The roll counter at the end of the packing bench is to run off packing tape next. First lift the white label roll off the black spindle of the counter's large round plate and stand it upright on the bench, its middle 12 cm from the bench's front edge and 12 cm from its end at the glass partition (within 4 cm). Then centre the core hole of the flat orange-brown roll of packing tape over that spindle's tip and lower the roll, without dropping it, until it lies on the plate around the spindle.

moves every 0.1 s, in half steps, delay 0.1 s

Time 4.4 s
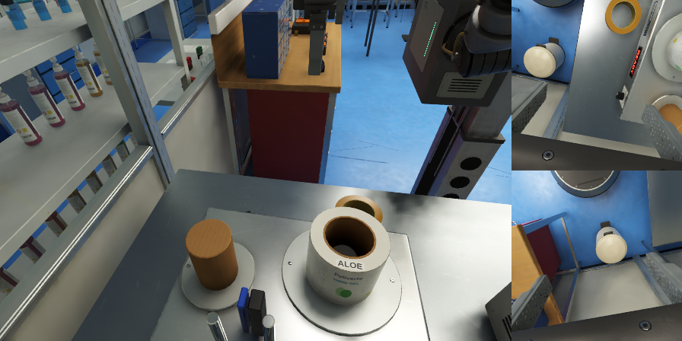C542 R565562493500600500479500402110e615477540 L530553386500600500478500402110e592486370

hold
R500506500 L500506500
R500520500e500518500 L500518500e500518500
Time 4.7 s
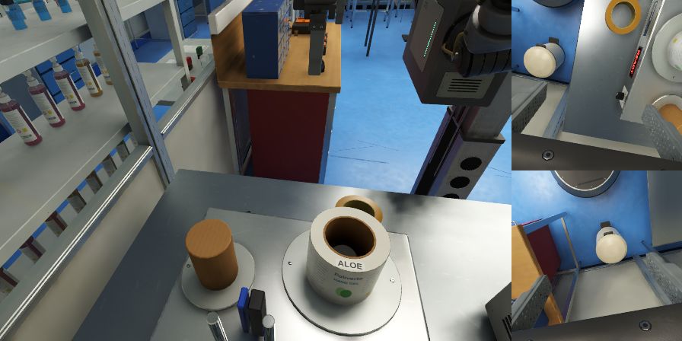C542 R565562493500600500479500402110e615477540 L530553386500600500478500402110e592486370

R500536500e500536500 L500536500e500536500
R500548500e500548500 L500550500e500548498
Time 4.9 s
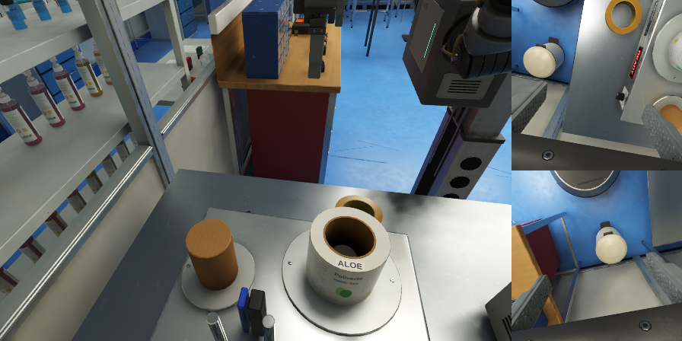C542 R565564493500600500479500402110e615478540 L530554386500600500478500402110e592487370

R500550500e498546502 L500550502e499548496
R500548500e498546502 L500548500e498546498
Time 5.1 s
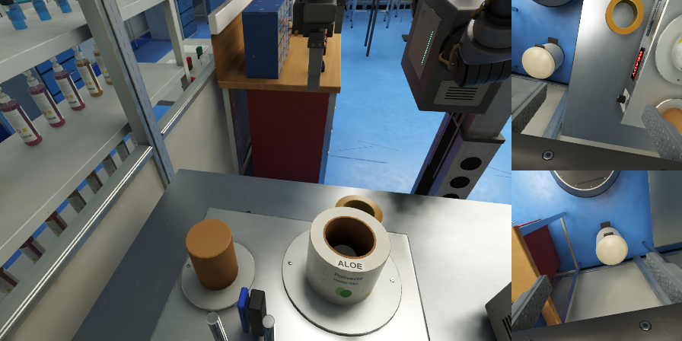C542 R565569493500600500479500402110e615483540 L530559386500600500478500402110e592492369

R500534500e504542499 L500534500e503540507
Re506524499
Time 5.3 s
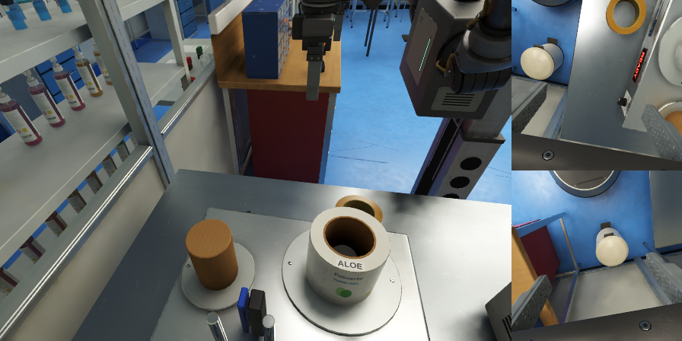C542 R565574493500600500479500402110e614488540 L530564386500600500478500402110e591497369

R502502502
hold
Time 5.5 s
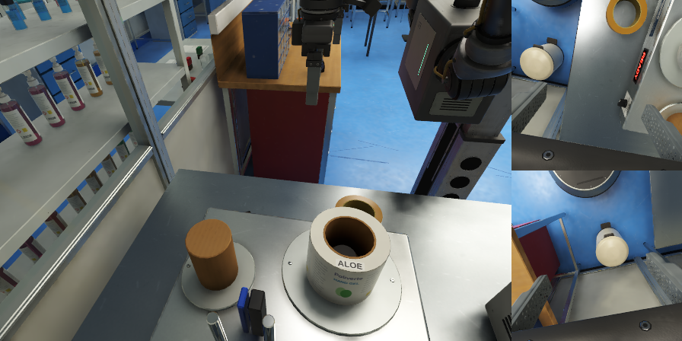C542 R565576493500600500478500402110e615491540 L530566386500600500478500402110e592500370

L502502500
hold
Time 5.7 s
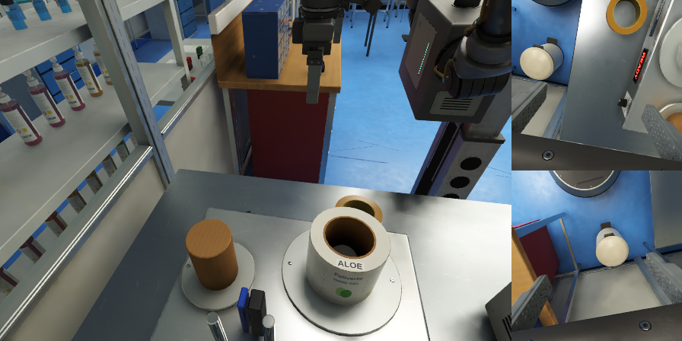C542 R565576493500600500478500402110e615491540 L530566386500600500478500402110e592499370

hold
L503508486501504504500e515502485
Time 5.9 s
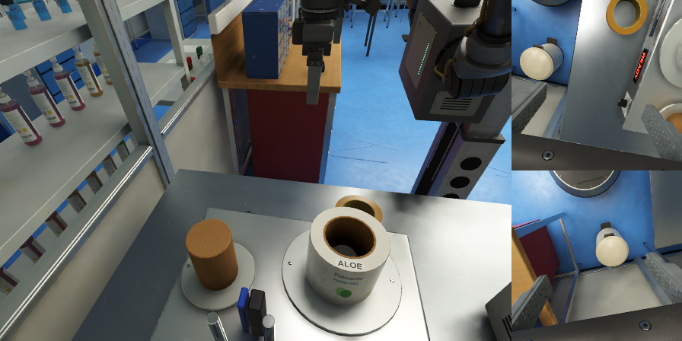C542 R565576493500600500479500402110e615491540 L530566386500600500478500402110e592500370

L506516469503508507485e529508467
L511530441504512511500e538522440
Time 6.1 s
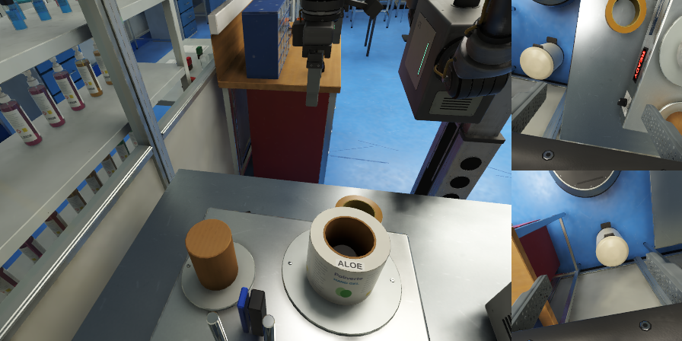C542 R565576493500600500479500402110e615491540 L530567384499600500477500403110e593500369

L516540420506514513467e544536421
L517546403508516514500
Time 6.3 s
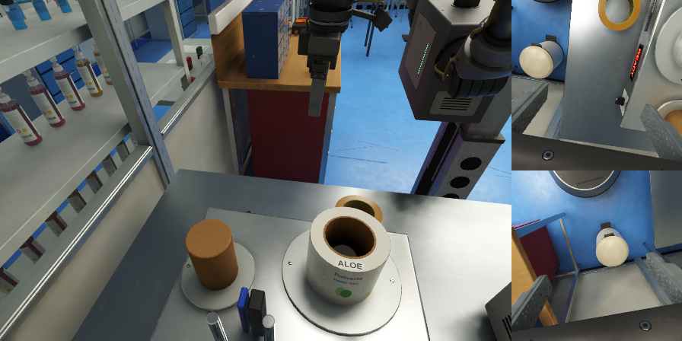C542 R565576494500600500479500402110e615491540 L531571378495600502472501404100e596501364

L518546398508518514466e555550417
L518542398507520516500e558550424
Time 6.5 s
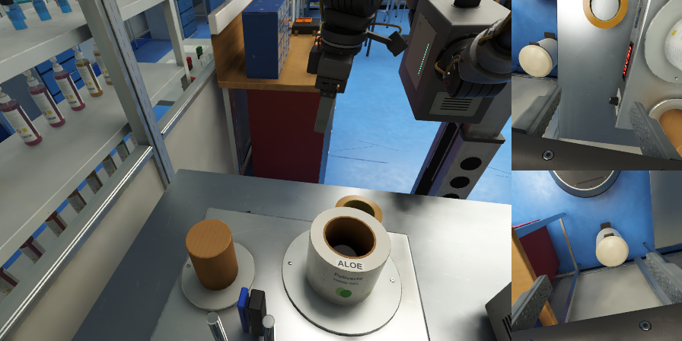C542 R565576493500600500479500402110e615491540 L533574371491600505468502405079e602506355

L518536399505518517482e559546438
L518530398505518517500e555544446
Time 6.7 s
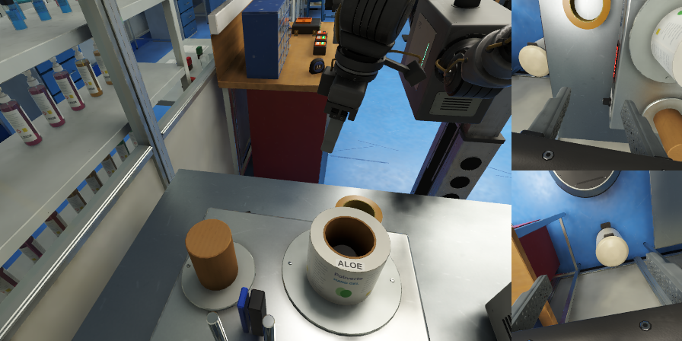C542 R565576493500600500479500402110e615491540 L535580358485598509460503408052e607511347

L521528394505518515500
L520524400506516513500
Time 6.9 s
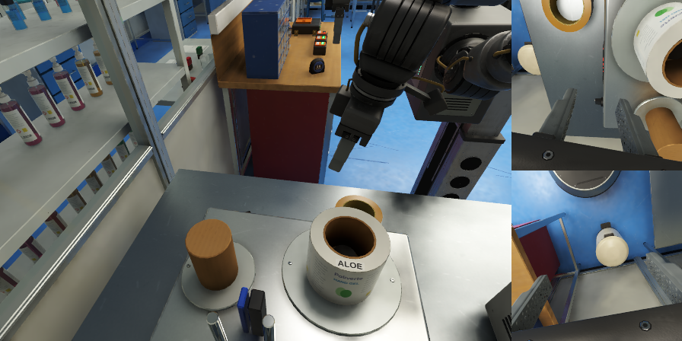C542 R565576493500600500478500402110e615491540 L536582350481597512456502410046e613516341

L518522408504514513500
L512514429504514511500
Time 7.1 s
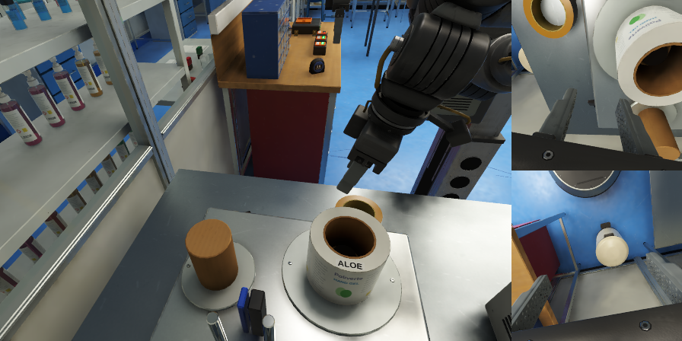C542 R565576493500600500479500402110e615491540 L539586337476596516449502414046e618521336

L508506457502510509500
L504500480501506506500
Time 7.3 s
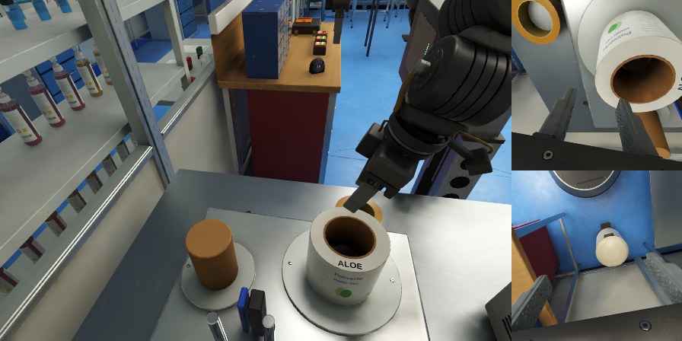C542 R565576493500600500479500402110e615491540 L540587330473594519444501417046e620524334

hold
hold
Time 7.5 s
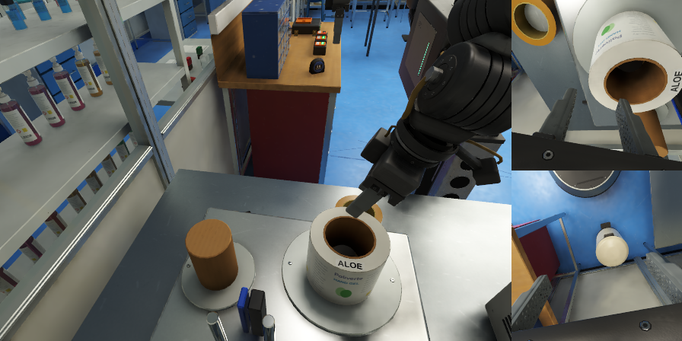C542 R565576493500600500479500402110e615491540 L540587329472594520443500418046e621525333

hold
L500514500
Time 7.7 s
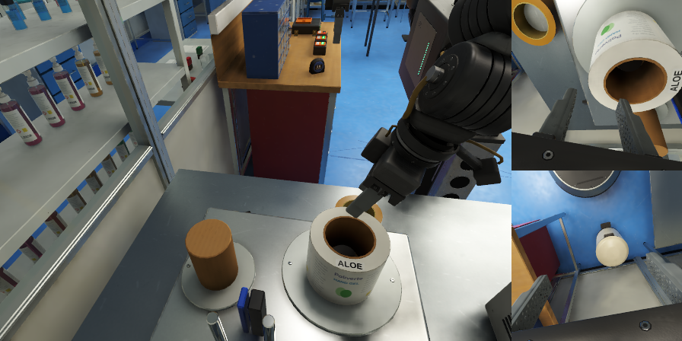C542 R565576493500600500478500402110e615491540 L540587329471594520443500418046e622525333

L500530500
L502552500
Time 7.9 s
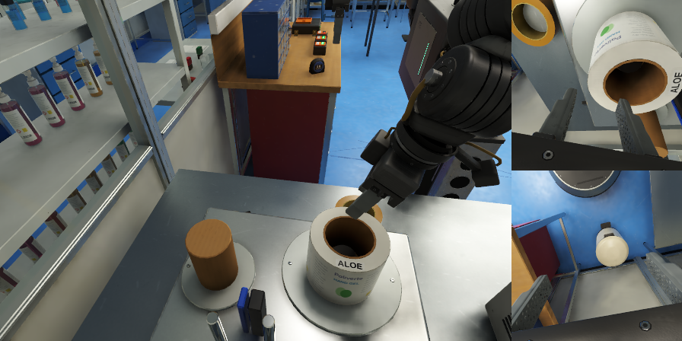C542 R565576493500600500479500402110e615491540 L540589329472594520443500418046e622526333

L502564498
L502562500
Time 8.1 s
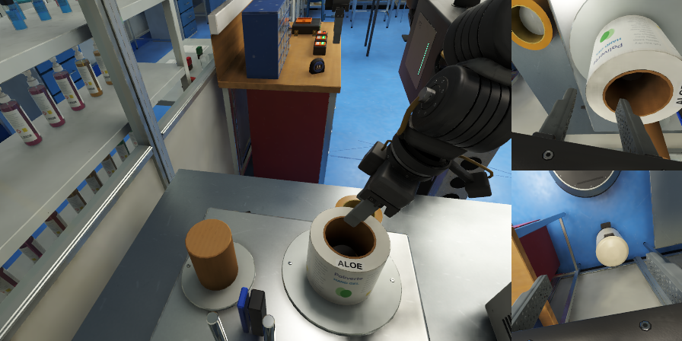C542 R565576493500600500479500402110e615491540 L540594329472594520443500418046e622529331

L502550500
L500534500
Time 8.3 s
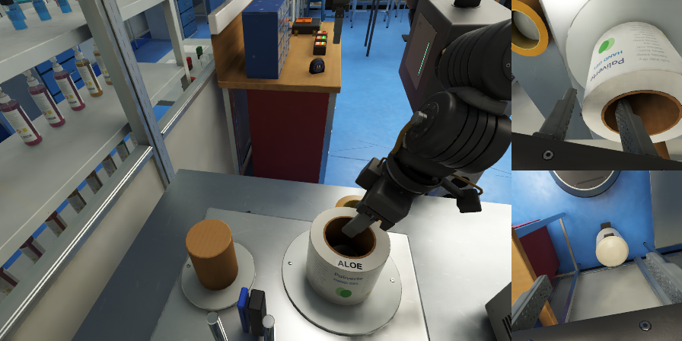C542 R565576493500600500479500402110e615491540 L541600329472594520443500418046e622534328

L500524502
L500514502
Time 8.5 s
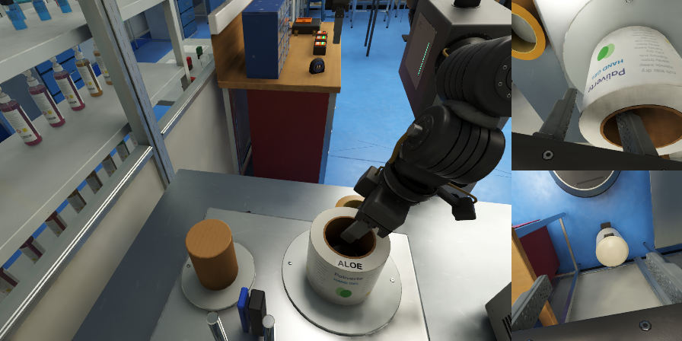C542 R565576493500600500479500402110e615491540 L540604328472594520443500418046e622536327

hold
hold
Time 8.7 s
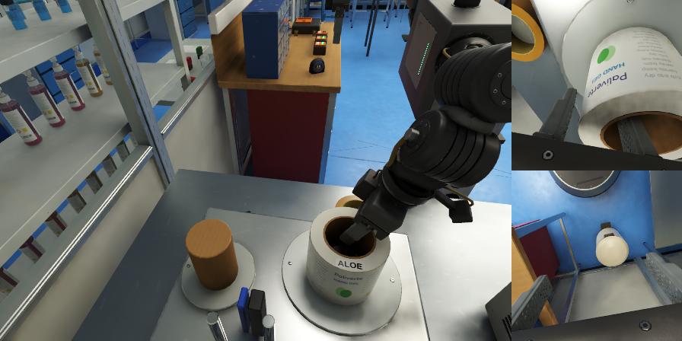C542 R565576493500600500479500402110e615491540 L540605329472594520443500418046e622537326

L502498500500500500460
L502498500500500500460
L500498500500500500460
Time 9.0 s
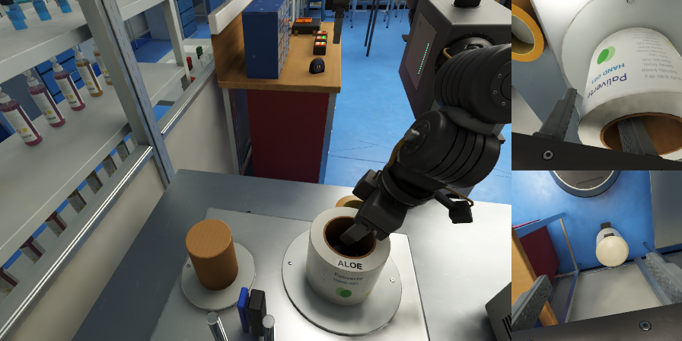C542 R565576493500600500479500402110e615491540 L540605329472594520443500418046e622537326

L500500500500500500460
L500500500500500500471
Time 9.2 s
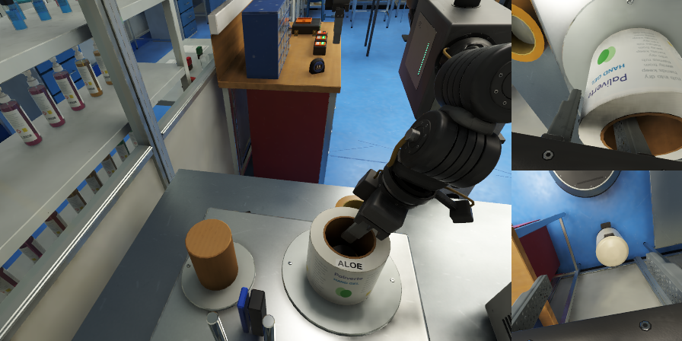C542 R565576493500600500479500402110e615491540 L541605329472594520443500418029e622537326

hold
hold
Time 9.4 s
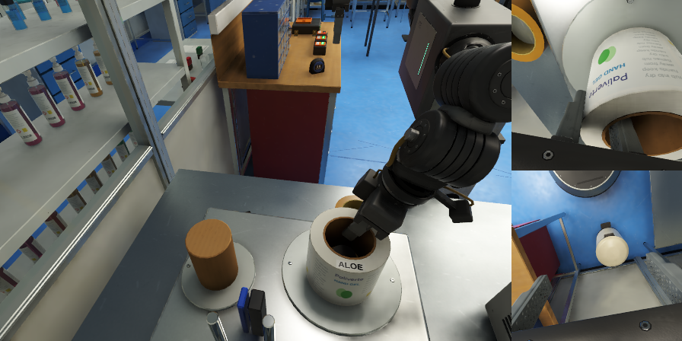C542 R565576493500600500479500402110e615491540 L540605329472594520443500418026e622537327

hold
L500480500
L500458500
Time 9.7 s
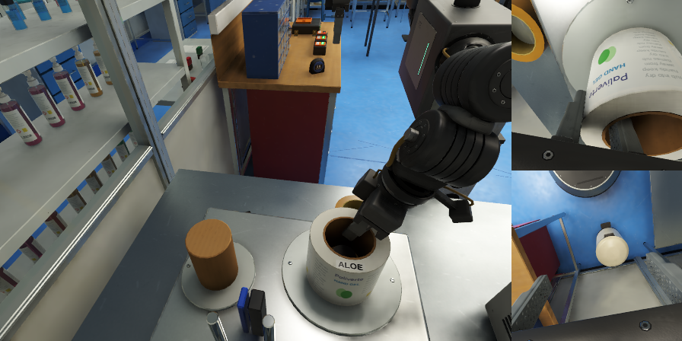C542 R565576493500600500479500402110e615491540 L541605329472594520443500418026e622537327

L498426502
L497404507
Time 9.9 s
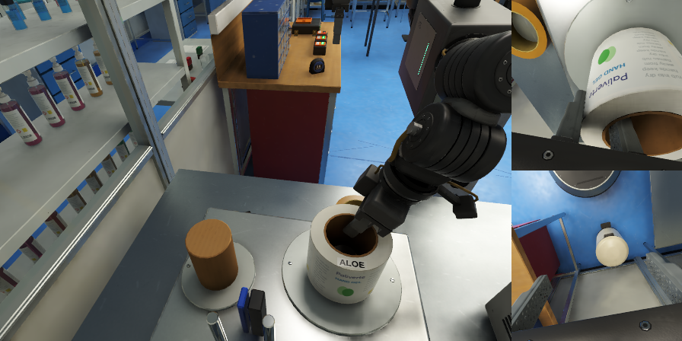C542 R565576493500600500479500402110e615491540 L540602328473594520443501418026e622535327

L481410525
L459434543
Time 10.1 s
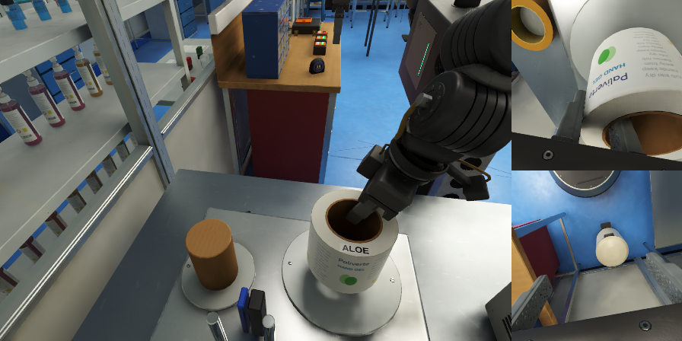C542 R565576493500600500479500402110e615491540 L540591329472594520443501418026e621530330

L435472561
L419494572498502502500
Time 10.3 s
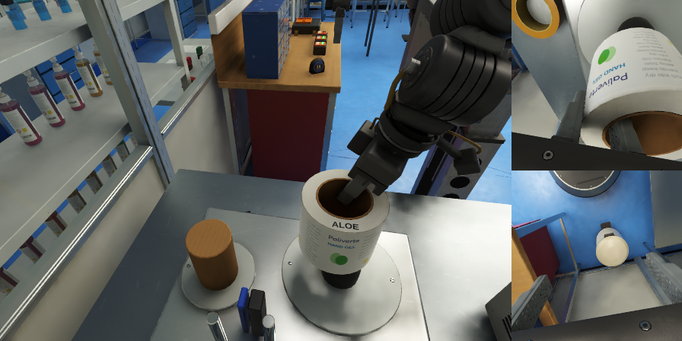C542 R565576493500600500478500402110e615490540 L535586334472594520443501418026e618525333

L415510579500506502500
L417514582500506502500
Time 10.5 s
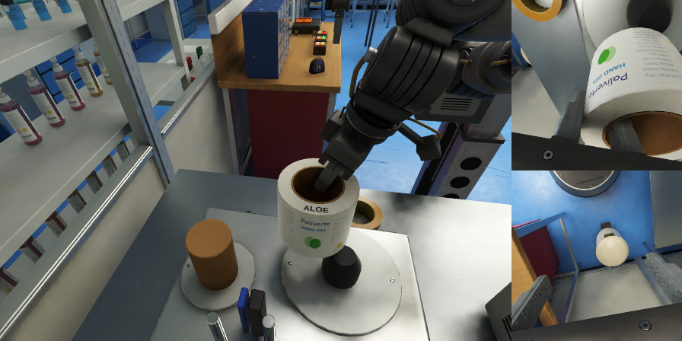C542 R565576493500600500478500402110e615490540 L526587342473594520442501418026e611524336

L419514582500506502500
L417512582497506504500
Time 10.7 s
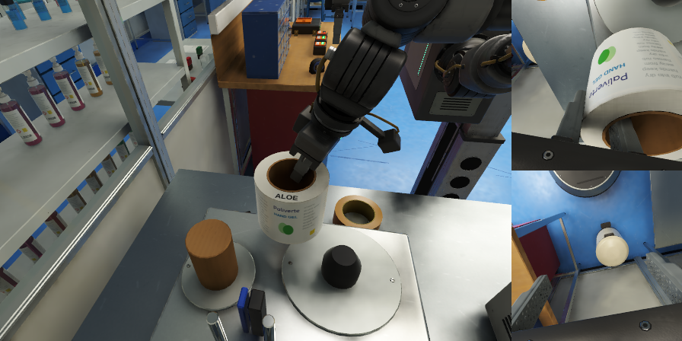C542 R565576493500600500478500402110e615491540 L520588348473594521441501419026e603523338

L415514583497508504500
L415514581499508504500
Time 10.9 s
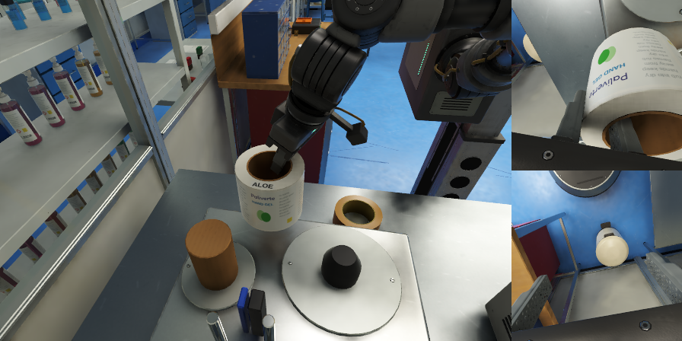C542 R565576493500600500479500402110e615490540 L509591358474594521438501421026e594522342

L417514582500508502500
L417512582500508502500
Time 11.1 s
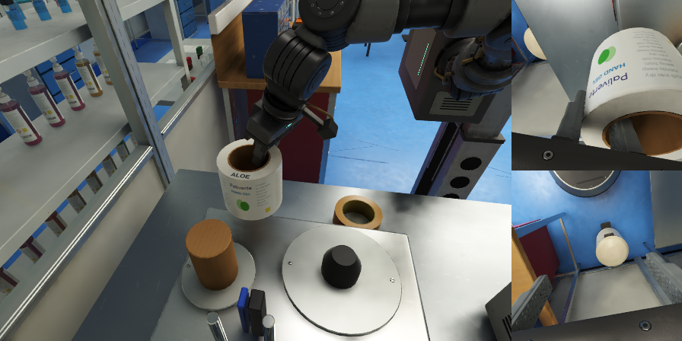C542 R565576493500600500479500402110e615490540 L500593366475594523436501423026e586522347

L417512582497508504500
L417512580497508504500
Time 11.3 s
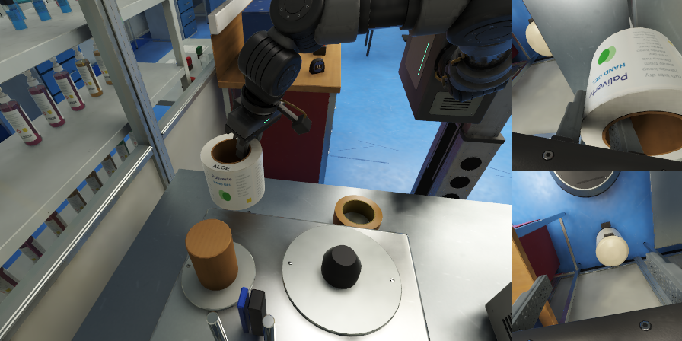C542 R565576493500600500479500402110e615490540 L492595375476594524434502425026e577522354

L415514579497506504500
L416520577499506504500
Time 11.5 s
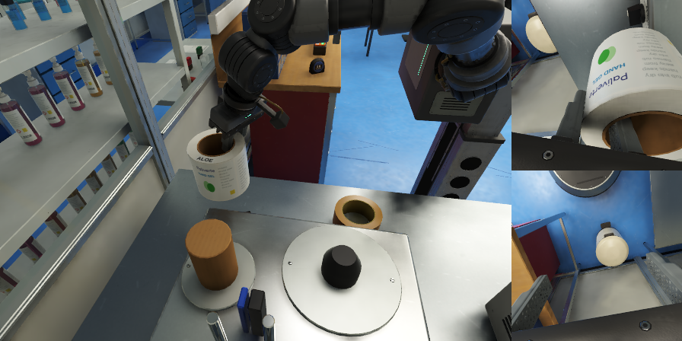C542 R565576493500600500479500402110e615490540 L486596381476594524432501427026e569523361

L423538571
L433556562
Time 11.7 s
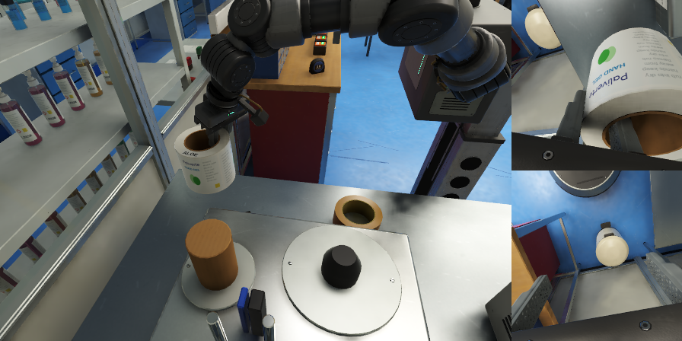C542 R565576493500600500479500402110e615490540 L475600391477594525430501429026e560526369

L446578547498500502500
L461590533
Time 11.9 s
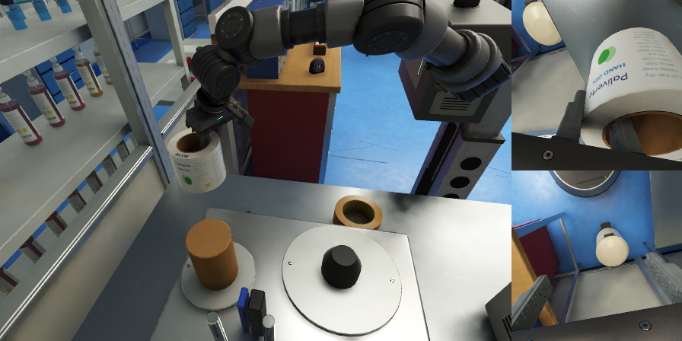C542 R565576493500600500479500402110e615491540 L468607397477594525430501429026e553531375

L479594516
L493584505
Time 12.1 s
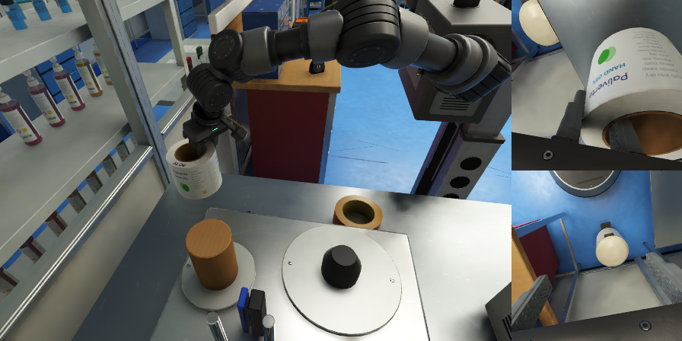C542 R565576493500600500479500402110e615491540 L465618401477594525430502429026e548538379

L501560496
L501536494
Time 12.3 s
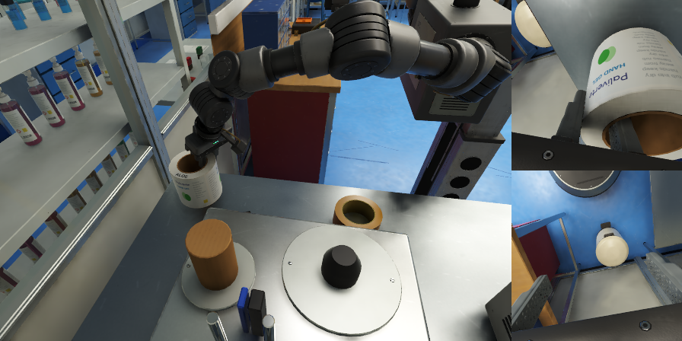C542 R564576493500600500479500402110e615491540 L464627401477594525430502429026e546543379

L501512496
hold
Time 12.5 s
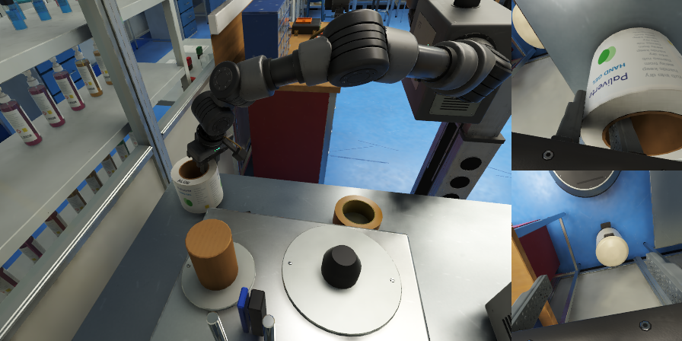C542 R565576493500600500479500402110e615491540 L464630401477594525430502429026e545546379

hold
L500492500497500504500
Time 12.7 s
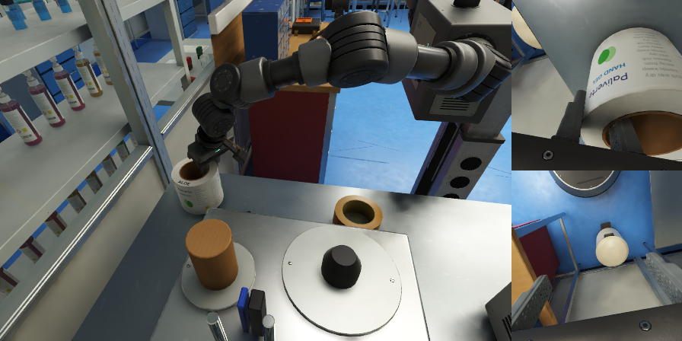C542 R565576493500600500479500402110e615491540 L464631401477594525430501429026e545546378

hold
L502494500
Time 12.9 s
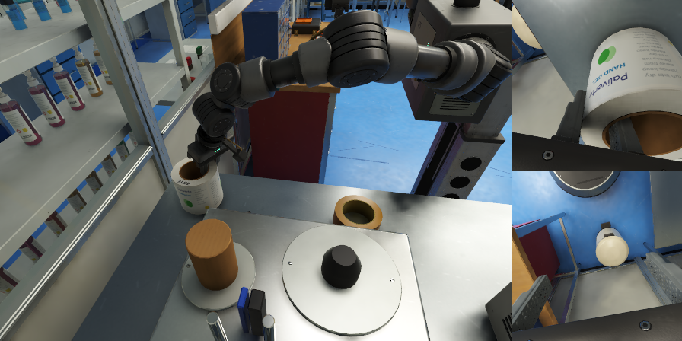C542 R565576493500600500479500402110e615491540 L464631401476594524430500429026e545546378

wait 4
L502492500
hold
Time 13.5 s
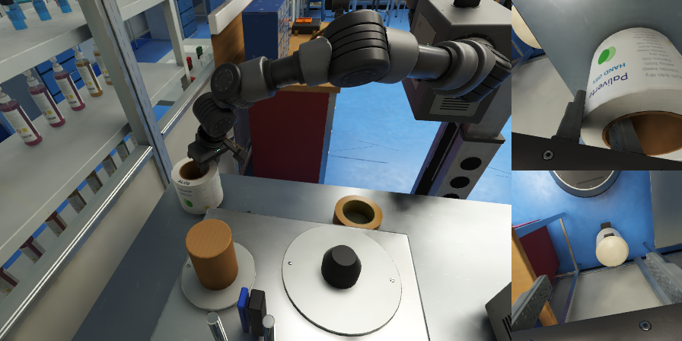C542 R565576493500600500479500402110e615491540 L464631401476594524430500429026e545546378

hold
hold
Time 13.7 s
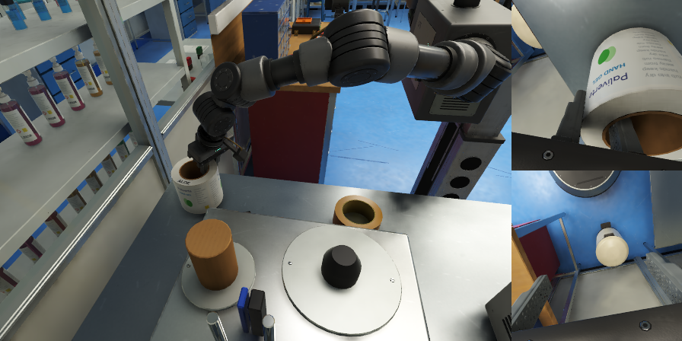C542 R565576493500600500479500402110e615491540 L464630401476594524430500429026e545546378

L502502500
L502508500
L502510498
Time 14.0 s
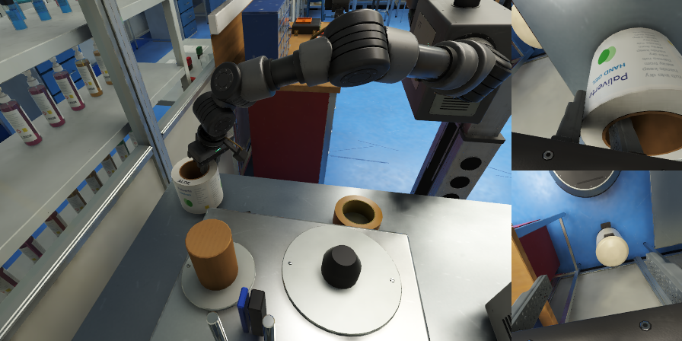C542 R565576493500600500479500402110e615491540 L464631401476594524430500429026e545546378

L500508498
hold
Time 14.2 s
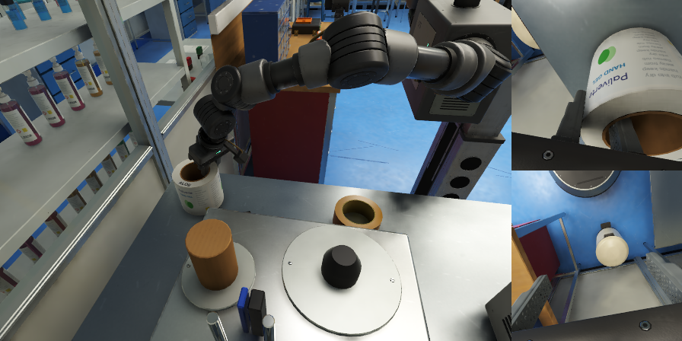C542 R565576493500600500479500402110e615491540 L464632401476594524430501429026e545547378

L502498500
hold
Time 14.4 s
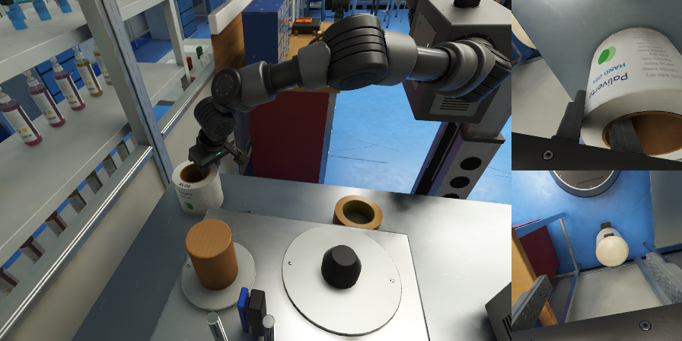C542 R565576493500600500479500402110e615491540 L464633400476594524430500429026e545547378

hold
L502498500
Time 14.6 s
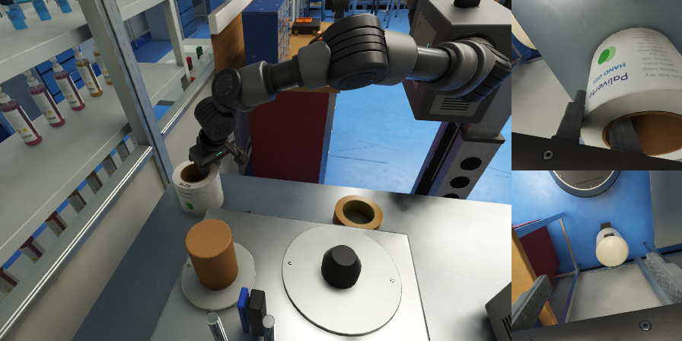C542 R565576493500600500479500402110e615491540 L464633401476594524430500429026e545547378

L502502500500500502500
L502506500
L502496500
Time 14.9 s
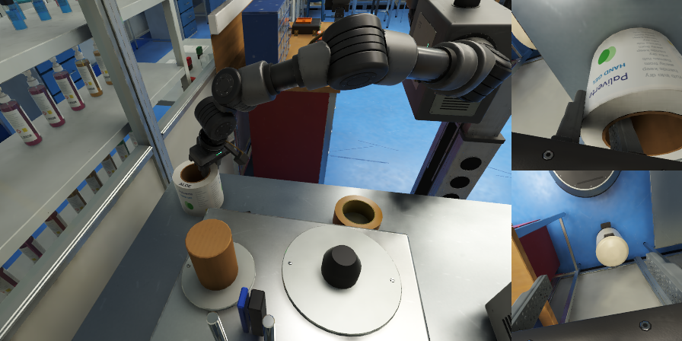C542 R565576493500600500479500402110e615491540 L464633401476594523430499429026e545547378

hold
hold
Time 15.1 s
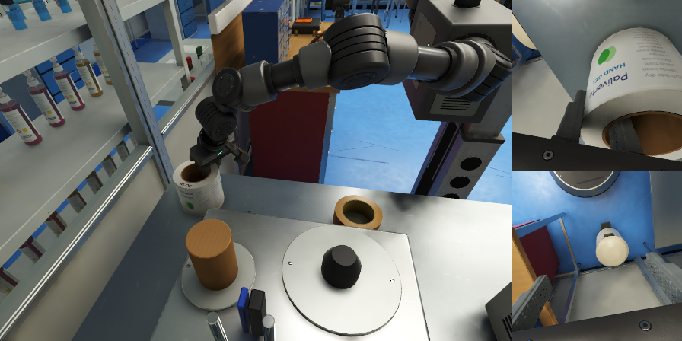C542 R565576493500600500479500402110e615491540 L465633401476594524430500429026e545547378

hold
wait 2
L500498500500500500520
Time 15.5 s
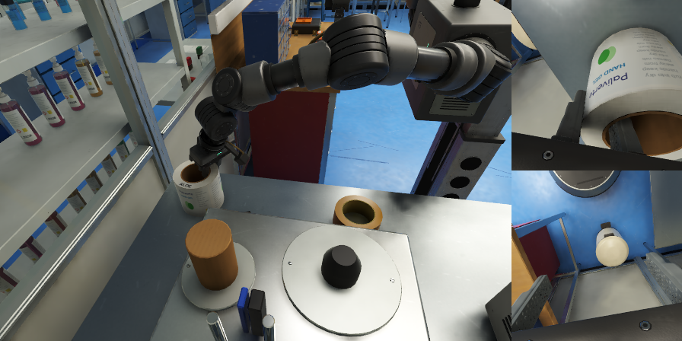C542 R565576493500600500479500402110e615491540 L464633401476594524430500429026e545547378

hold
L500500500
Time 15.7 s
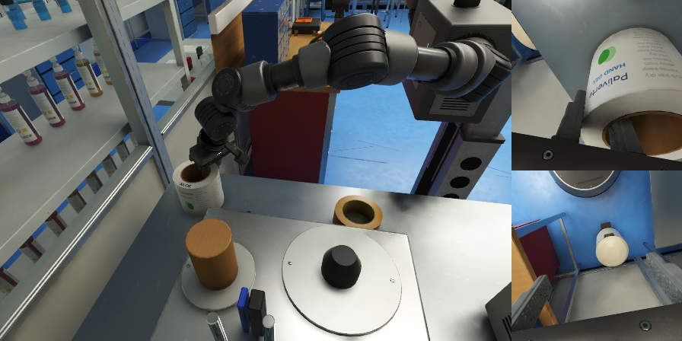C542 R565576493500600500479500402110e615491540 L464633401476594524430500429030e545547378

hold
hold
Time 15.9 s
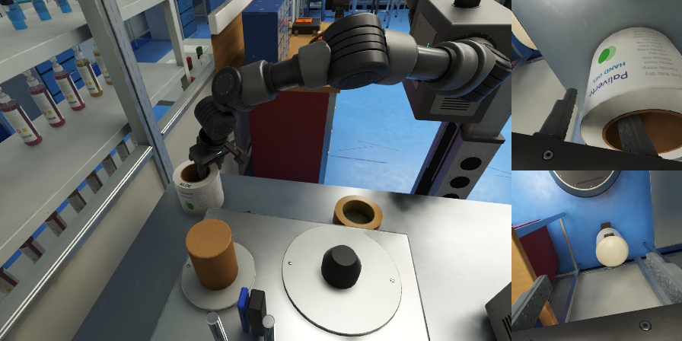C542 R565576493500600500479500402110e615490540 L464633401476594524430500429046e544547378

hold
hold
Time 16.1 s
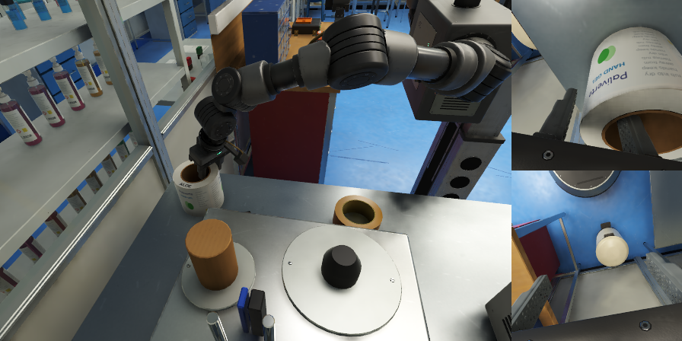C542 R565576493500600500479500402110e615491540 L464633401476594524430500429046e544548378

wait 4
L500502500
hold
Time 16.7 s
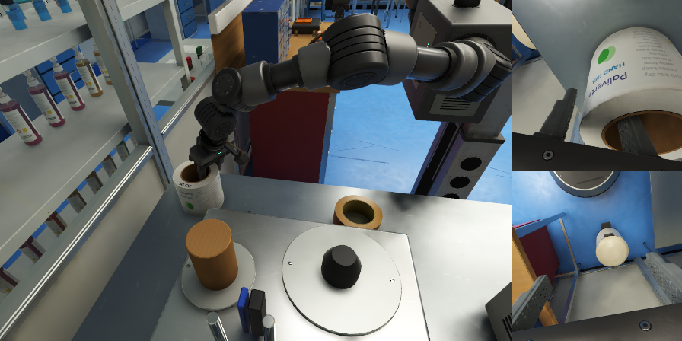C542 R565576493500600500479500402110e615491540 L464633401476594524430500429046e544548378

hold
hold
L500490500
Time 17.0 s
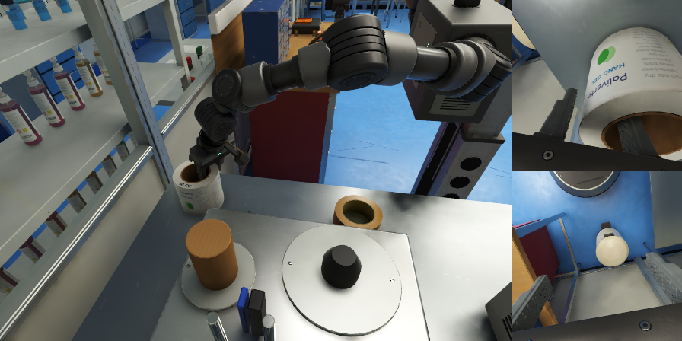C542 R565576493500600500479500402110e615491540 L464634401476594524430500429046e544548378

L500478500
L500462500
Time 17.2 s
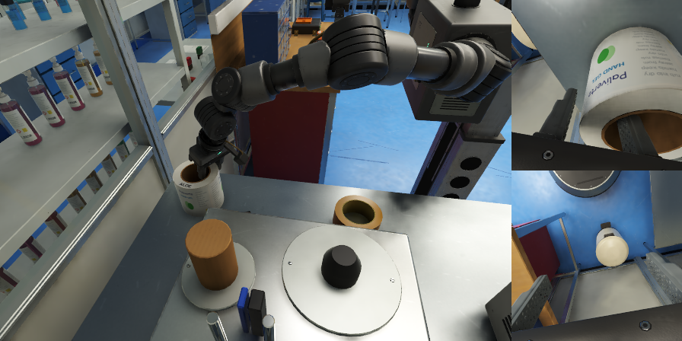C542 R565576493500600500479500402110e615491540 L464633400476594524430500429046e544547378

L502452502
L502444502
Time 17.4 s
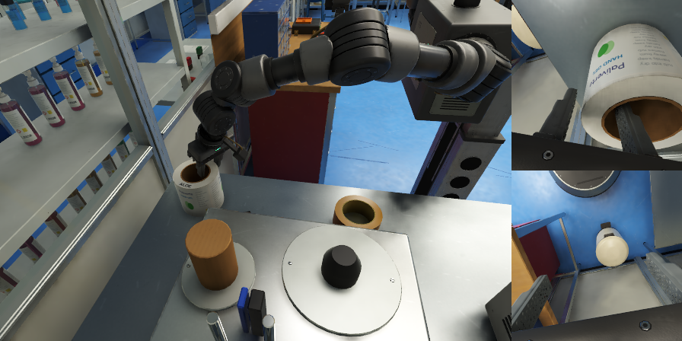C542 R565576493500600500479500402110e615491540 L464628400476594524430500429046e545546378

L504444501
L511452496
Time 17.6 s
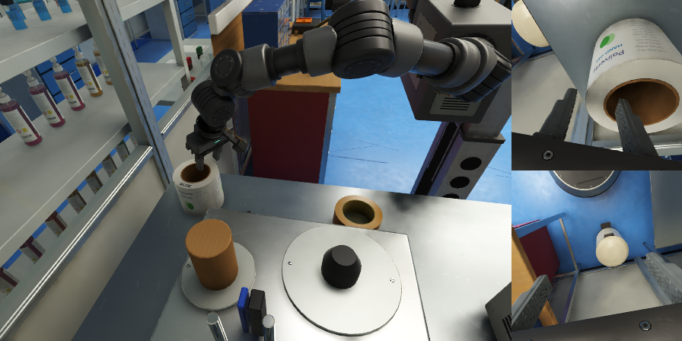C542 R565576493500600500479500402110e615491540 L464623401476594524430500429046e546542379

L524464492
L542476484
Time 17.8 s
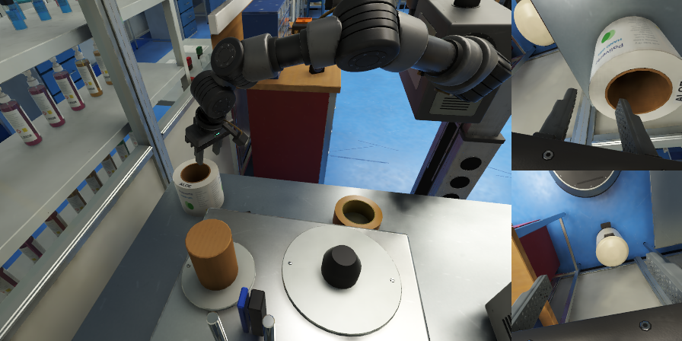C542 R565576493500600500479500402110e615491540 L466618400476594524430500429046e548539379

L557486479500502500500
L568496475496508499500
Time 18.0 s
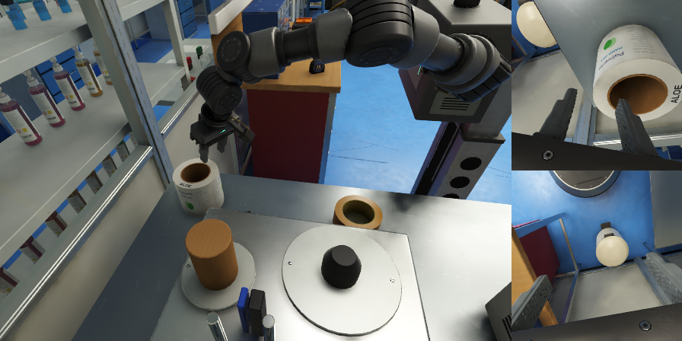C542 R565576493500600500479500402110e615491540 L470616398476594523430499429046e551536375

L572502473493516497500
L574504474491522496500
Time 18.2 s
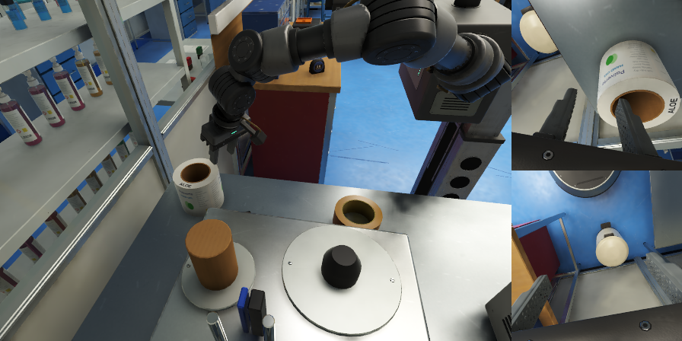C542 R565576493500600500479500402110e615491540 L478616396476594523427498431046e555533369

L574506474489524496500
L575506472485528495500
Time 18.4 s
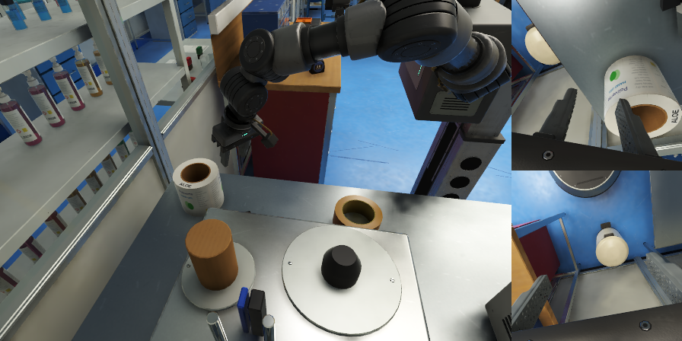C542 R565576493500600500479500402110e615491540 L485616393479595521422497438046e559531365

L575506470483530493500
L575506470483532493500
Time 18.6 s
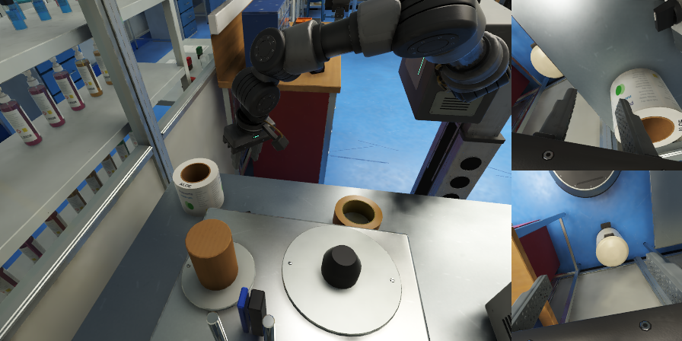C542 R565576493500600500478500402110e615491540 L493617390483597518416495446046e563528362

L575506472483532495500
L575506472483534495500
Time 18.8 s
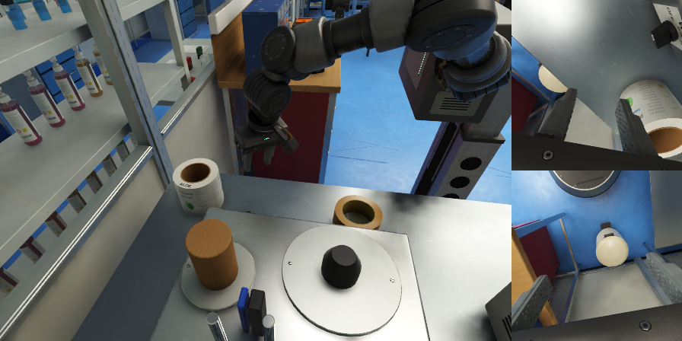C542 R565576493500600500479500402110e615491540 L500618387487598514410494456046e567526361

L577504472483536493500
L577506470481536492500
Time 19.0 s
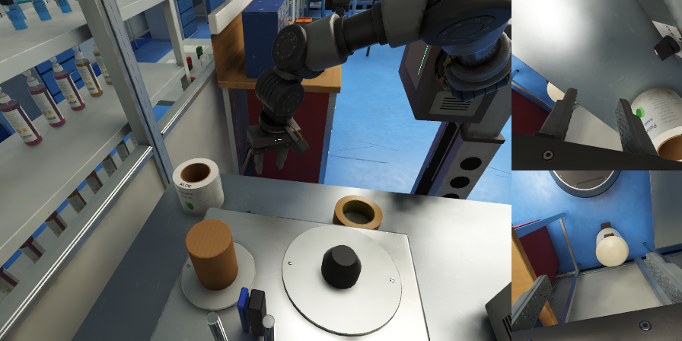C542 R565576493500600500479500402110e615491540 L508618384490599509406493468046e570523359

L575506470481534494500
L573506469483532495500e530490479
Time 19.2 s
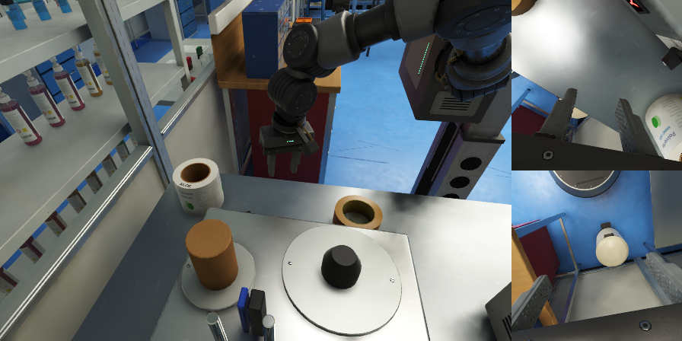C542 R565576493500600500479500402110e615491540 L516619381493600504402494480046e573521358

L573506469483532495500e530498473
L573510469485532493500e529498475
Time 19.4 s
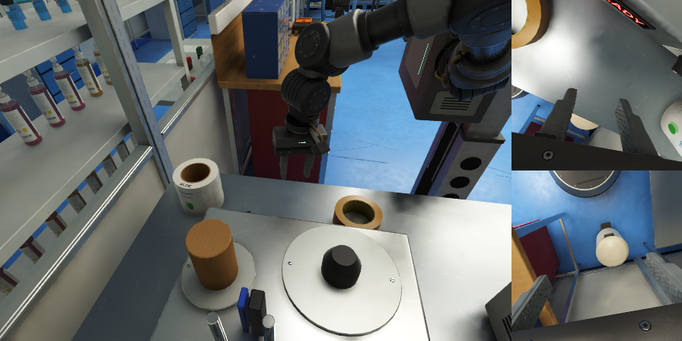C542 R565576493500600500479500402110e615490540 L523619378495600499400495492046e577519357

L571514471485528493500e528496483
L570518473487524495500e528498481
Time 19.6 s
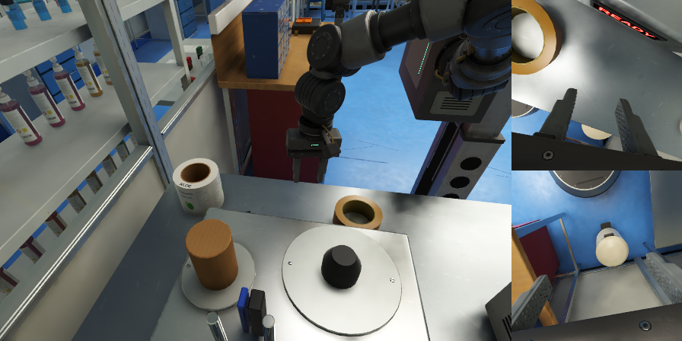C542 R565576493500600500479500402110e615490540 L531621375496600494400496504046e580519354

L570522473489522496500
L564530476493516497500
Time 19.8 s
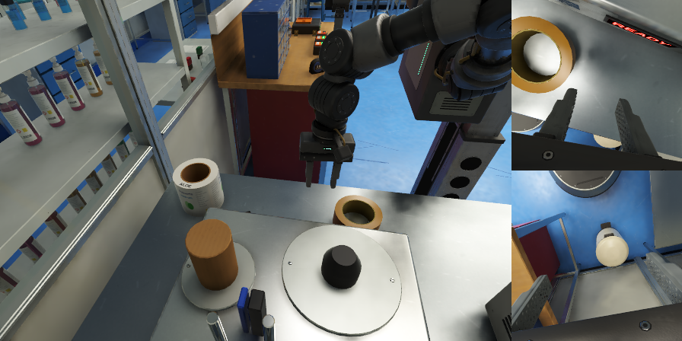C542 R565576493500600500479500402110e615491540 L538623372497599490401498512046e583519352

L555540478494510497500
L538544485
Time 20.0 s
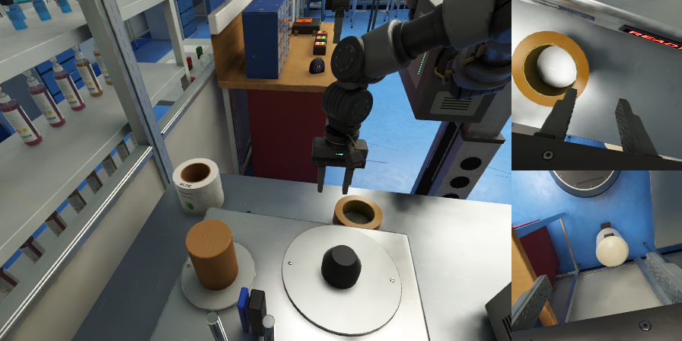C542 R565576493500600500479500402110e615490540 L544626370497599487402500517046e586520349

L524542492
L513532496
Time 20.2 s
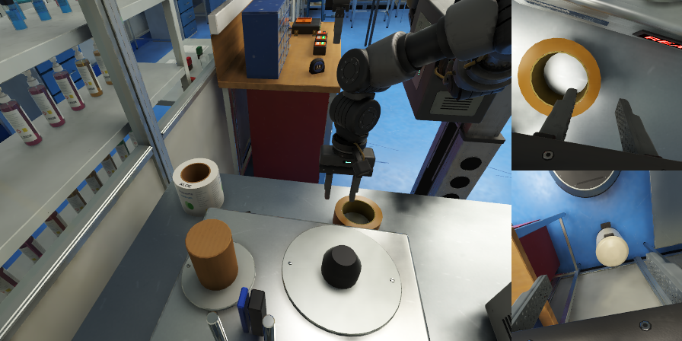C542 R565576493500600500479500402110e615490540 L548631368497599487402500518046e586523346

L504520499
L500508500
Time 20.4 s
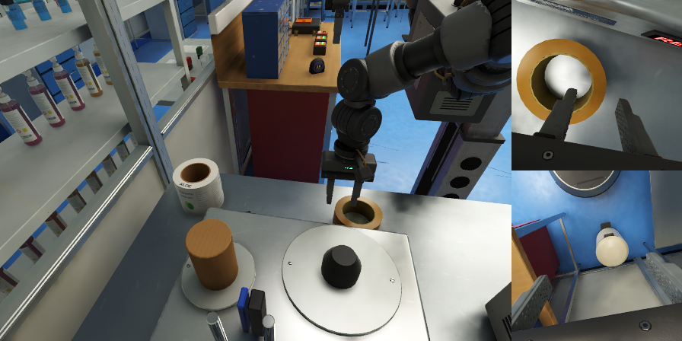C542 R565576493500600500479500402110e615490540 L549634368498599487402500518046e585525345

hold
hold
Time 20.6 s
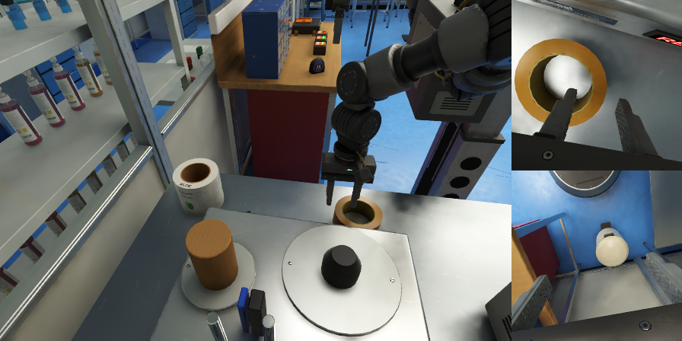C542 R565576493500600500479500402110e615490540 L549634368498599487402500518046e585526345

L500514498
L501528494
L501532494
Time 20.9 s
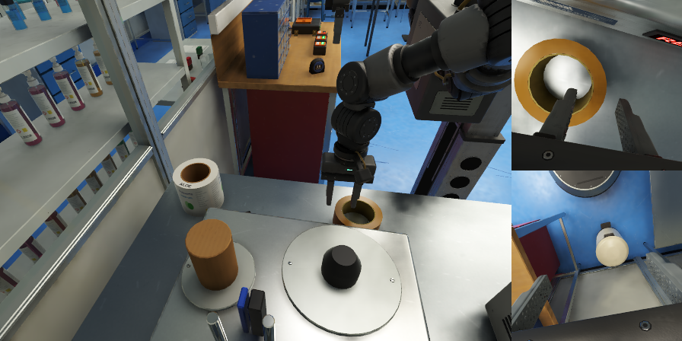C542 R565576493500600500479500402110e615490540 L549635368498599487402500518046e584526345

L498528498
L500516500
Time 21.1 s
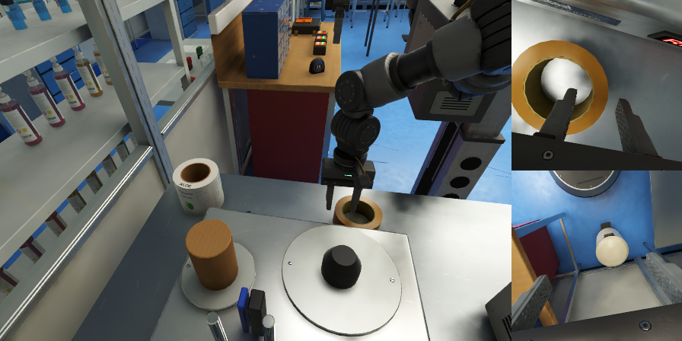C542 R565576493500600500479500402110e615490540 L549639367498599487402500518046e583529344

hold
hold
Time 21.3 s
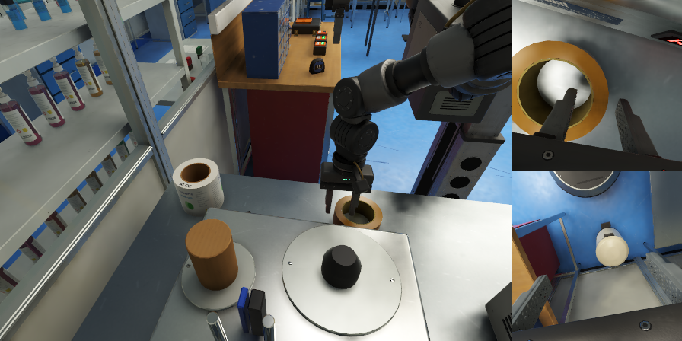C542 R565576493500600500479500402110e615490540 L549641367498599487402500518046e582530344

L500498502500500502460
L500500500500500500460
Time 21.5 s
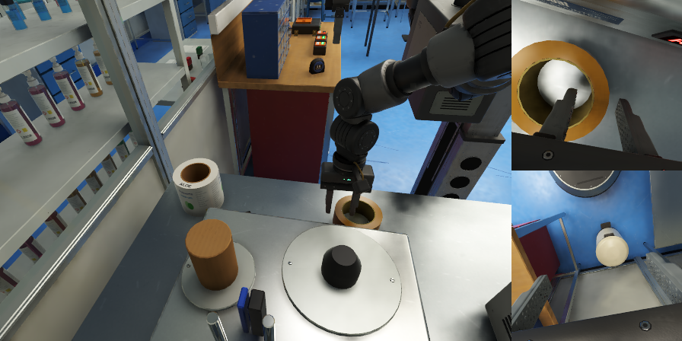C542 R565576493500600500479500402110e615490540 L549641367498599487402500518046e582530344

L500500500500500500460
L500500500
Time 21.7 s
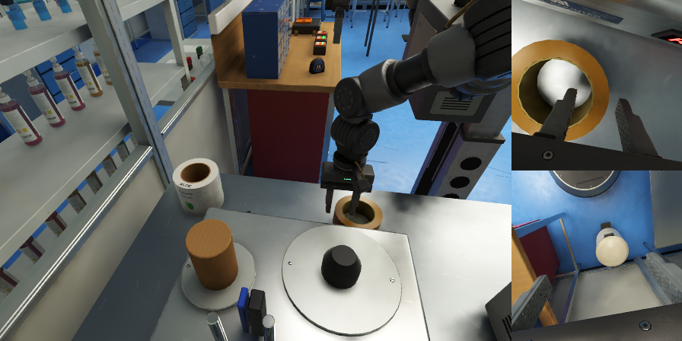C542 R565576493500600500479500402110e615490540 L549641367497599487402500518046e582530344

hold
L500500500500500500468
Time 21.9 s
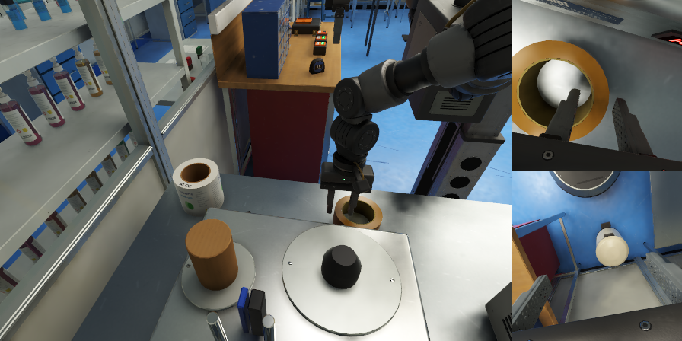C542 R565576493500600500479500402110e615490540 L549641367497599487402500518032e582530344

hold
hold
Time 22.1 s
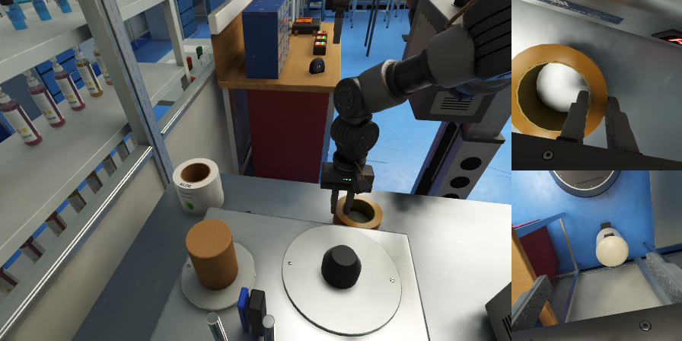C542 R565576493500600500479500402110e615490540 L549641367497599486402500518020e582530344

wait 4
L500480502
L500456502
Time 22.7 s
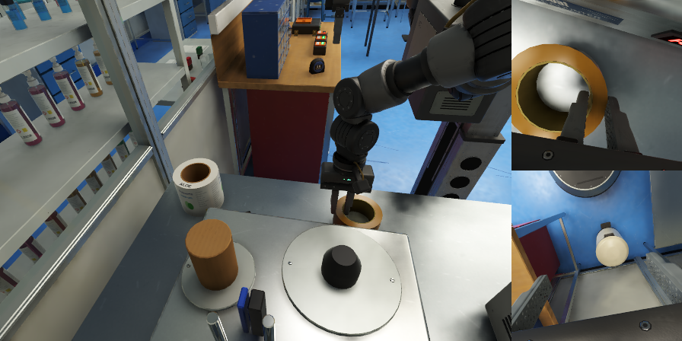C542 R565576493500600500479500402110e615490540 L549641367498599486402500518020e582530344

L502422502
L502398500
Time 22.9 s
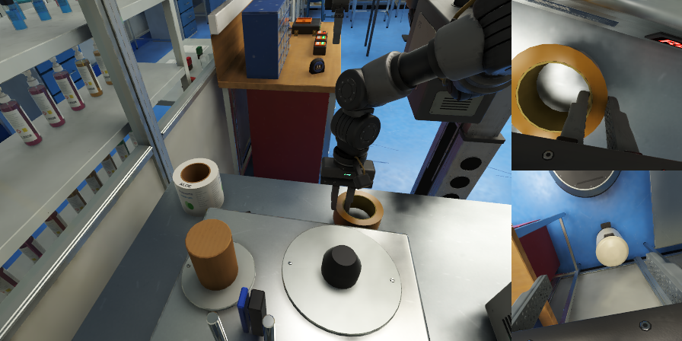C542 R565576493500600500479500402110e615490540 L548635367497599487402500518020e584528344

L502384500
L498380498
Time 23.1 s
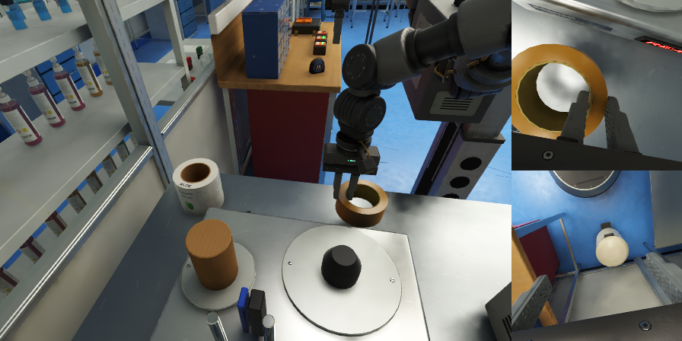C542 R565576493500600500479500402110e615490540 L549624367497599487402500518020e589522345

L492384486
L484390468e547468509
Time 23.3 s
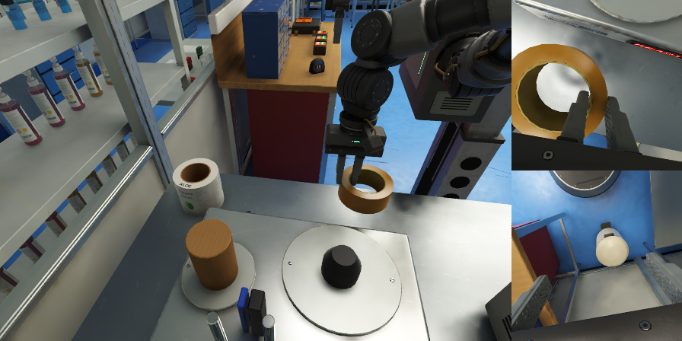C542 R565576493500600500479500402110e615490540 L549612367497599487402500518020e596515347

L470408443e530486502
L458430421
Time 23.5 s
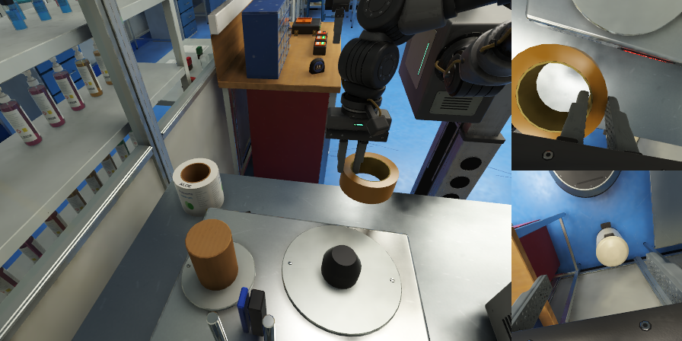C542 R565576493500600500479500402110e615490540 L547601363497599487402500518020e602511349

L450458403
L447478398
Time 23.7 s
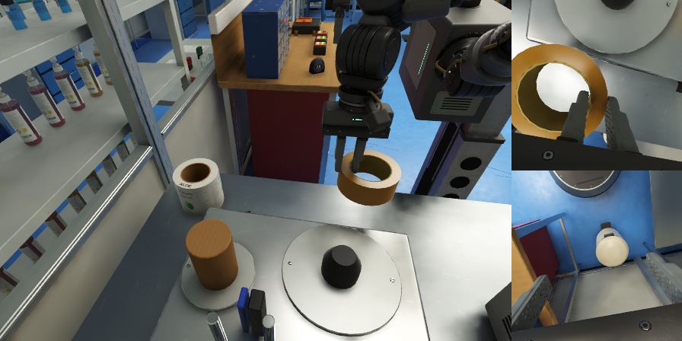C542 R565576493500600500479500402110e615491540 L542595354498599487402500518020e603511349

L443496393
L443504393
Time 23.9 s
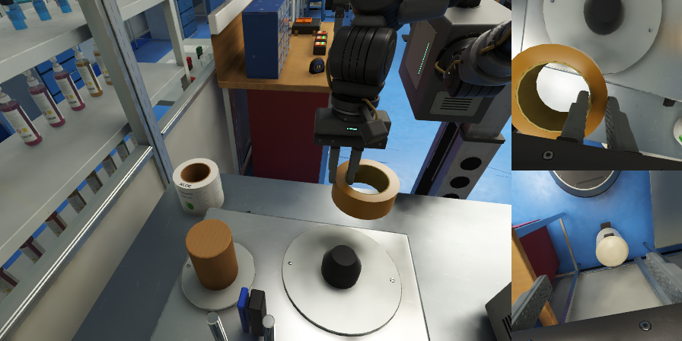C542 R565576493500600500479500402110e615490540 L537593344498599488402500518020e601511349

L447510398
L451508405
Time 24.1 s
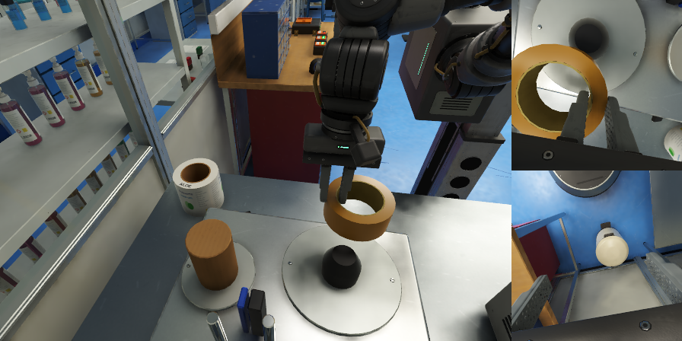C542 R565576493500600500479500402110e615490540 L532593336498599488402500518020e596513350

L463506428
L477504453
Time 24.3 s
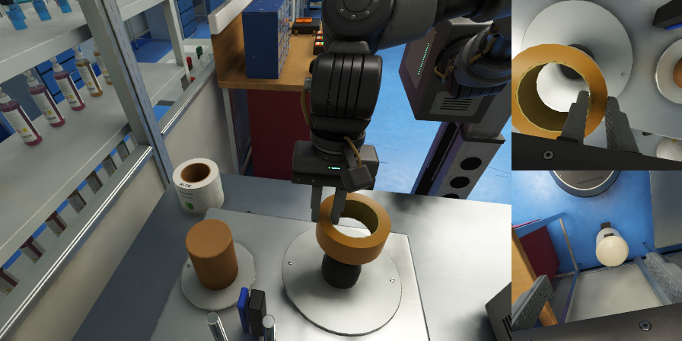C542 R565576493500600500479500402110e615490540 L526594324498599488402500518020e590515351

L488502477
hold
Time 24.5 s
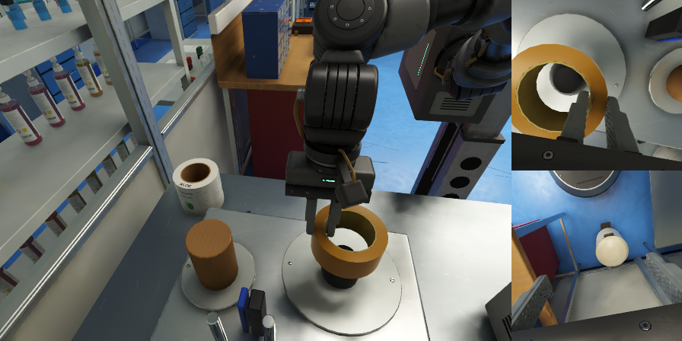C542 R565576493500600500479500402110e615490540 L524595320497599487402500518020e586517351

hold
hold
hold
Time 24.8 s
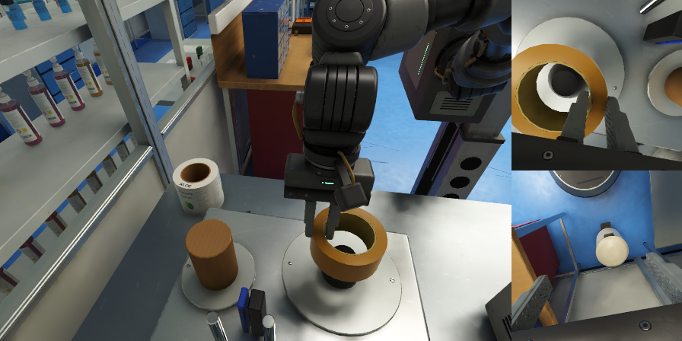C542 R565576493500600500479500402110e615490540 L524595319497599487402500518020e585517352

hold
L502514502498500498500
L502530500499500496500
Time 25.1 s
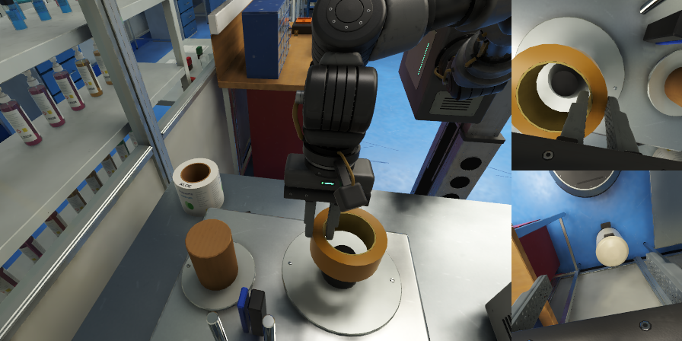C542 R565576493500600500479500402110e615490540 L524595319497599487402500518020e585517352

L502542500
L500544500
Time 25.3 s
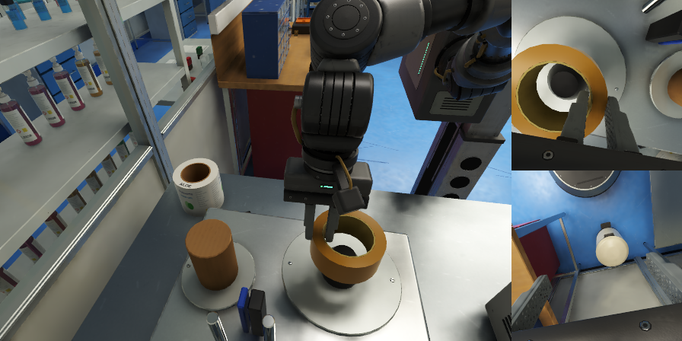C542 R565576493500600500479500402110e615490540 L524598319498599486402501518020e585519351

L500546500
L502544502
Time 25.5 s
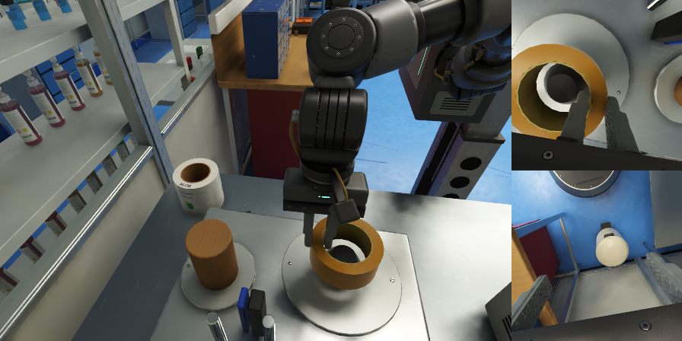C542 R565576493500600500479500402110e615490540 L524603319499599486402502518020e584521349

L502536502
L500528502
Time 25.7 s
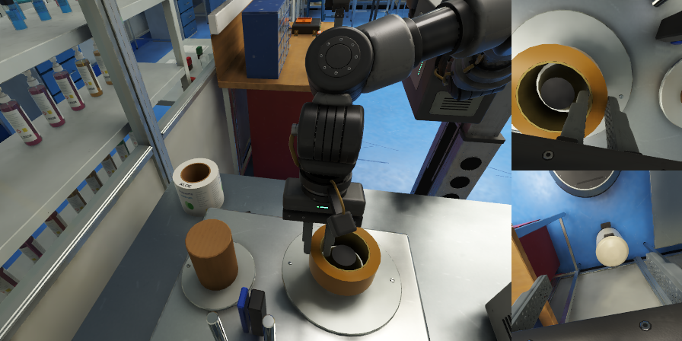C542 R565576493500600500479500402110e615490540 L524608319499599486402502518020e584523348

L502522500
L502516500
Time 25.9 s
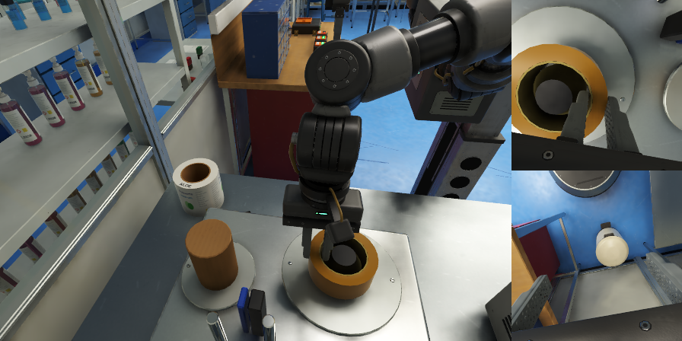C542 R565576493500600500479500402110e615490540 L524611319499599486402501518020e584525346

L502510500
hold
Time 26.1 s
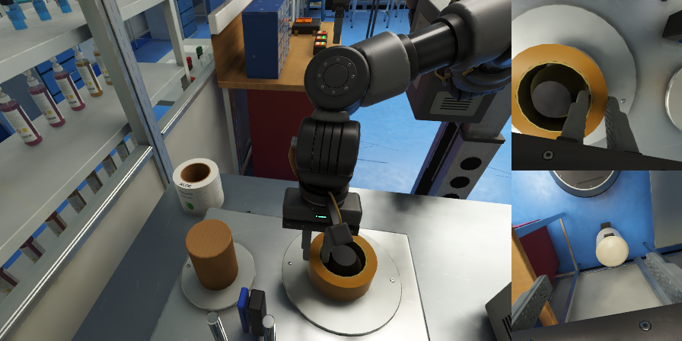C542 R565576493500600500479500402110e615490540 L524612319499599486402501518020e583525346

hold
hold
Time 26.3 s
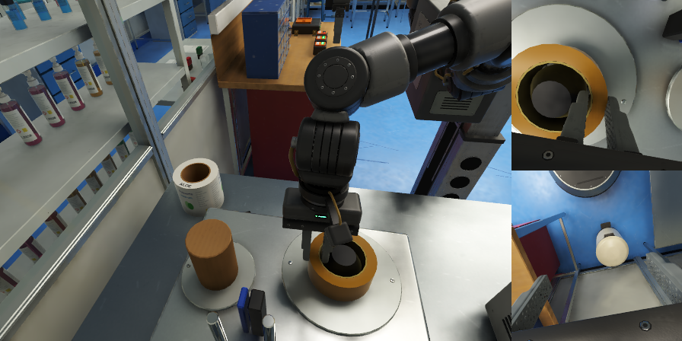C542 R565576493500600500479500402110e615490540 L524612319499599486402502518020e583525346

hold
L500500500500500500500
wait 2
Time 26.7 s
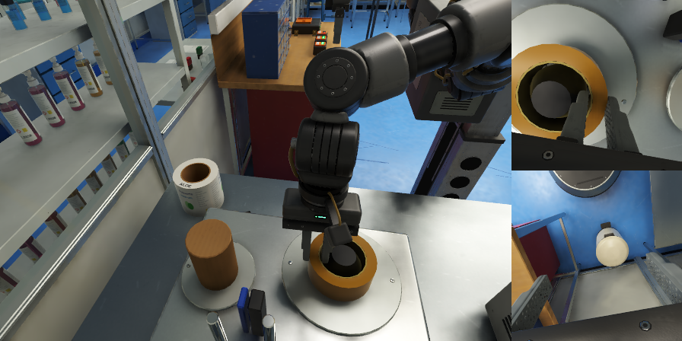C542 R565576493500600500479500402110e615491540 L524612319499599486402502518020e583526346

hold
L500498500
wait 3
L500500500500500500510
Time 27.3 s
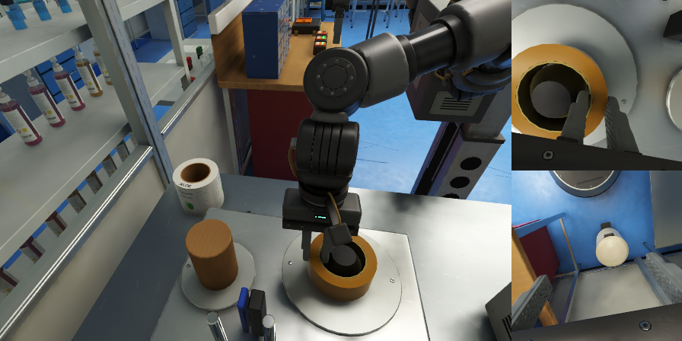C542 R565576493500600500479500402110e615490540 L524612319499599486402502518020e583525346

L500500500500500500504
hold
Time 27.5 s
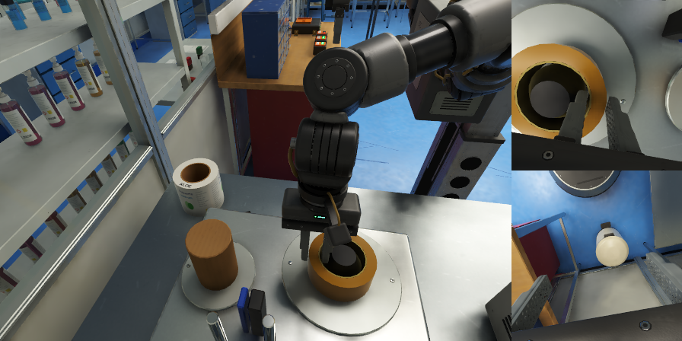C542 R565576493500600500479500402110e615490540 L524612319499599486402501518023e583525346

hold
L506500501
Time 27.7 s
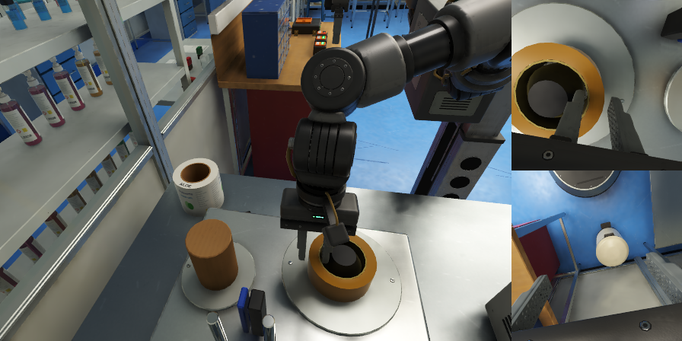C542 R565576493500600500478500402110e615490540 L524612319499599486402502518024e583525346

L502500500
L502496500
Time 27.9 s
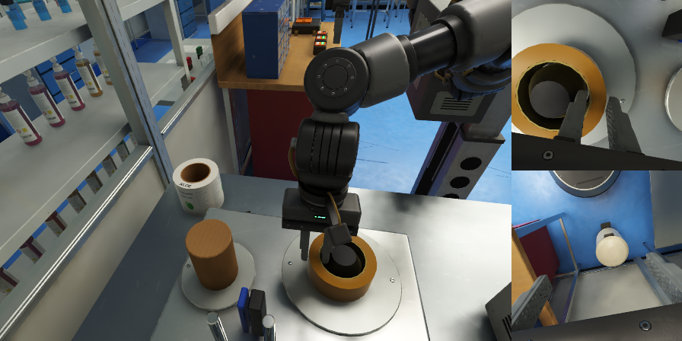C542 R565576493500600500479500402110e615490540 L524612319499599486402501518024e583526346

L504486501
L504468501500500500507
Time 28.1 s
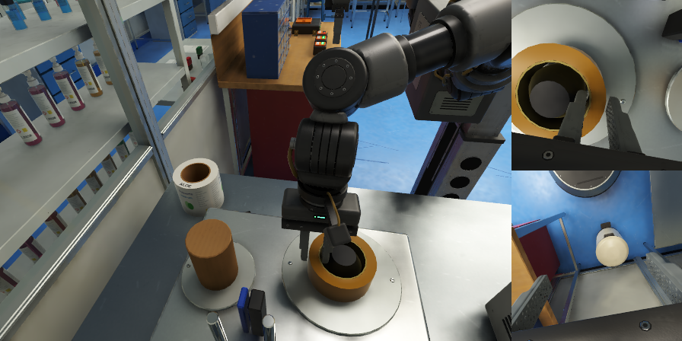C542 R565576493500600500479500402110e615490540 L524612319499599486402502518024e583525346

L506434501
L511406508498500500520
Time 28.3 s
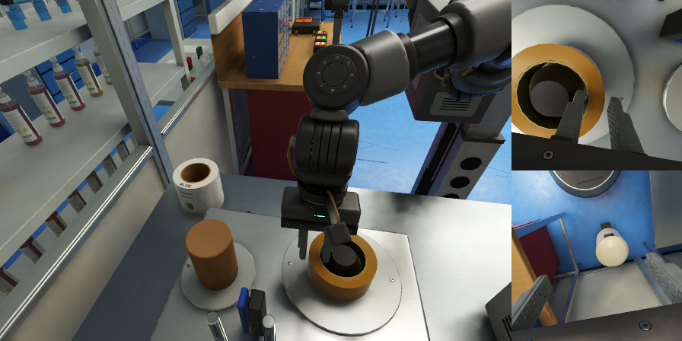C542 R564576493500600500478500402110e615491540 L523610319499599486402501518031e584525346

L516404534
L519416551500500498519
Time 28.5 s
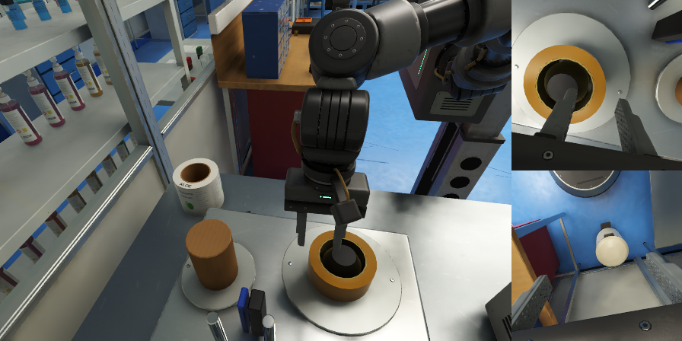C542 R565576493500600500479500402110e615490540 L525599320498599486402501518047e585520349

L523436561
L522456563500500498519
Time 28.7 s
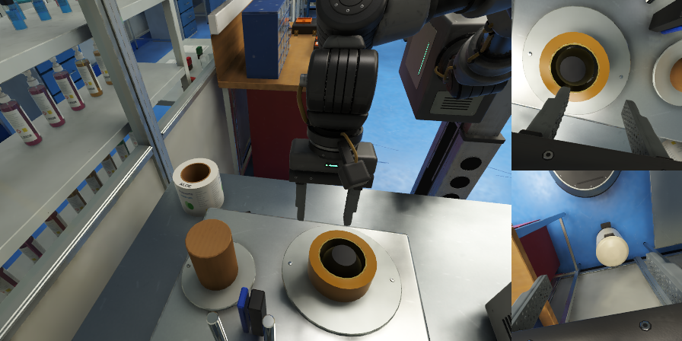C542 R565576493500600500479500402110e615490540 L527591326499599486402502518064e588515353

L520472553500500500500
L515484536
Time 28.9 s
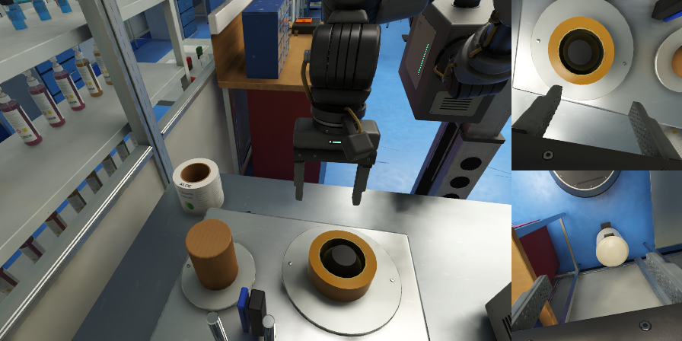C542 R565576493500600500478500402110e615491540 L529587333499599486402502518080e591511355

L507494518
hold
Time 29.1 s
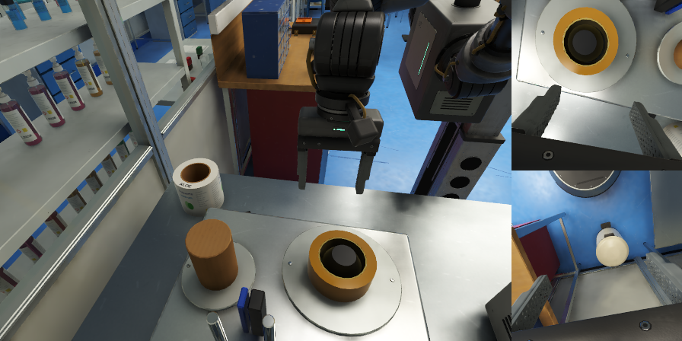C542 R565576493500600500478500402110e615491540 L531586336499599486402501518080e593509355

hold
L500500500
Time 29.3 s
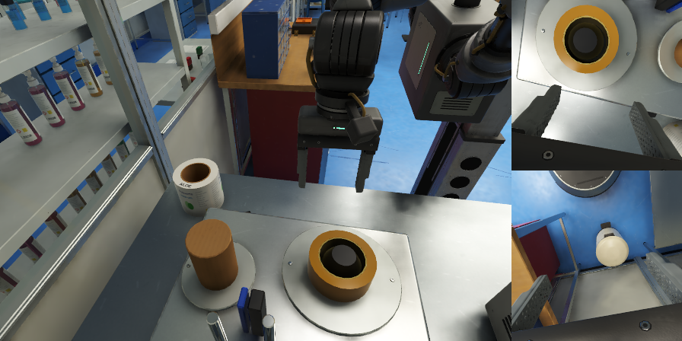C542 R565576493500600500479500402110e615490540 L530586336499599486402502518080e593509355

hold
hold
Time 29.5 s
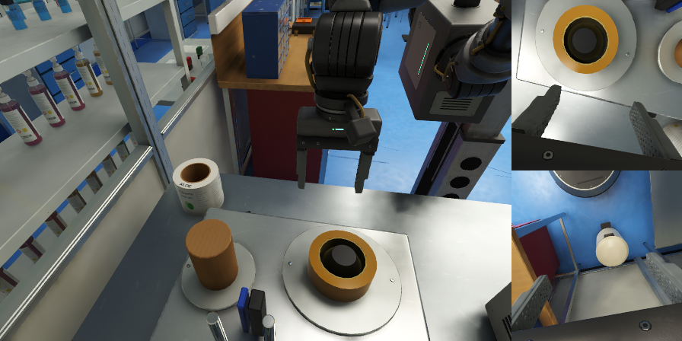C542 R565576493500600500479500402110e615490540 L530586336499599486402502518080e593509355

hold
L500498502
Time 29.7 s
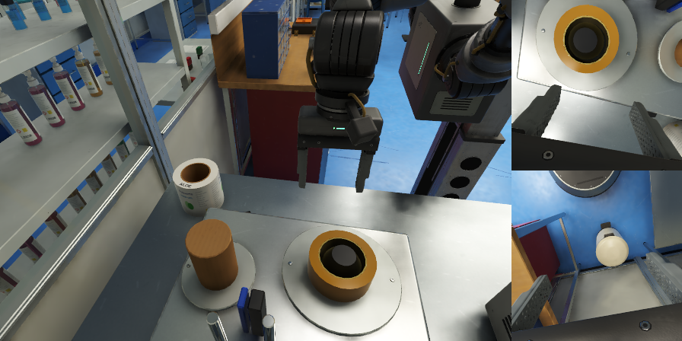C542 R565576493500600500479500402110e615490540 L530586336499599486402502518080e593509355

hold
hold
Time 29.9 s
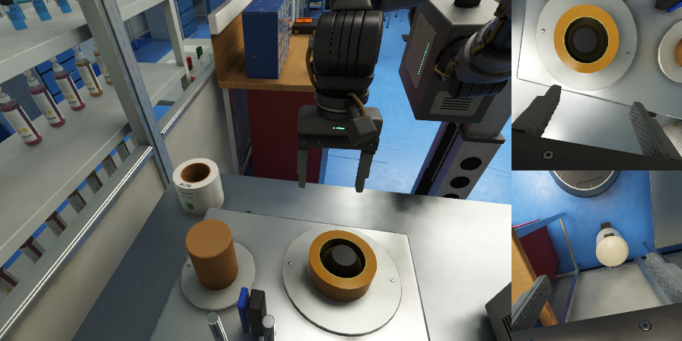C542 R565576493500600500479500402110e615490540 L530586336499599486402502518080e593509355

L502500500
hold
hold
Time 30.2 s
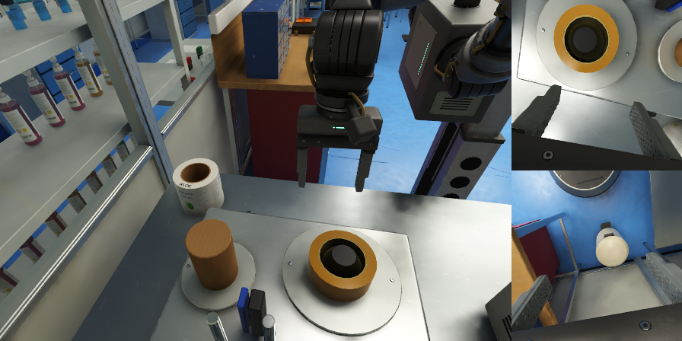C542 R565576493500600500479500402110e615490540 L530586336499599486402502518080e593509356

hold
hold
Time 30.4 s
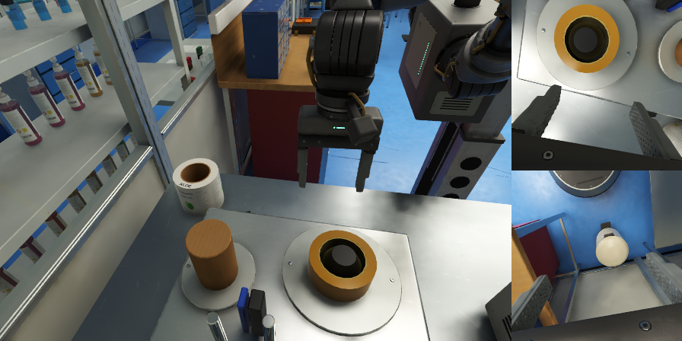C542 R565576493500600500479500402110e615490540 L530586336499599486402502518080e593509355

hold
hold
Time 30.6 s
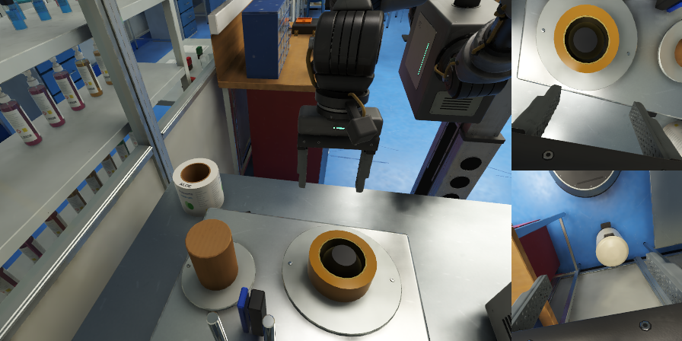C542 R565576493500600500479500402110e615490540 L530586336499599486402502518080e593509355

hold
hold
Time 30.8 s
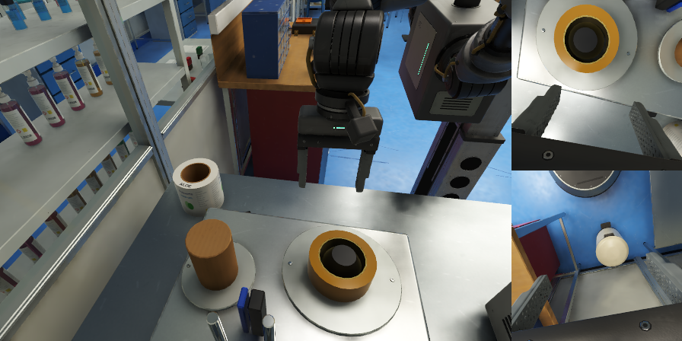C542 R565576493500600500479500402110e615490540 L530586336499599486402502518080e593509355

hold
hold
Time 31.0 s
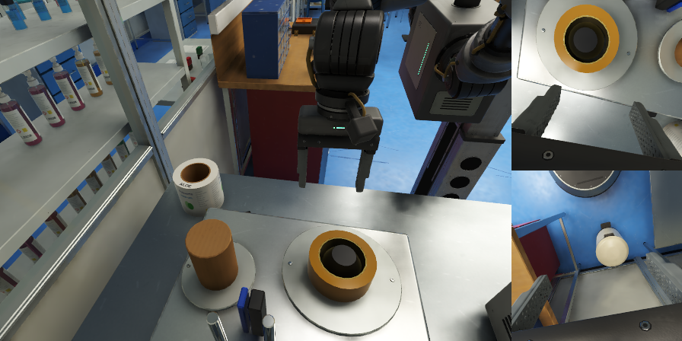C542 R565576493500600500479500402110e615490540 L530586336499599486402502518080e593509355

done
